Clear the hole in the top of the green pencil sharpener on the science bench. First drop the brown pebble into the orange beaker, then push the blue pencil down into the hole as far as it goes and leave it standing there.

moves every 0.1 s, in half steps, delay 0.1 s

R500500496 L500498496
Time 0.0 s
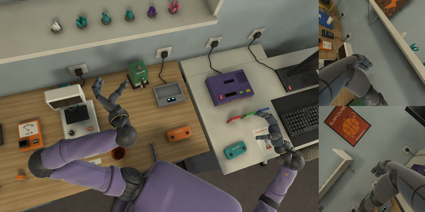C569 R628708308403493524524496597082t517489604i526592607m507592607e665774230 L481680336523507597591464481083t517511604i526408607m507408607e430696267

R500496496 L500494496
R500488496e499484502 L500488493e501490503
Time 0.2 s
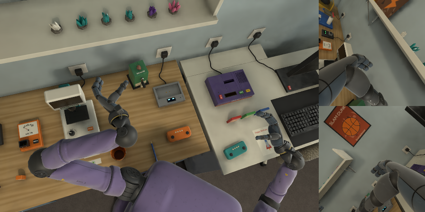C569 R628708308403494524524496597082t517489604i526592607m507592607e666774230 L481679336523507597591464481083t517511604i526408607m507408607e430696267

R499476494e500470496 L500478493e499474497
R498466492503500499500e498458492 L498468492e500462493
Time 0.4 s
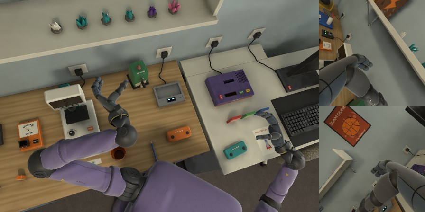C569 R628706308403493524524496597082t517489604i526592607m507592607e666773229 L481678335523507597591464481083t517511604i526408607m507408607e430695266

R500462493e495452492 L500462493503500499500e500452493
R502456497e494446494 L500454496e501444491
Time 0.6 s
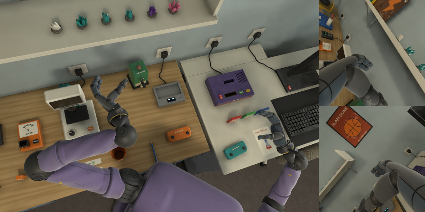C569 R627702308403494524524495597082t517489604i526592607m507592607e666768228 L481674335523507597591464481083t517511604i526408607m507408607e430691264

R500448496e494440499 L500446496e504440490
R500448496e493440500 L500446496e504440490
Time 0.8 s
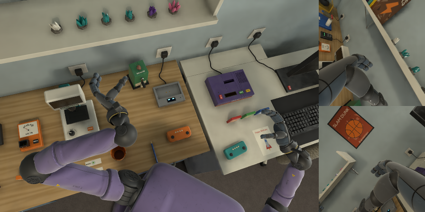C569 R627697308403494524524495597082t517489604i526592607m507592607e666762226 L481669335522506597591464481083t517511604i526408607m507408607e430685262

R500454496e490444501 L502454497e503444495
R502460497e488450500 L500458496e502448497
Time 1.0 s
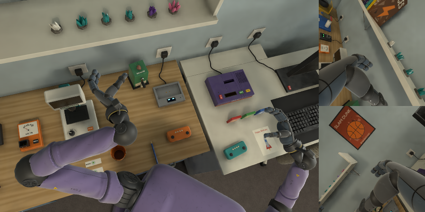C569 R627690307403494524524495597082t517489604i526592607m507592607e666753224 L481662334522506597591464481083t517511604i526408607m507408607e430675259

R502460497e488450500 L500458496e501450498
R500456496e487448502 L502456497e503448499
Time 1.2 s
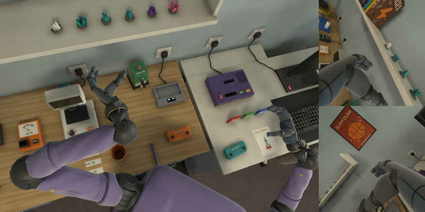C569 R627687307403494524524495597082t517489604i526592607m507592607e665750224 L481659334522506597591464481083t517511604i526408607m507408607e430672258

R500458496e487450502 L502458497e503448499
R499460497e487450502 L501458494e503448499
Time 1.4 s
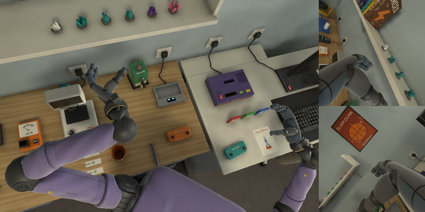C569 R627681307403494524524495597082t517489604i526592607m507592607e664742222 L481653334522506597591464481083t517511604i526408607m507408607e430663256

R499458497e487448502 L500454496e503448499
R502458497e486448503 L502456497e503448502
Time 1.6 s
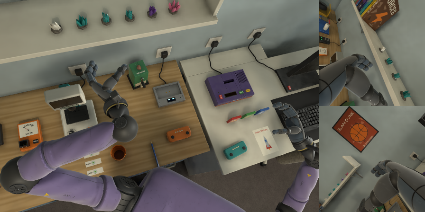C569 R627677307403494524524495597082t517489604i526592607m507592607e664739222 L481650334522506597591464481083t517511604i526408607m507408607e430660255

R502458497e486450503 L502458497e503448502
R502460497e486450503 L502458497e503450502
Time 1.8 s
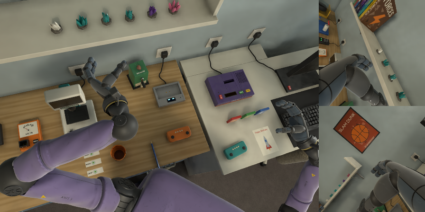C569 R627672307403494524524495597082t517489604i526592607m507592607e663731221 L481644335523506597591464481083t517511604i526408607m507408607e431651254

R500458496e488450504 L502456497e503450502
R501462498e488450504 L502458497e505452503
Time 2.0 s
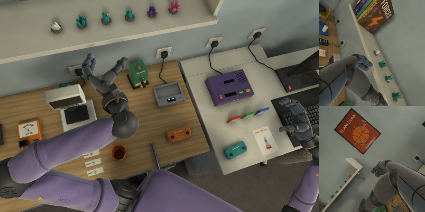C569 R627668307403494524524495597082t517489604i526592607m507592607e662729220 L481641335522506597591464481083t517511604i526408607m507408607e431649253

R501460498e487450506 L502458497e505452503
R502460497e487450506 L502458497e505452503
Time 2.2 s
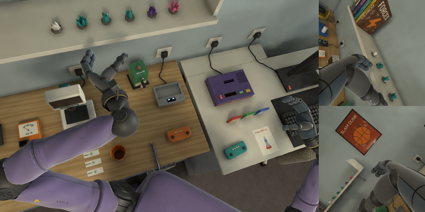C569 R627664308403494524524495597082t517489604i526592607m507592607e662723220 L481636335522506597591464481083t517511604i526408607m507408607e431643252

R500460496e488450504 L502458497e505452503
R502462497e488452504 L500460496e504454505
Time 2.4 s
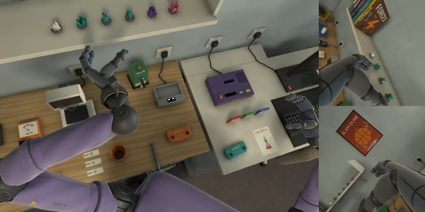C569 R627660308403494524524495597082t517489604i526592607m507592607e661718219 L481632335522506597591464481083t517511604i526408607m507408607e431638252

R502462497e487452506 L502462497e504454505
R500464496e487452506 L502462497e506454506
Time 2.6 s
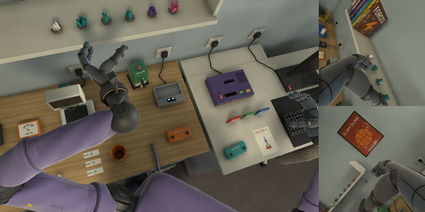C569 R627655308403493524524495597082t517489604i526592607m507592607e660713218 L481627335522506597591464481083t517511604i526408607m507408607e432632251

R500462496e487450506 L502460497e506452506
R502458497e489448507 L502456497e506450506
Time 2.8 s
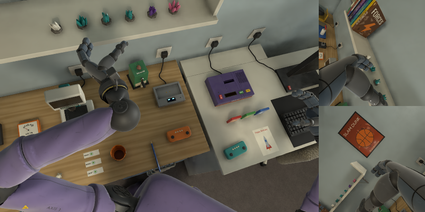C569 R627652308403494524524495597082t517489604i526592607m507592607e660708218 L481623335522506597591464481083t517511604i526408607m507408607e432627250

R502460497e489448507 L502458497499500502500e506452506
R502466497e487454506 L501466498e505456508
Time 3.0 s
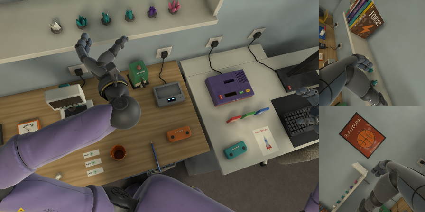C569 R627647308403494524524495597082t517489604i526592607m507592607e659703217 L481619335522506597591464481083t517511604i526408607m507408607e432621249

R502476497e487462506 L503476499e504462509
R501486498499500502500e490474508 L502484497e504476509
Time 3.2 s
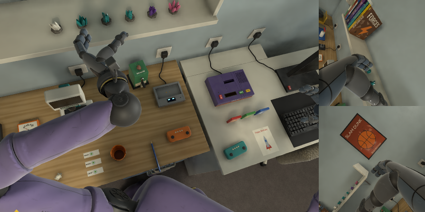C569 R628643308403494524524495597082t517489604i526592607m507592607e658697216 L481615336522507597591464482083t517511604i526408607m507408607e433614249

L502492497e504490509
hold
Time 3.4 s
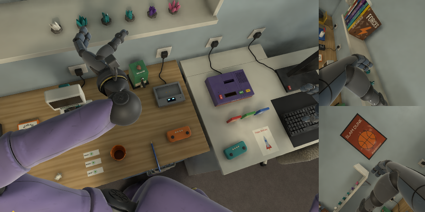C569 R628643308403493524524496597082t517489604i526592607m507592607e658696216 L481615336522507597591464482083t517511604i526408607m507408607e433613249

hold
L501496494
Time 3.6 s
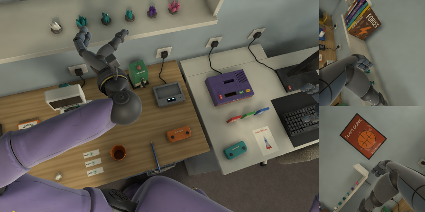C569 R628643309403493524524496597082t517489604i526592607m507592607e658696216 L481615336522507597592464482083t517511604i526408607m507408607e433613249

hold
L501498494499500497500t500495501i500506500m500506500
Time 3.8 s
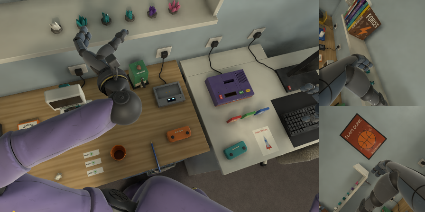C569 R628643308403493524524496597082t517489604i526592607m507592607e658696216 L481615336522507597592464482083t517511604i526408607m507408607e433613249

L501506494497498493500t500489501i500512500m500512500
L500516493496494488500t500489501i500512500m500512500
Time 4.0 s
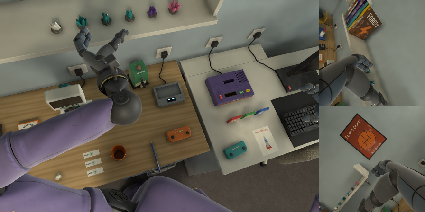C569 R628643308403493524524496597082t517489604i526592607m507592607e658696216 L481615336522507597591463482081t517508605i526411607m507411607e433613249

L500526493494488480500t500487500i500512500m500512500
L498534492491486473500t500488500i500512500m500512500
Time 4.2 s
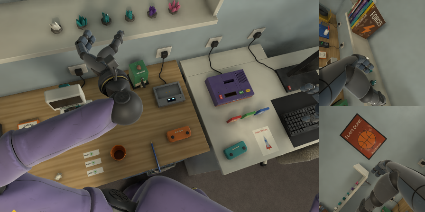C569 R628643308403493524524496597082t517489604i526592607m507592607e658696216 L481618335518508598588455487062t517498606i526421607m507421607e434613250

L497538493490484470500t500496500i500502500m500501500
L497540493489484468500t500485499i500510498m500506499
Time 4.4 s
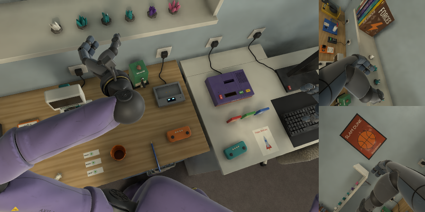C569 R628643308403493524524496597082t517489604i526592607m507592607e658696216 L481622335515510598585447492051t517493606i526427607m507427607e434613251

L500542493491484466500t500496500i500503500m500502500
L500542493491484466500t501485498i500512498m500507499
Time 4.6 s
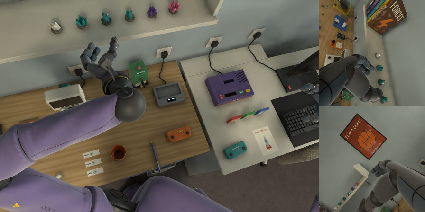C569 R628643308403493524524496597082t517489604i526592607m507592607e658696216 L480626335510512599578437500044t517488605i526429606m507429606e434613252

L500542496489484468500t500501500i500501500m500500501
L499542497491486469500t500504500m500500501
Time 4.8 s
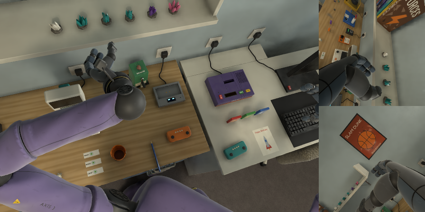C569 R628643308403493524524496597082t517489604i526592607m507592607e658696216 L480633334504515599567426509033t517482605i526433606m507433606e434614255

L501542498492486467500m500498501
L502544497491486466500
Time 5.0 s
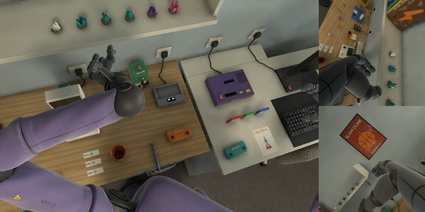C569 R628643308403493524524496597082t517489604i526592607m507592607e658696216 L480636334502517599559420513039t517486605i526431606m507431606e433615256

L502542497491486466500
L503542499492486467500
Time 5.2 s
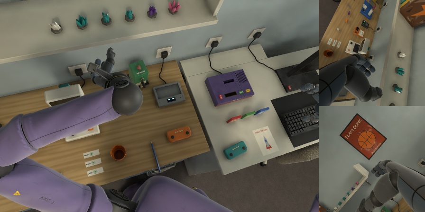C569 R628643308403493524524496597082t517489604i526592607m507592607e658696216 L480643335498521598544413520042t517488605i526431606m507431606e432619259

L504544500492486467500
L504544500492486467500
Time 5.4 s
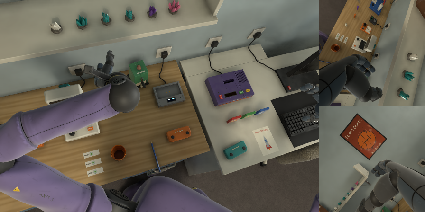C569 R628643308403493524524496597082t517489604i526592607m507592607e658696216 L480647335496524597535409524042t517488605i526431606m507431606e431620260

L504544500493486465500
L505544503493486465500
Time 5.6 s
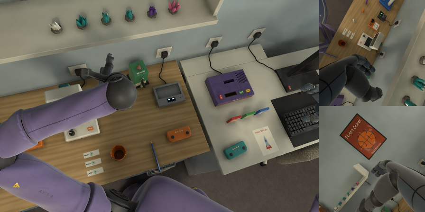C569 R628643308403493524524496597082t517489604i526592607m507592607e658696216 L480652335493527596522406528042t517488605i526431606m507431606e429623262

L507546504495486466500
L507546504495486466500
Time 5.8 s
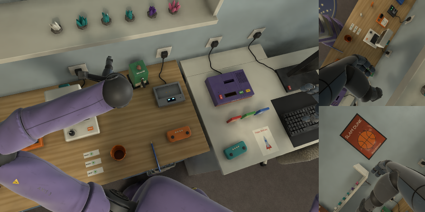C569 R628643308403493524524496597082t517489604i526592607m507592607e658696216 L481657336492530595507405531042t517488605i526431606m507431606e428627264

L507546504495488466500
L507546507496486465500
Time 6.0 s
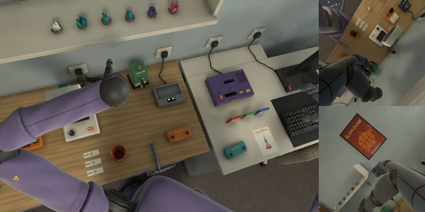C569 R628643308403493524524496597082t517489604i526592607m507592607e658696216 L481662337491533594493406532042t517488605i526431606m507431606e426632266

L507546507496486465500
L509548508498486466500
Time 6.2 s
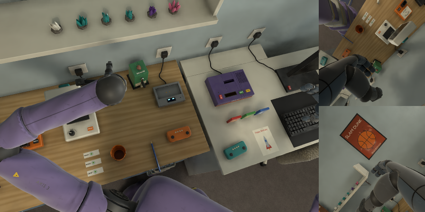C569 R628643308403493524524496597082t517489604i526592607m507592607e658696216 L482669339490536593475409533042t517488605i526431606m507431606e423642269

L511548509497486467500e489572521
L511548509497486467500
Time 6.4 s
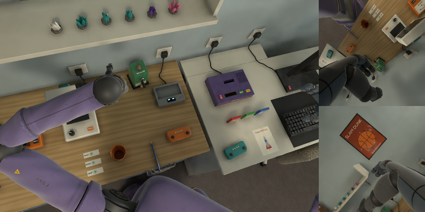C569 R628643308403493524524496597082t517489604i526592607m507592607e658696216 L483675340490539592462413532042t517488605i526431606m507431606e421650271

L510550511498484466500
L510550511498484466500
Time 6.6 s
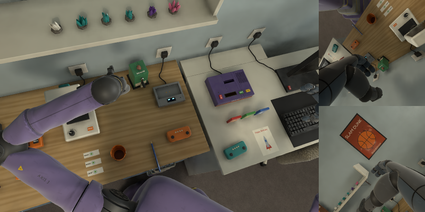C569 R628643308403493524524496597082t517489604i526592607m507592607e658696216 L484679341489540591453418531042t517488605i526431606m507431606e421655272

L512550515499484467500e513610517
L514552516498484468500e511582505
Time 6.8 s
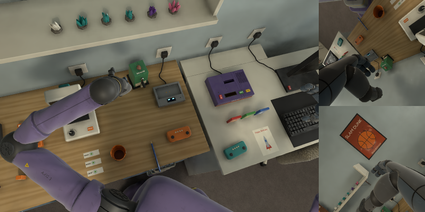C569 R628643308403493524524496597082t517489604i526592607m507592607e658696216 L486684343489543590440425528042t517489605i526431606m507431606e422669275

L516550517498482468500
L516548519499482467500
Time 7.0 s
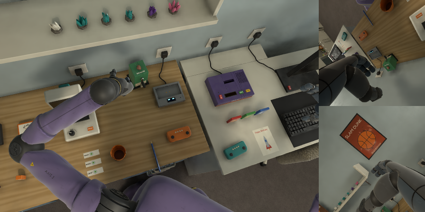C569 R628643308403493524524496597082t517489604i526592607m507592607e658696216 L487690346488545589430433524042t517489605i526431606m507431606e423678275

L519552523499482467500
L520552524500480469500
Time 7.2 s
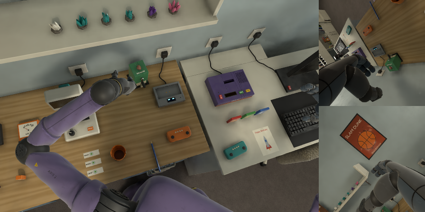C569 R628643308403493524524496597082t517489604i526592607m507592607e658696216 L489696349488546588420443519042t517489605i526431606m507431606e424685275

L519550526499478471500
L521550527497478470500
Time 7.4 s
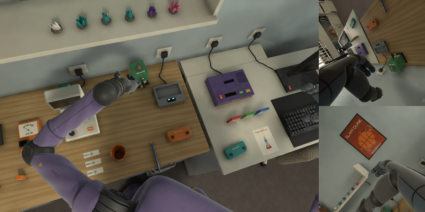C569 R628643308403493524524496597082t517489604i526592607m507592607e658696216 L491702352486548586413452512042t517489605i526431606m507431606e426692274

L523550531497478470500
L524548534496478472500
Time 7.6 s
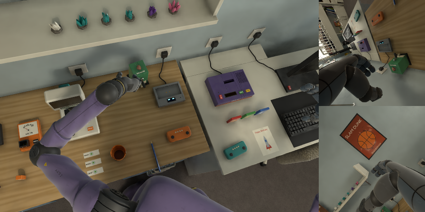C569 R628643308403493524524496597082t517489604i526592607m507592607e658696216 L493708355484551584407463505042t517489605i526431606m507431606e429698274

L525548536494476472500
L525548539492474474500
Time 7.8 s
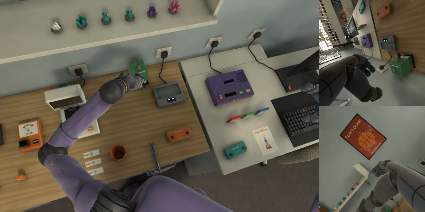C569 R628643308403493524524496597082t517489604i526592607m507592607e658696216 L496714360482554582404473497042t517489605i526431606m507431606e434704275

L524546541490474475500
L525544544490476475500
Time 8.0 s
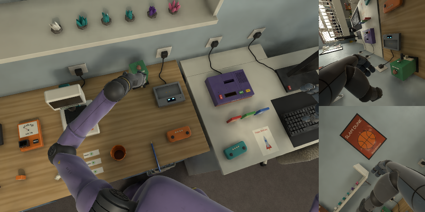C569 R628643308403493524524496597082t517489604i526592607m507592607e658696216 L499721366479561577402484486042t517489605i526431606m507431606e442713277

L525542546487476475500
L524542548483476478500
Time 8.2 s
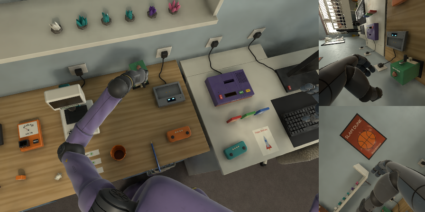C569 R628643308403493524524496597082t517489604i526592607m507592607e658696216 L501726371478566571403492477042t517489605i526431606m507431606e449716279

L523538550480478478500
L523536550479480480500
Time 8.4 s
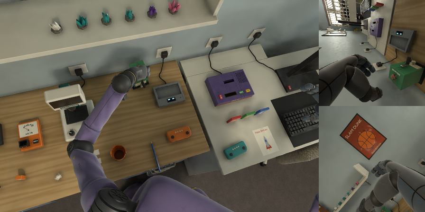C569 R628643308403493524524496597082t517489604i526592607m507592607e658696216 L504731377478573564405498469042t517489605i526431606m507431606e456718283

L520536548479482480500
L515536544481484481500
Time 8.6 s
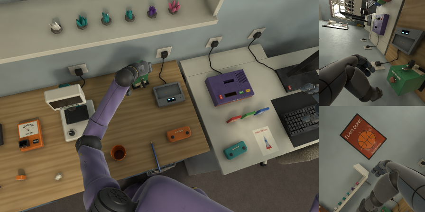C569 R628643308403493524524496597082t517489604i526592607m507592607e658696216 L506735381479579558407501464042t517489605i526431606m507431606e460718285

L507538537484486483500
L504540528491488485500
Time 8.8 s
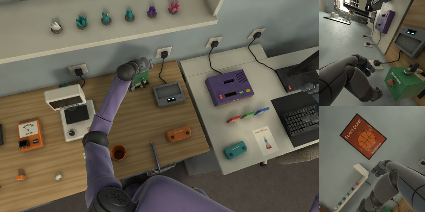C569 R628643308403493524524496597082t517489604i526592607m507592607e658696216 L507739386481584551409505458042t517489605i526431606m507431606e466717288

L498536518496492488500
L497528508501494491500
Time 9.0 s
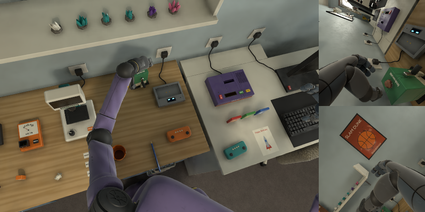C569 R628643308403493524524496597082t517489604i526592607m507592607e658696216 L508744389484586548411508455042t517489605i526431606m507431606e470716290

L497512501
L499502497501500498500
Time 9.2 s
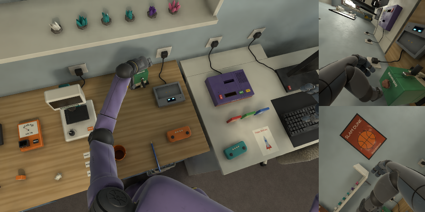C569 R628643308403493524524496597082t517489604i526592607m507592607e658696216 L507747390485587548413511453042t517489605i526431606m507431606e471717290

hold
hold
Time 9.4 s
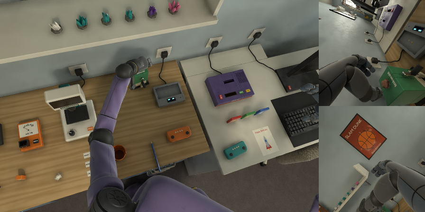C569 R628643308403493524524496597082t517489604i526592607m507592607e658696216 L507747391486587548412512453042t517489605i526431606m507431606e471717290

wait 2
L501496491
L502494489
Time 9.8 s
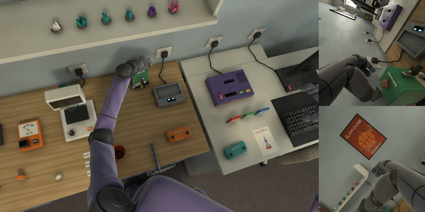C569 R628643308403493524524496597082t517489604i526592607m507592607e658696216 L507747391486587548412512453042t517489605i526431606m507431606e471716290

hold
hold
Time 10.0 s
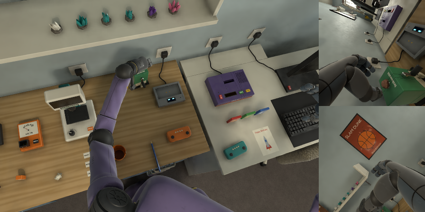C569 R628643308403493524524496597082t517489604i526592607m507592607e658696216 L507747390486587548412512453042t517489605i526431606m507431606e471717290

L500498496t500498500i500501500m500501500
L499504497t500496500i500502500
L500510500t500492500i500505500m500503500
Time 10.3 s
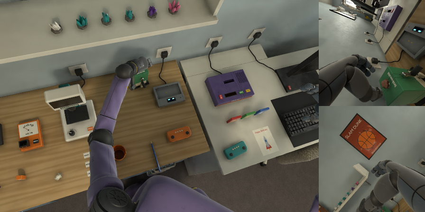C569 R628643308403493524524496597082t517489604i526592607m507592607e658696216 L507747390486587548412512453042t517488605i526431606m507431606e471717290

L499516502t500498500i500501500m500501500
L498520503t500494499i500505499m500503499
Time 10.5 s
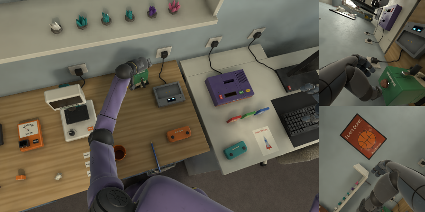C569 R628643308403493524524496597082t517489604i526592607m507592607e658696216 L507748391486587548412512453037t517485605i526433607m507433607e471717290

L497524505t500502500i500501500m500501500
L496524507
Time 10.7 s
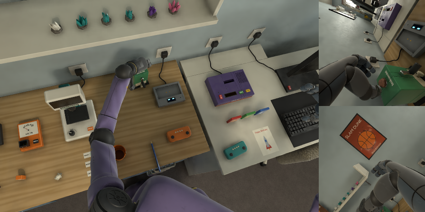C569 R628643308403493524524496597082t517489604i526592607m507592607e658696216 L507751391486587548412512453034t517483605i526434606m507434606e472717290

L495522504
L496520502502498501500i500499500m500499500
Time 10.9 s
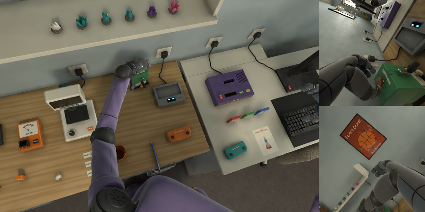C569 R628643308403493524524496597082t517489604i526592607m507592607e658696216 L506754393486587548412512453033t517484605i526435606m507435606e473716291

L498514499
L499508497
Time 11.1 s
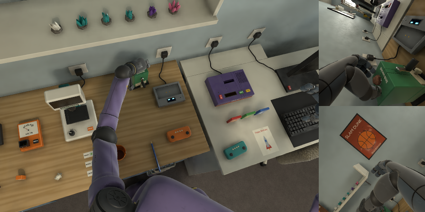C569 R628643308403493524524496597082t517489604i526592607m507592607e658696216 L506757394486587548413512453035t517485605i526434606m507434606e474716292

hold
hold
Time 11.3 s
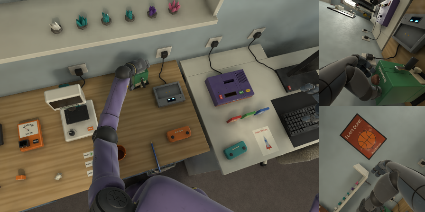C569 R628643308403493524524496597082t517489604i526592607m507592607e658696216 L506758394485586548413512453036t516485605i526434606m507434606e475715292

hold
Lt501496500i500505500m500505500
hold
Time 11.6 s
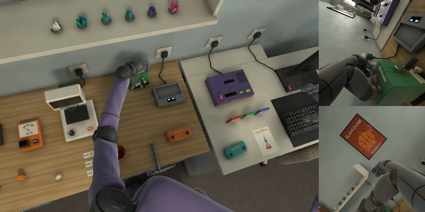C569 R628643308403493524524496597082t517489604i526592607m507592607e658696216 L506758394485586548413511453035t516485605i526434606m507434606e475715292

Li500505500m500505500
Lt501496500i500505500m500505500
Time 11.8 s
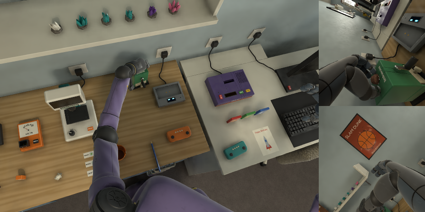C569 R628643308403493524524496597082t517489604i526592607m507592607e658696216 L505758394485586548413511453029t516483605i526438606m507438606e475715292

Li500505500m500505500
Lt501502500i500505500m500505500
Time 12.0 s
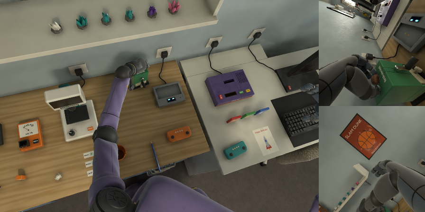C569 R628643308403493524524496597082t517489604i526592607m507592607e658696216 L506758395485586548413512453024t516480605i526441606m507441606e475715292

Li500505500m500505500
Li500505500m500505500
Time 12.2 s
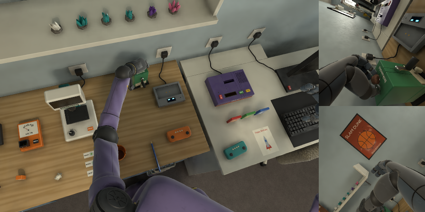C569 R628643308403493524524496597082t517489604i526592607m507592607e658696216 L506758395485586548413512453023t516481605i526442607m507443607e475715292

Li500505500m500505500
Li500505500m500505500
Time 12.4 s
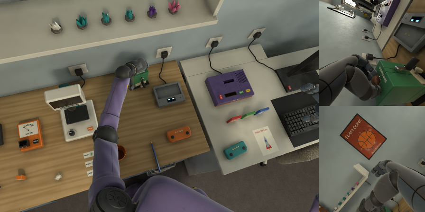C569 R628643308403493524524496597082t517489604i526592607m507592607e658696216 L506758395486586548413512453023t517483605i526445607m507445607e475715292

Li500505500m500505500
Li500506500m500506500
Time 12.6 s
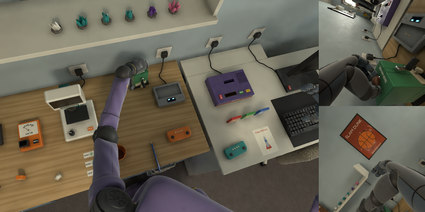C569 R628643308403493524524496597082t517489604i526592607m507592607e658696216 L506758395486586549413512453021t517483605i526447607m507447607e475715292

Li500506500m500506500
Li500502499m500506499
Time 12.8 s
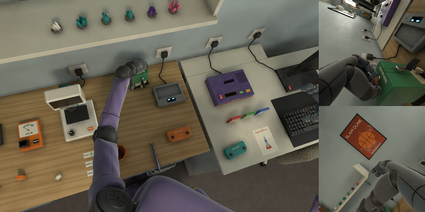C569 R628643308403493524524496597082t517489604i526592607m507592607e658696216 L506757395486586549413512453019t517484605i526450607m507450607e475715292

Lt500495500i500502499m500502499
Lt501490499i500504497m500503498
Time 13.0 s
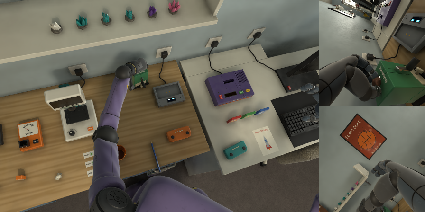C569 R628643308403493524524496597082t517489604i526592607m507592607e658696216 L506757395486586549413512453018t516485605i526451607m507451607e475715292

Lt501486498i500507497m500504498
Lt501486498i500509496m500505498
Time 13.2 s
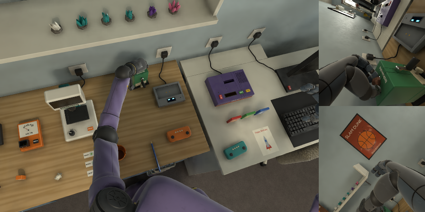C569 R628643308403493524524496597082t517489604i526592607m507592607e658696216 L506757395486586549413512453016t516483605i526451607m507451607e475715292

Lt502486497i500510496m500507498
hold
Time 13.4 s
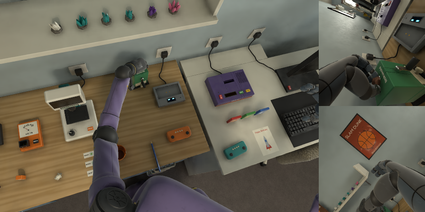C569 R628643308403493524524496597082t517489604i526592607m507592607e658696216 L506757395486586549413512453015t516482606i526451607m507451607e475715292

L498500492t502486497
L498492492
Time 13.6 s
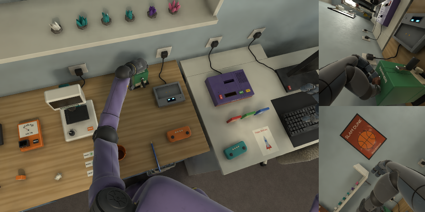C569 R628643308403493524524496597082t517489604i526592607m507592607e658696216 L506757395486586549413512453015t516482605i526451607m507451607e475715292

L500480493
L501462494t502488498i500508497m500506498
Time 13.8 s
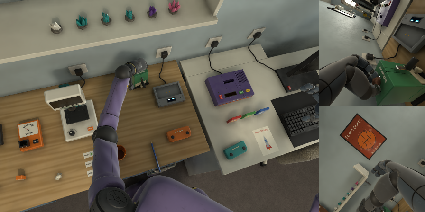C569 R628643309403493524524496597082t517489604i526592607m507592607e658696216 L505757394485587548413511453015t516482606i526452607m507452607e475715292

L501456494t502490498i500507497m500505498
L500460493
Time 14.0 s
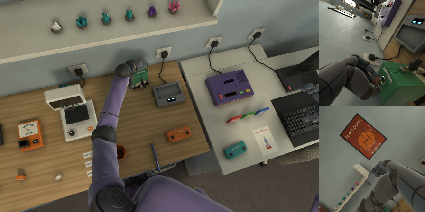C569 R628643308403493524524496597082t517489604i526592607m507592607e658696216 L506753395485586548413511453015t516482606i526452607m507452607e474715292

L500472493
L501486494t501489498
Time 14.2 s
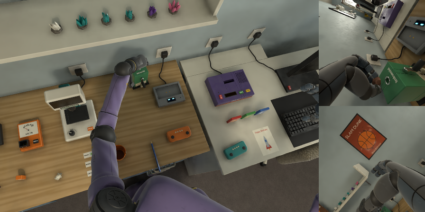C569 R628643308403493524524496597082t517489604i526592607m507592607e658696216 L505749394485586548413511453015t517482606i526452607m507452607e473714292

L500494496
hold
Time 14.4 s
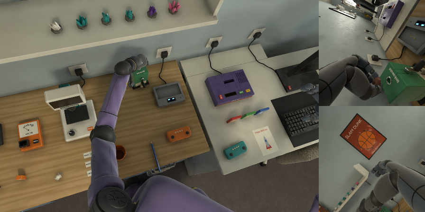C569 R628643308403493524524496597082t517489604i526592607m507592607e658696216 L506748394485586548413511453015t517482606i526452607m507452607e473714293

hold
L506504475499502497500
L512514454500504496500
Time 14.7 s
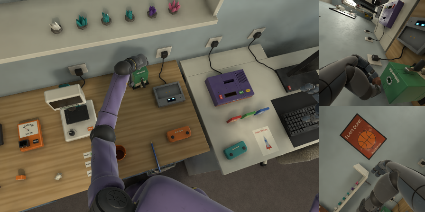C569 R628643308403493524524496597082t517489604i526592607m507592607e658696216 L505748395485586548413511453015t516482606i526452607m507452607e473714293

L512520432501506494500
L511522417501508494500
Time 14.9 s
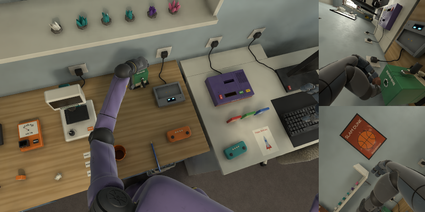C569 R628643308403493524524496597082t517489604i526592607m507592607e658696216 L507750390487587548412513454015t516482606i526452607m507452607e470717289

L505522404501508491500
L498518397500508488500t502487498i500508497
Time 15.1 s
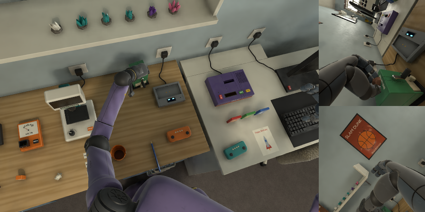C569 R628643308403493524524496597082t517489604i526592607m507592607e658696216 L508753382491587549411515456015t516482606i526452607m507452607e466723283

L490514395500510488500t502486497i500508496
L485510394502510489500t502485497i500509496m500506497
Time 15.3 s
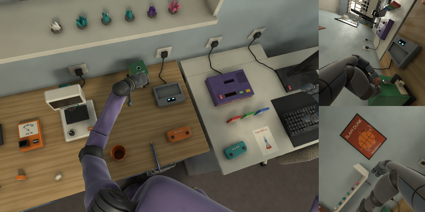C569 R628643308403493524524496597082t517489604i526592607m507592607e658696216 L507755368497587550411520460015t517482606i526452607m507452607e457729269

L480506396502508489500e446510424
L477504396500508488500e446500424
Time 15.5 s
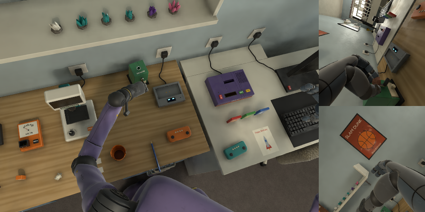C569 R628643308403493524524496597082t517489604i526592607m507592607e658696216 L506756360501586550410523462015t517482606i526452607m507452607e454730264

L475502395499508490500e449496423
L474502397499508490500
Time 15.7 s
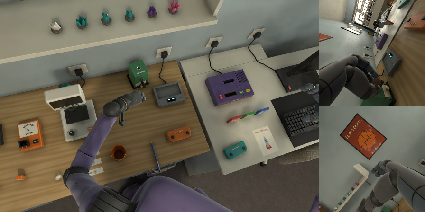C569 R628643308403493524524496597082t517489604i526592607m507592607e658695216 L503756349506586550410527465015t517482606i526452607m507452607e448730254

L472502398499508490500
L469502398499510490500
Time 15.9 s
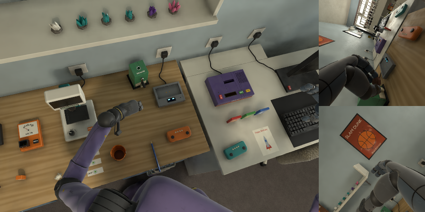C569 R628643308403493524524496597082t517489604i526592607m507592607e658696216 L500756335512586550411531468015t517482606i526452607m507452607e440729239

L469502398499510490500
L468502400497508489500
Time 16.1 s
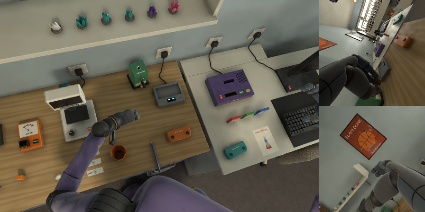C569 R628643308403493524524496597082t517489604i526592607m507592607e658696216 L497756326516585550411534470015t517482606i526452607m507452607e437727234

L468502400497510489500
L468504403496510491500
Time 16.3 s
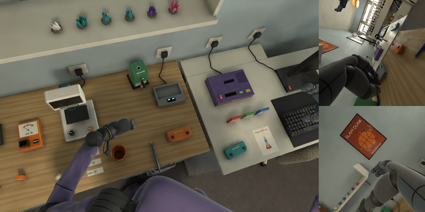C569 R628643308403493524524496597082t517489604i526592607m507592607e658696216 L493756316521585548411537472015t517482606i526452607m507452607e434724223

L472512408495510492500
L474518416497510493500
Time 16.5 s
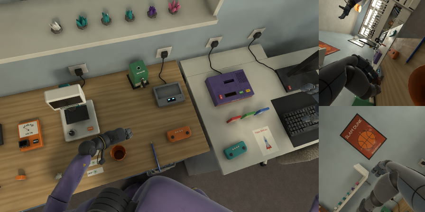C569 R628643308403493524524496597082t517489604i526592607m507592607e658696216 L490757305525585547412540475015t517482606i526452607m507452607e432720213

R502500497 L479524431499508494500t502487497i500507497m500505498
L487530445499506494500t501489498i500506497m500504498
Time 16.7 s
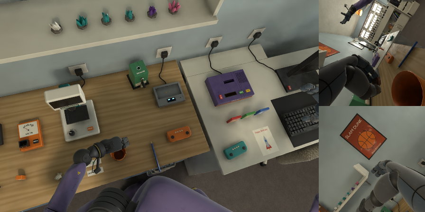C569 R628643308403493524524496597082t517489604i526592607m507592607e658696216 L487759296529585545412542478015t517482606i526452607m507452607e433717205

L493530463
L494524475499502497500
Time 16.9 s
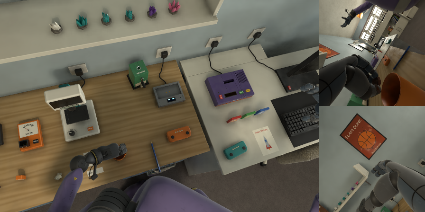C569 R628643308403493524524496597082t517489604i526592607m507592607e658696216 L486762290532584544412544480015t517482606i526452607m507452607e436716199

L498512485
hold
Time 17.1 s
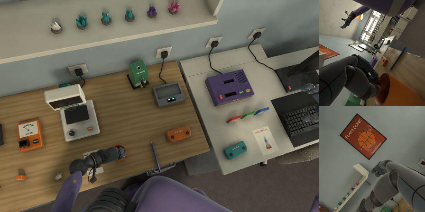C569 R628643309403493524524496597082t517489604i526592607m507592607e658696216 L485765287533584543413545480015t516482606i526452607m507452607e437717197

L502500497
hold
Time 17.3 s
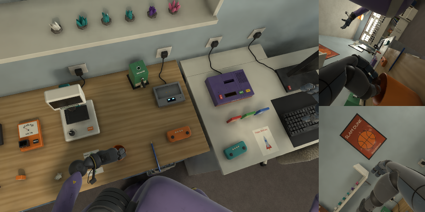C569 R628643309403493524524496597082t517489604i526592607m507592607e658696216 L485765287533584543413545480015t516482606i526452607m507452607e438717197

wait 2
L501500498
L500500500
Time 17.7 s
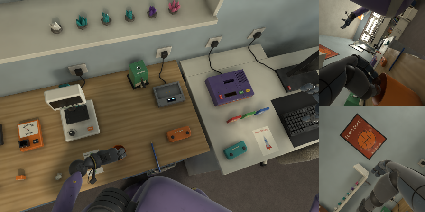C569 R628643308403493524524496597082t517489604i526592607m507592607e658696216 L485765287533584543413545480015t516482606i526452607m507452607e438717197

hold
hold
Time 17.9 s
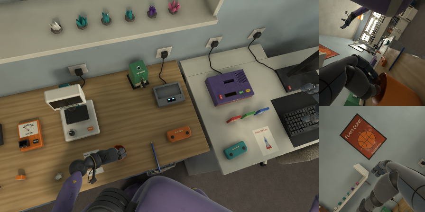C569 R628643308403493524524496597082t517489604i526592607m507592607e658696216 L485765287533584543413545480015t516482606i526452607m507452607e438717197

hold
L502506497t501494499i500503499m500502499
L502512497t499500500i500501500m500501500
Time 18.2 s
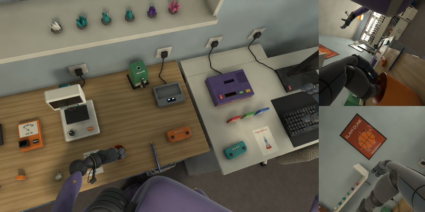C569 R628643308403493524524496597082t517489604i526592607m507592607e658696216 L485766287533584543413545480015t516482606i526451607m507451607e438717198

Lt500502500i500498500m500498500
Lt500504500i500496500m500496500
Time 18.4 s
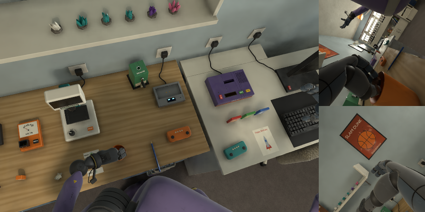C569 R628643308403493524524496597082t517489604i526592607m507592607e658696216 L485767287533584543413545480017t516483606i526451607m507451607e438718198

L499498497t500507500i500486500m500487500
Lt500501500m500487500
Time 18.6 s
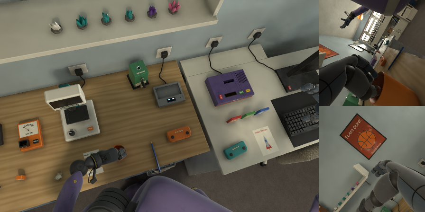C569 R628643308403493524524496597082t517489604i526592607m507592607e658696216 L485767287533584543413545480021t516485606i526448607m507448607e438718198

Lt501497500
Lt501495499i500497499m500497499
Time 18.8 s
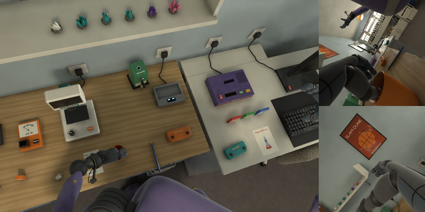C569 R628643308403493524524496597082t517489604i526592607m507592607e658696216 L485767287533584543413545480032t516486606i526438607m507438607e438718198

Lt500496500
Lt500498500
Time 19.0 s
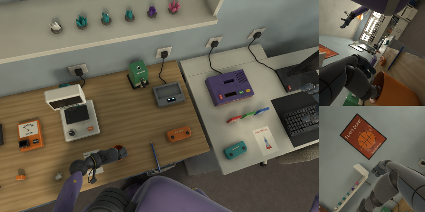C569 R628643308403493524524496597082t517489604i526592607m507592607e658696216 L485767287533584543413545480030t517483605i526438607m507438607e438718198

L506490494t500496500i500502500m500501500
L515474491t501493499i500505499m500503500
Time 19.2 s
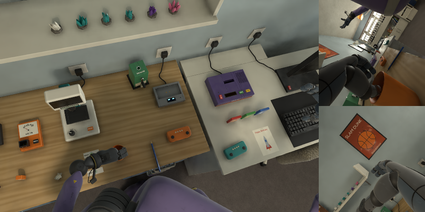C569 R628643309403493524524496597082t517489604i526592607m507592607e658696216 L485767287533584543413545480029t517482606i526438606m507438606e438718198

L529464487497502498500t500497500i500502500m500501500
L546464483493502496500t500501500i500499500
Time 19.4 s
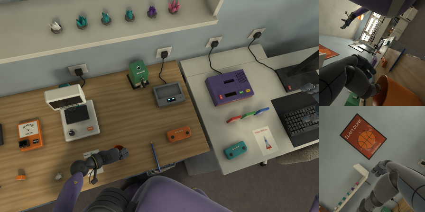C569 R628643308403493524524496597082t517489604i526592607m507592607e658696216 L487763286534584543413545480023t517478605i526440606m507440606e437717197

L560474479489504491500
L572494474482508487500
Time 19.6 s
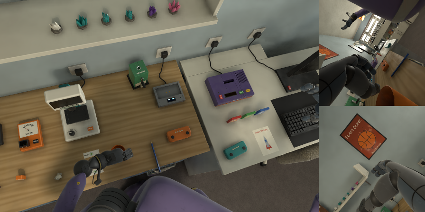C569 R628643308403493524524496597082t517489604i526592607m507592607e658696216 L493760285536585540414546479024t517479605i526439606m507439606e436715197

L579514471479508485500
L581532468479508485500t500501500e524540529
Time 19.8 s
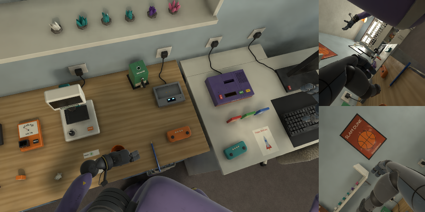C569 R628643308403493524524496597082t517489604i526592607m507592607e658696216 L501760282542585532416549479026t517480605i526439606m507439606e435716199

L580542462481506488500e537544520
L576548457486506492500
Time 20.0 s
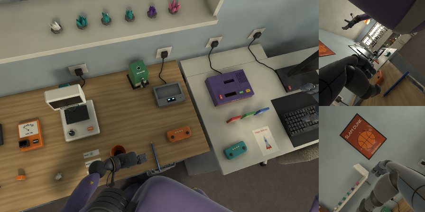C569 R628643309403493524524496597082t517489604i526592607m507592607e658695216 L511764278547585524418552477027t517481605i526439606m507439606e438720201

L570550459491504495500
L562550465495502497500
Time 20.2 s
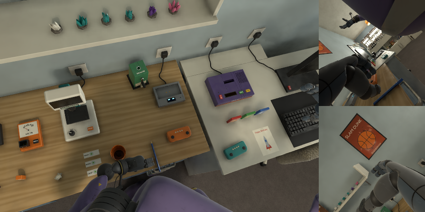C569 R628643309403493524524496597082t517489604i526592607m507592607e658696216 L521771273550584519419554475027t517481605i526439606m507439606e444725201

L550548472497502498500
L537546483
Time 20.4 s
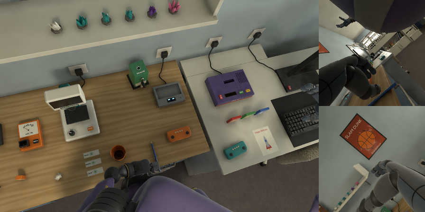C569 R628643308403493524524496597082t517489604i526592607m507592607e658696216 L525776271551584518420554475027t517481605i526439606m507439606e447727201

L523542493498500499500
L514534500
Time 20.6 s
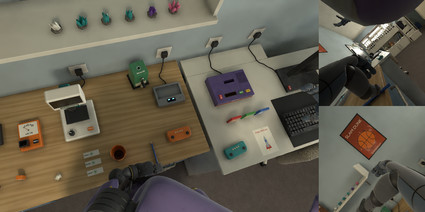C569 R628643308403493524524496597082t517489604i526592607m507592607e658696216 L529781269552584517420554475027t517481605i526439606m507439606e450729201

L509522501
hold
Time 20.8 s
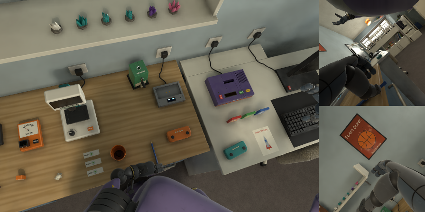C569 R628643309403493524524496597082t517489604i526592607m507592607e658696216 L530784270552584517420555475027t517481605i526439606m507439606e453731203

hold
hold
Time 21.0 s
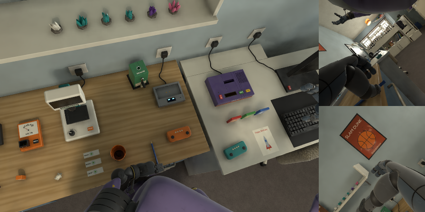C569 R628643309403493524524496597082t517489604i526592607m507592607e658696216 L531785270552584517420555475027t517481605i526439606m507439606e454731203

L501506498
L506512499
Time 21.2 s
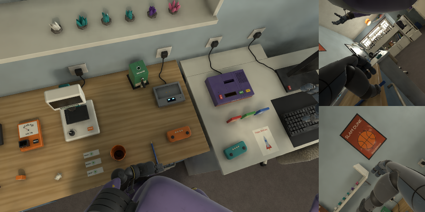C569 R628643308403493524524496597082t517489604i526592607m507592607e658696216 L530785270552584517420554475027t517481605i526439606m507439606e454732203

L510516499
L512520500e505514526
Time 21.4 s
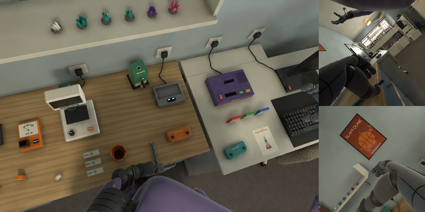C569 R628643308403493524524496597082t517489604i526592607m507592607e658696216 L531786270552584517420555475027t517481605i526439606m507439606e454732203

L513520501e502512532
L511520502499502502500e503512530
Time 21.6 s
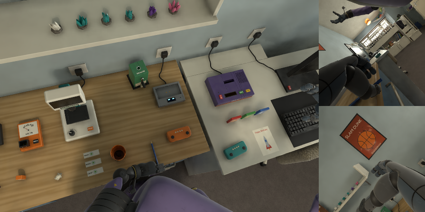C569 R628643308403493524524496597082t517489604i526592607m507592607e658696216 L533789270552584517420555475027t517481605i526439606m507439606e455733204

L507514500e505510522
L506508499500500500500e505508515
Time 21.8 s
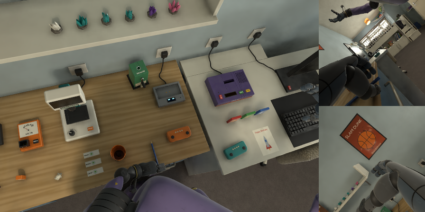C569 R628643309403493524524496597082t517489604i526592607m507592607e658695216 L534791271552584516420554475027t517481605i526439606m507439606e455734207

hold
hold
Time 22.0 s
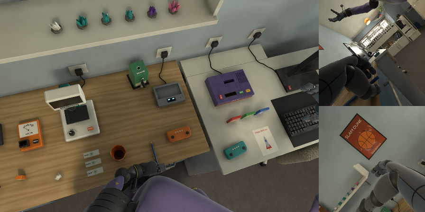C569 R628643308403493524524496597082t517489604i526592607m507592607e658696216 L534792271552584516420554475027t517481605i526439606m507439606e455734207

L501500498
Lt500495500i500504500m500504500
hold
Li500504500m500504500
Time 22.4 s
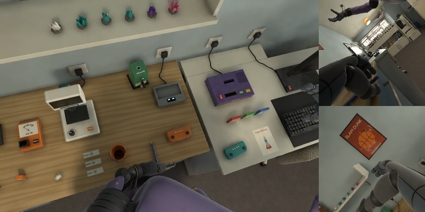C569 R628643308403493524524496597082t517489604i526592607m507592607e658696216 L534792271552584516420554475026t517480605i526439606m507439606e456734207

Lt500497500i500504500m500504500
Lt500497500i500504500m500504500
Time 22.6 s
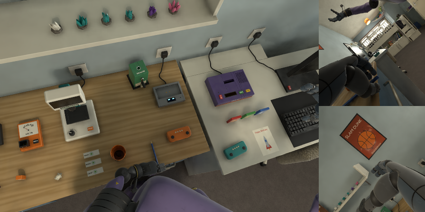C569 R628643309403493524524496597082t517489604i526592607m507592607e658696216 L534792271552584516420554475019t517477605i526442606m507442606e456734207

Li500504500m500504500
Lt499497500i500504500m500504500
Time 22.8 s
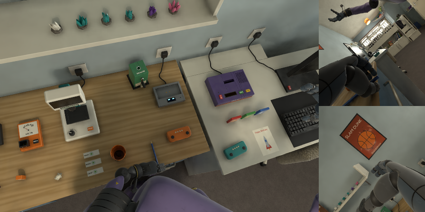C569 R628643308403493524524496597082t517489604i526592607m507592607e658696216 L534792271552584516420554475014t517475605i526445606m507445606e456734207

Lt499496500i500504500m500504500
Li500504500m500504500
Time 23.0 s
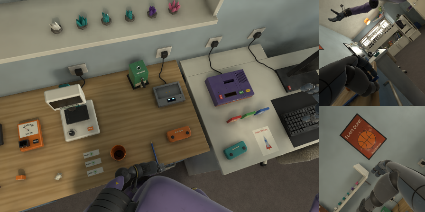C569 R628643308403493524524496597082t517489604i526592607m507592607e658696216 L534792271552584516420554475011t517474605i526447606m507447606e456734207

Lt500496500i500504500m500504500
Lt500498500i500505500m500505500
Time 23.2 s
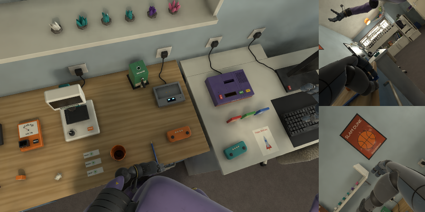C569 R628643308403493524524496597082t517489604i526592607m507592607e658696216 L534792271552584516420554475007t516472605i526450606m507450606e456734207

Lt501496499i500502499m500501500
Lt502486495i500508496m500503498
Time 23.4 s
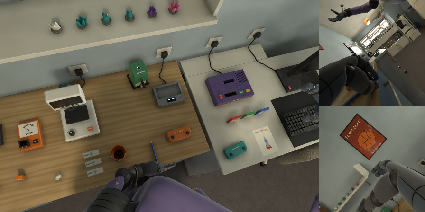C569 R628643308403493524524496597082t517489604i526592607m507592607e658696216 L534792271552584516420554475005t516472606i526451607m507451607e456734207

L499500497t503478490i500513492m500506496
L499494497t503477490i500515492m500508496
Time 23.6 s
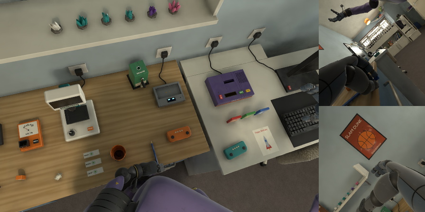C569 R628643308403493524524496597082t517489604i526592607m507592607e658696216 L534792271552584516420554475004t517471605i526451607m507451607e456734207

L499482497i500516491m500509496
L502472497t502478491i500516492
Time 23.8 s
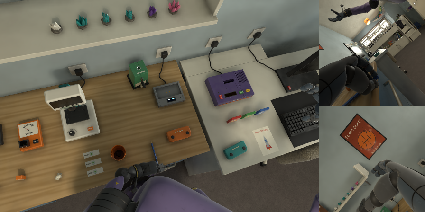C569 R628643309403493524524496597082t517489604i526592607m507592607e658696216 L534791271552584516420554475002t517469605i526451606m507451606e455734207

L502464497
L499464497
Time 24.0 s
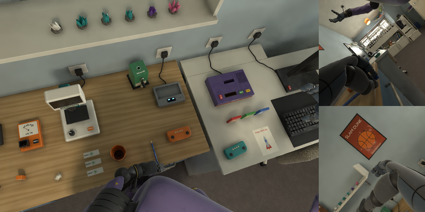C569 R628643309403493524524496597082t517489604i526592607m507592607e658696216 L534789271552584516420554475002t517469605i526452606m507452606e454733207

L499468497
L502478497
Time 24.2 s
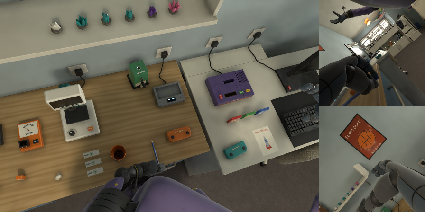C569 R628643308403493524524496597082t517489604i526592607m507592607e658696216 L534784271552584516420554475002t517469605i526452606m507451606e451732207

L502490497
hold
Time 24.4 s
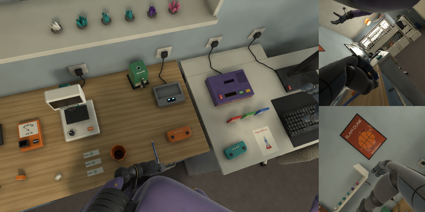C569 R628643308403493524524496597082t517489604i526592607m507592607e658696216 L534782271552584516420554475002t517469605i526451606m507451606e450731207

hold
L492488505499496494500
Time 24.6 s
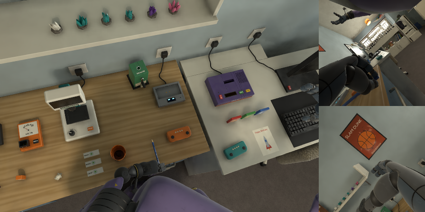C569 R628643308403493524524496597082t517489604i526592607m507592607e658696216 L534782271552584516420554475002t517469605i526451606m507451606e450731207

L484474511497492486500
L478460517495488481500
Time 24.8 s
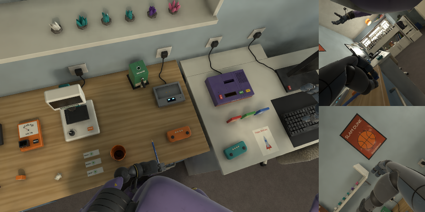C569 R628643309403493524524496597082t517489604i526592607m507592607e658696216 L533780272554583516422556473002t517469605i526452606m507451606e450731206

L474452524494484475500
L470446529492482471500
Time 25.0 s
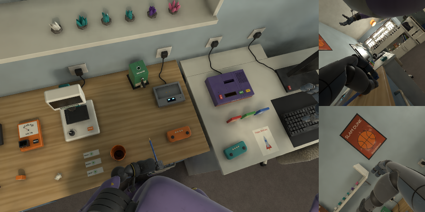C569 R628643309403493524524496597082t517489604i526592607m507592607e658696216 L531777273558580517426560469002t517469605i526452606m507451606e450730205

L468442532493480470500
L471442536493482470500e504504500
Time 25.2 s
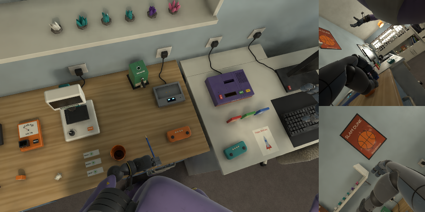C569 R628643308403493524524496597082t517489604i526592607m507592607e658696216 L527769278567572520438568461002t517469605i526452606m507451606e451729201

L473442540494482468500e503506511
L474444545494482468500e505510515
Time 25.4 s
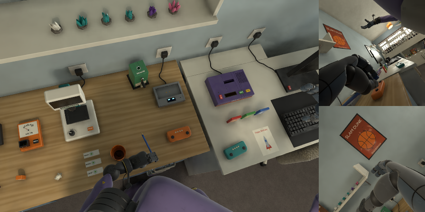C569 R628643308403493524524496597082t517489604i526592607m507592607e658696216 L525764281571566522446572456002t517469605i526452606m507451606e451729201

L476446546493482470500e502510520
L478446550493482470500e507514523
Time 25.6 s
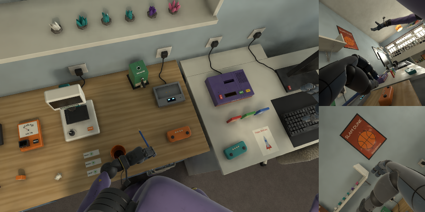C569 R628643309403493524524496597082t517489604i526592607m507592607e658695216 L522758286577558526459577451002t517469605i526452606m507451606e451730201

L479446553493480470500e509516527
L484450556491480469500e509520534
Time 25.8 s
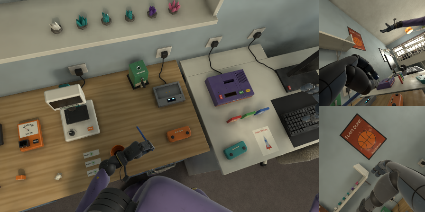C569 R628643309403493524524496597082t517489604i526592607m507592607e658695216 L519752292581550530471580447002t517469605i526452606m507452606e452730203

L486452560491482469500
L488452565493482470500e519524542
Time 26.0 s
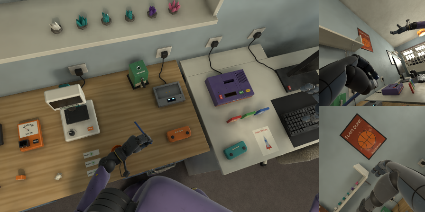C569 R628643308403493524524496597082t517489604i526592607m507592607e658696216 L517746299584541535485580442002t517469605i526452606m507452606e452732205

L488452568493480470500e520524548
L491454572490480470500
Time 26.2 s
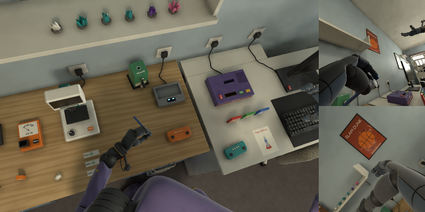C569 R628643309403493524524496597082t517489604i526592607m507592607e658696216 L516741306586532540499580440002t517469605i526452606m507452606e454734208

L493456576489480472500
L497458581486480473500
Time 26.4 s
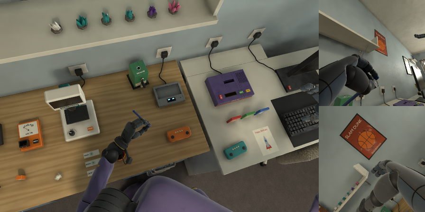C569 R628643308403493524524496597082t517489604i526592607m507592607e658696216 L514736315586523545512577437002t517469605i526452606m507452606e457737213

L498460583485480472500
L497460588485482472500
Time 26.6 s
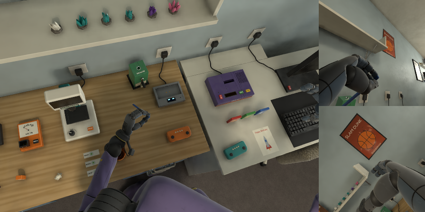C569 R628643309403493524524496597082t517489604i526592607m507592607e658696216 L513731324585517551525572435002t517469605i526452606m507452606e460739218

L495462591484482473500
L497464592481484474500
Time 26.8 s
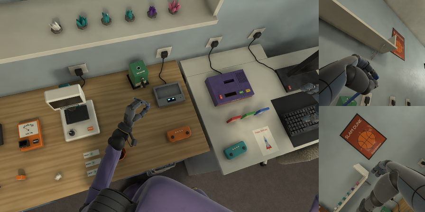C569 R628643308403493524524496597082t517489604i526592607m507592607e658696216 L513727334582510556537564433002t517469605i526452606m507452606e464742225

L496468594478484475500
L494470597477486476500
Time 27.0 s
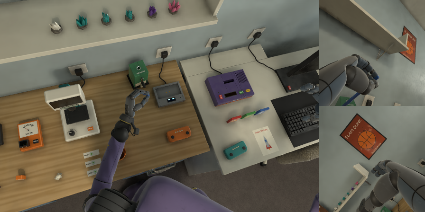C569 R628643309403493524524496597082t517489604i526592607m507592607e658696216 L512723345580506560547555431002t517469605i526452606m507452606e468743234

L492474596477488476500
L489478597475490475500
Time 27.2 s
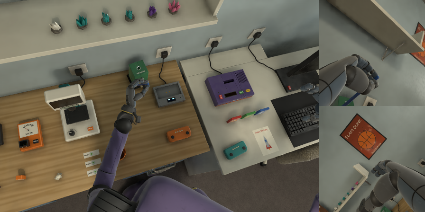C569 R628643309403493524524496597082t517489604i526592607m507592607e658696216 L512720356577504564556544430002t517469605i526452606m507452606e471743243

L488480596475492475500
L485484592474494477500
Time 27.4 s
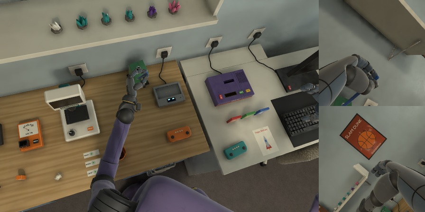C569 R628643309403493524524496597082t517489604i526592607m507592607e658696216 L510718368575502566562532428002t517469605i526452606m507452606e473741252

L484492587476494478500e503460591
L483502574481494481500e506462577
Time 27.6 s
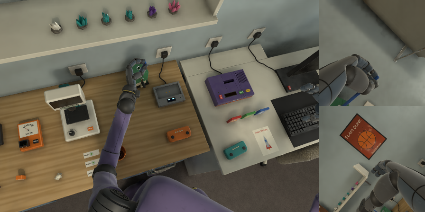C569 R628643309403493524524496597082t517489604i526592607m507592607e658696216 L509717378574502567566519427002t517469605i526452606m507452606e474738262

L482510559484494483500e514468561
L486514538488496488500e516476543
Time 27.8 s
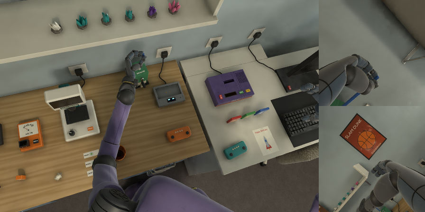C569 R628643309403493524524496597082t517489604i526592607m507592607e658696216 L507717388573501569569508428002t517469605i526452606m507452606e474734269

L489514521494496494500e515484528
L493508507
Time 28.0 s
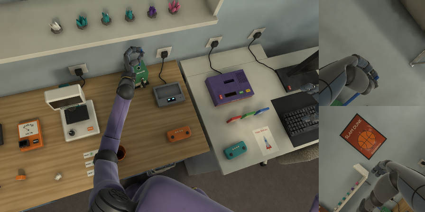C569 R628643309403493524524496597082t517489604i526592607m507592607e658696216 L505719393572501570570502428002t517469605i526452606m507452606e475732273

hold
L502498497500500500500
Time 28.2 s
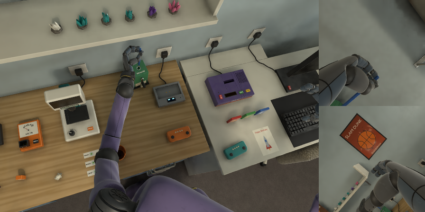C569 R628643309403493524524496597082t517489604i526592607m507592607e658696216 L504721394571501571571500429002t517469605i526452606m507452606e476732274

hold
hold
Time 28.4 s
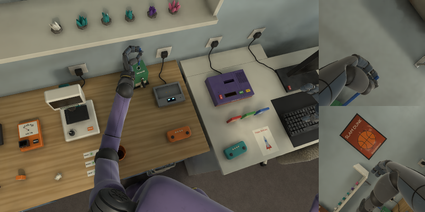C569 R628643308403493524524496597082t517489604i526592607m507592607e658696216 L504721394571501571571500429002t517469605i526452606m507452606e476732274

L500500496
L500506496
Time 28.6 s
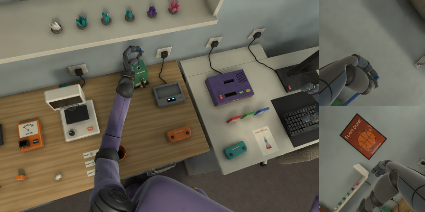C569 R628643309403493524524496597082t517489604i526592607m507592607e658696216 L504721394571501571571500429002t517469605i526452606m507452606e476732274

L500508496
L501508494
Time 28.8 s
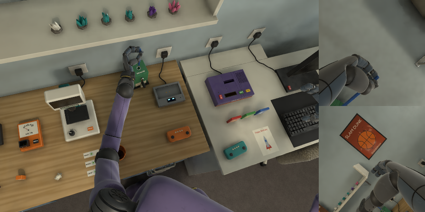C569 R628643309403493524524496597082t517489604i526592607m507592607e658696216 L504722394571501571571500429002t517469605i526452606m507452606e476732274

L501508494
L502508497
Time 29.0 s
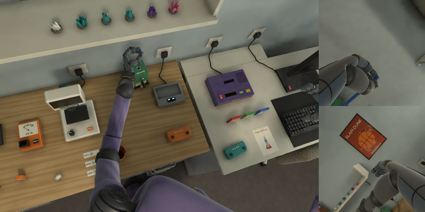C569 R628643309403493524524496597082t517489604i526592607m507592607e658696216 L504723394571501571571500429002t517469605i526452606m507452606e477732274

L501508498
L500508496
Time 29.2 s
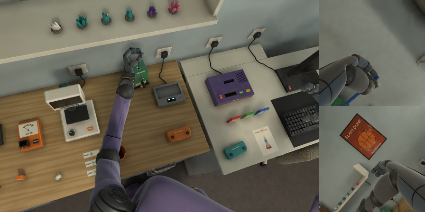C569 R628643309403493524524496597082t517489604i526592607m507592607e658696216 L504724394571501571571500429002t517469605i526452606m507452606e477732274

L500508496
L500508496
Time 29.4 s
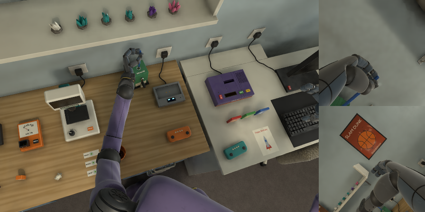C569 R628643309403493524524496597082t517489604i526592607m507592607e658696216 L504726394571501571571500429002t517469605i526452606m507452606e477732274

L500506496
L500508496
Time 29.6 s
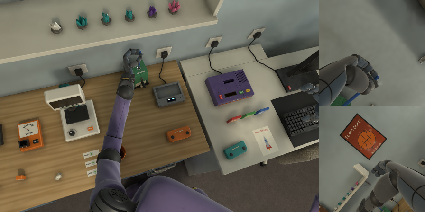C569 R628643309403493524524496597082t517489604i526592607m507592607e658696216 L504727394571501571571500429002t517469605i526452606m507452606e478732273

L500508496
L502508497
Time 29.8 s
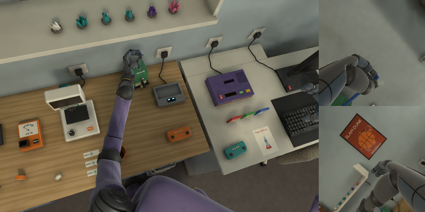C569 R628643309403493524524496597082t517489604i526592607m507592607e658696216 L504728394571501571571500429002t517469605i526452606m507452606e478733273

L502508497
L500506496
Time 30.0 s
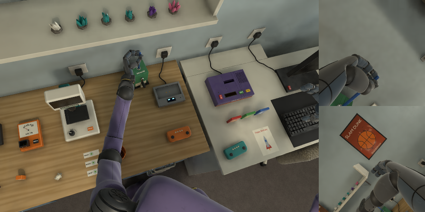C569 R628643309403493524524496597082t517489604i526592607m507592607e658696216 L504729394571501571571500429002t517469605i526452606m507452606e479733273

L500506496
L500508496
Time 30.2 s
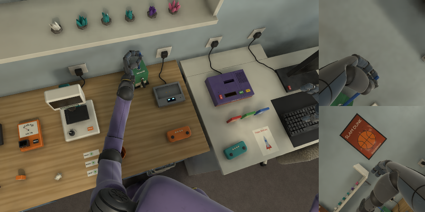C569 R628643309403493524524496597082t517489604i526592607m507592607e658696216 L504730394571500571571500429002t517469605i526452606m507452606e479733273

L500508496
L500508496
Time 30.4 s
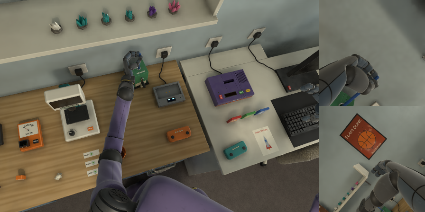C569 R628643309403493524524496597082t517489604i526592607m507592607e658696216 L504732394571501571571500429002t517469605i526452606m507452606e479733273

L502508497
L502508497
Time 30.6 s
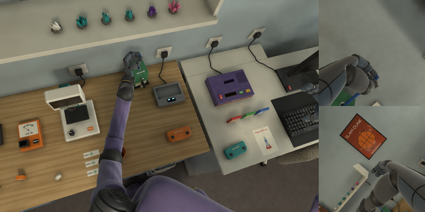C569 R628643309403493524524496597082t517489604i526592607m507592607e658696216 L504733394571501571571500429002t517469605i526452606m507452606e480733273

L501506494t501479491i500516491
L500504496
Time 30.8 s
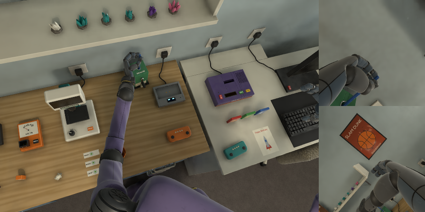C569 R628643309403493524524496597082t517489604i526592607m507592607e658696216 L504734394571501571571500429002t517469605i526452606m507452606e480733273

L500504496
L500502496
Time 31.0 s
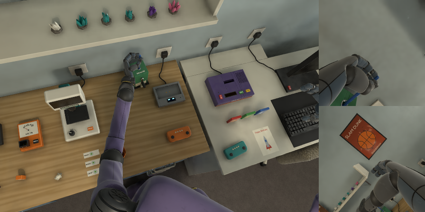C569 R628643308403493524524496597082t517489604i526592607m507592607e658696216 L504735394571500571571500429002t516469605i526452606m507452606e481733273

L500504496
L500506496
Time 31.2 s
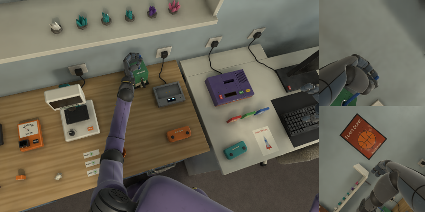C569 R628643308403493524524496597082t517489604i526592607m507592607e658696216 L504735394571500571571500429002t516469605i526452606m507452606e481733273

L500496496500500500500
hold
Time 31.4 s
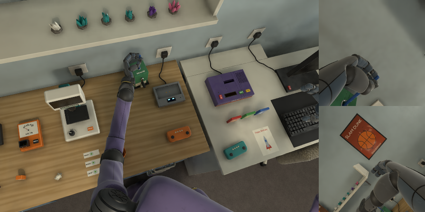C569 R628643308403493524524496597082t517489604i526592607m507592607e658696216 L504735394571500571571500429002t517469605i526452606m507452606e481733273

hold
hold
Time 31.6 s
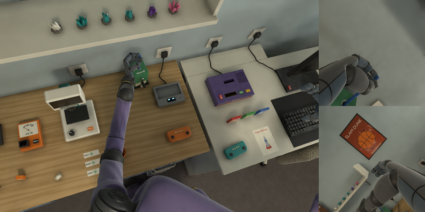C569 R628643309403493524524496597082t517489604i526592607m507592607e658696216 L504735394571500571571500429002t516469605i526452606m507452606e481733273

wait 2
Lt501482493i500514493m500508497
Lt500492498i500506498m500503499
Lt500501500i500499500m500499500
Lt500503500i500497500m500497500
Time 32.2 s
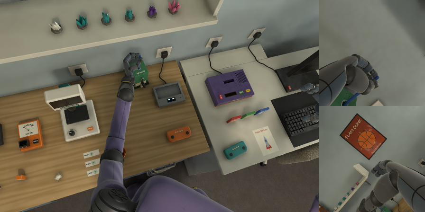C569 R628643309403493524524496597082t517489604i526592607m507592607e658696216 L504735394571500571571500429003t516470605i526451607m507451607e481733273

Lt500504500i500495500m500495500
Lt500508500i500491500m500491500
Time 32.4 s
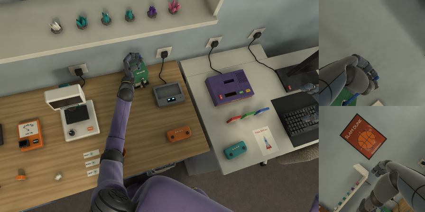C569 R628643309403493524524496597082t517489604i526592607m507592607e658696216 L504735394571500571571500429006t516471605i526450607m507450607e481733273

hold
Lt500504500
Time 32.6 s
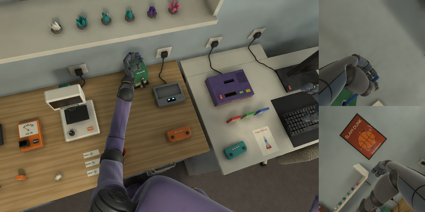C569 R628643309403493524524496597082t517489604i526592607m507592607e658696216 L504735394571500571571500429013t516474605i526446607m507446607e481733273

hold
hold
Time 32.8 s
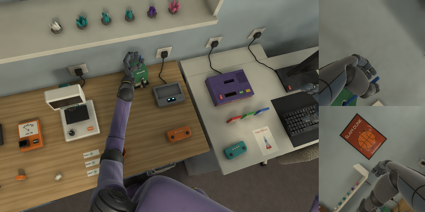C569 R628643309403493524524496597082t517489604i526592607m507592607e658696216 L504735394571500571571500429022t516478605i526441607m507441607e481733273

Lt501503500i500497500m500497500
L498492492t501511500i500489500m500489500
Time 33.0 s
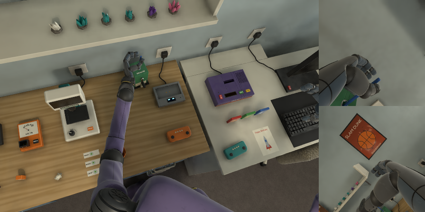C569 R628643309403493524524496597082t517489604i526592607m507592607e658696216 L504735394571500571571500429022t516478605i526441607m507441607e481733273

L494484487
L489476479t500508500
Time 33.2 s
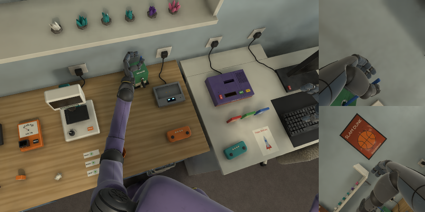C569 R628643309403493524524496597082t517489604i526592607m507592607e658696216 L504734394571500571571500429029t517482606i526437607m507437607e480733273

L486468473
L489466458
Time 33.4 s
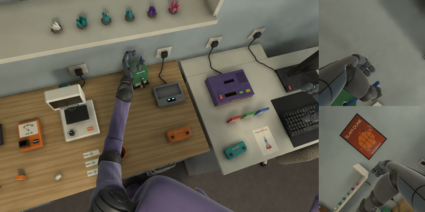C569 R628643309403493524524496597082t517489604i526592607m507592607e658696216 L503732392571500571571500429042t517488606i526431607m507431607e478734271

L492462441500500500500
L494462426
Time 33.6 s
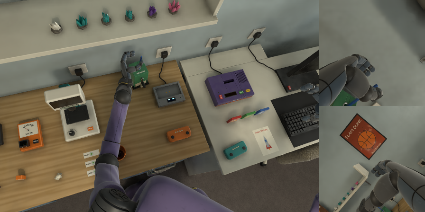C569 R628643309403493524524496597082t517489604i526592607m507592607e658696216 L501729388571500571571500429044t517489606i526430607m507430607e475735268

L497464421
L498470431
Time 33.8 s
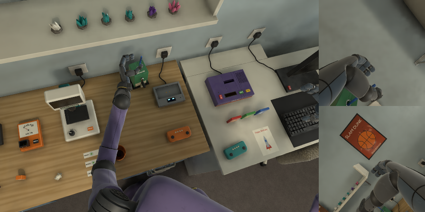C569 R628643308403493524524496597082t517489604i526592607m507592607e658696216 L500725381571501571571500429044t517489606i526430607m507430607e472738261

L500478446
L501486468
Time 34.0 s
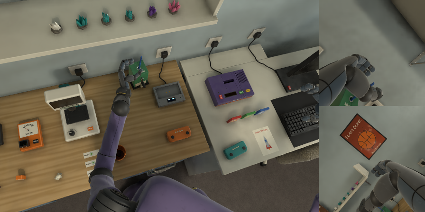C569 R628643308403493524524496597082t517489604i526592607m507592607e658696216 L500721373570501571571500430044t517489606i526430607m507430607e471740255

L501494487
hold
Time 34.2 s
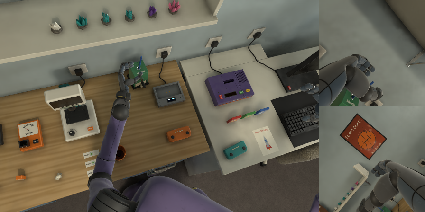C569 R628643308403493524524496597082t517489604i526592607m507592607e658696216 L500720370570501571571500430044t517489606i526430607m507430607e470740252

L500498496
hold
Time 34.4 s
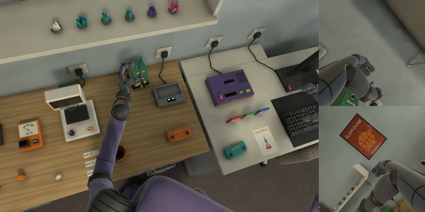C569 R628643309403493524524496597082t517489604i526592607m507592607e658696216 L500720370570500571571500430044t517489606i526430607m507430607e470740252

hold
hold
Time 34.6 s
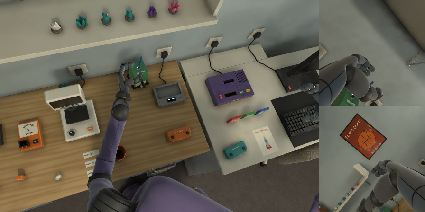C569 R628643309403493524524496597082t517489604i526592607m507592607e658696216 L500720369571500571571500429044t517489606i526430607m507430607e470740252

hold
hold
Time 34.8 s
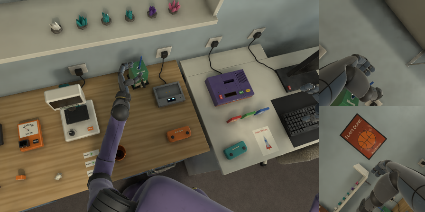C569 R628643309403493524524496597082t517489604i526592607m507592607e658696216 L500720369571500571571500429044t517489606i526430607m507430607e470740252

hold
hold
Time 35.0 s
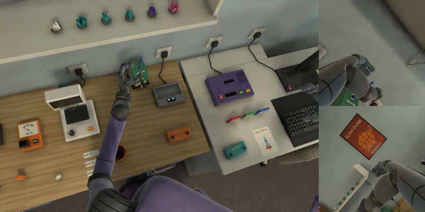C569 R628643309403493524524496597082t517489604i526592607m507592607e658696216 L500720369571500571571500429044t517489606i526430607m507430607e470740252

done
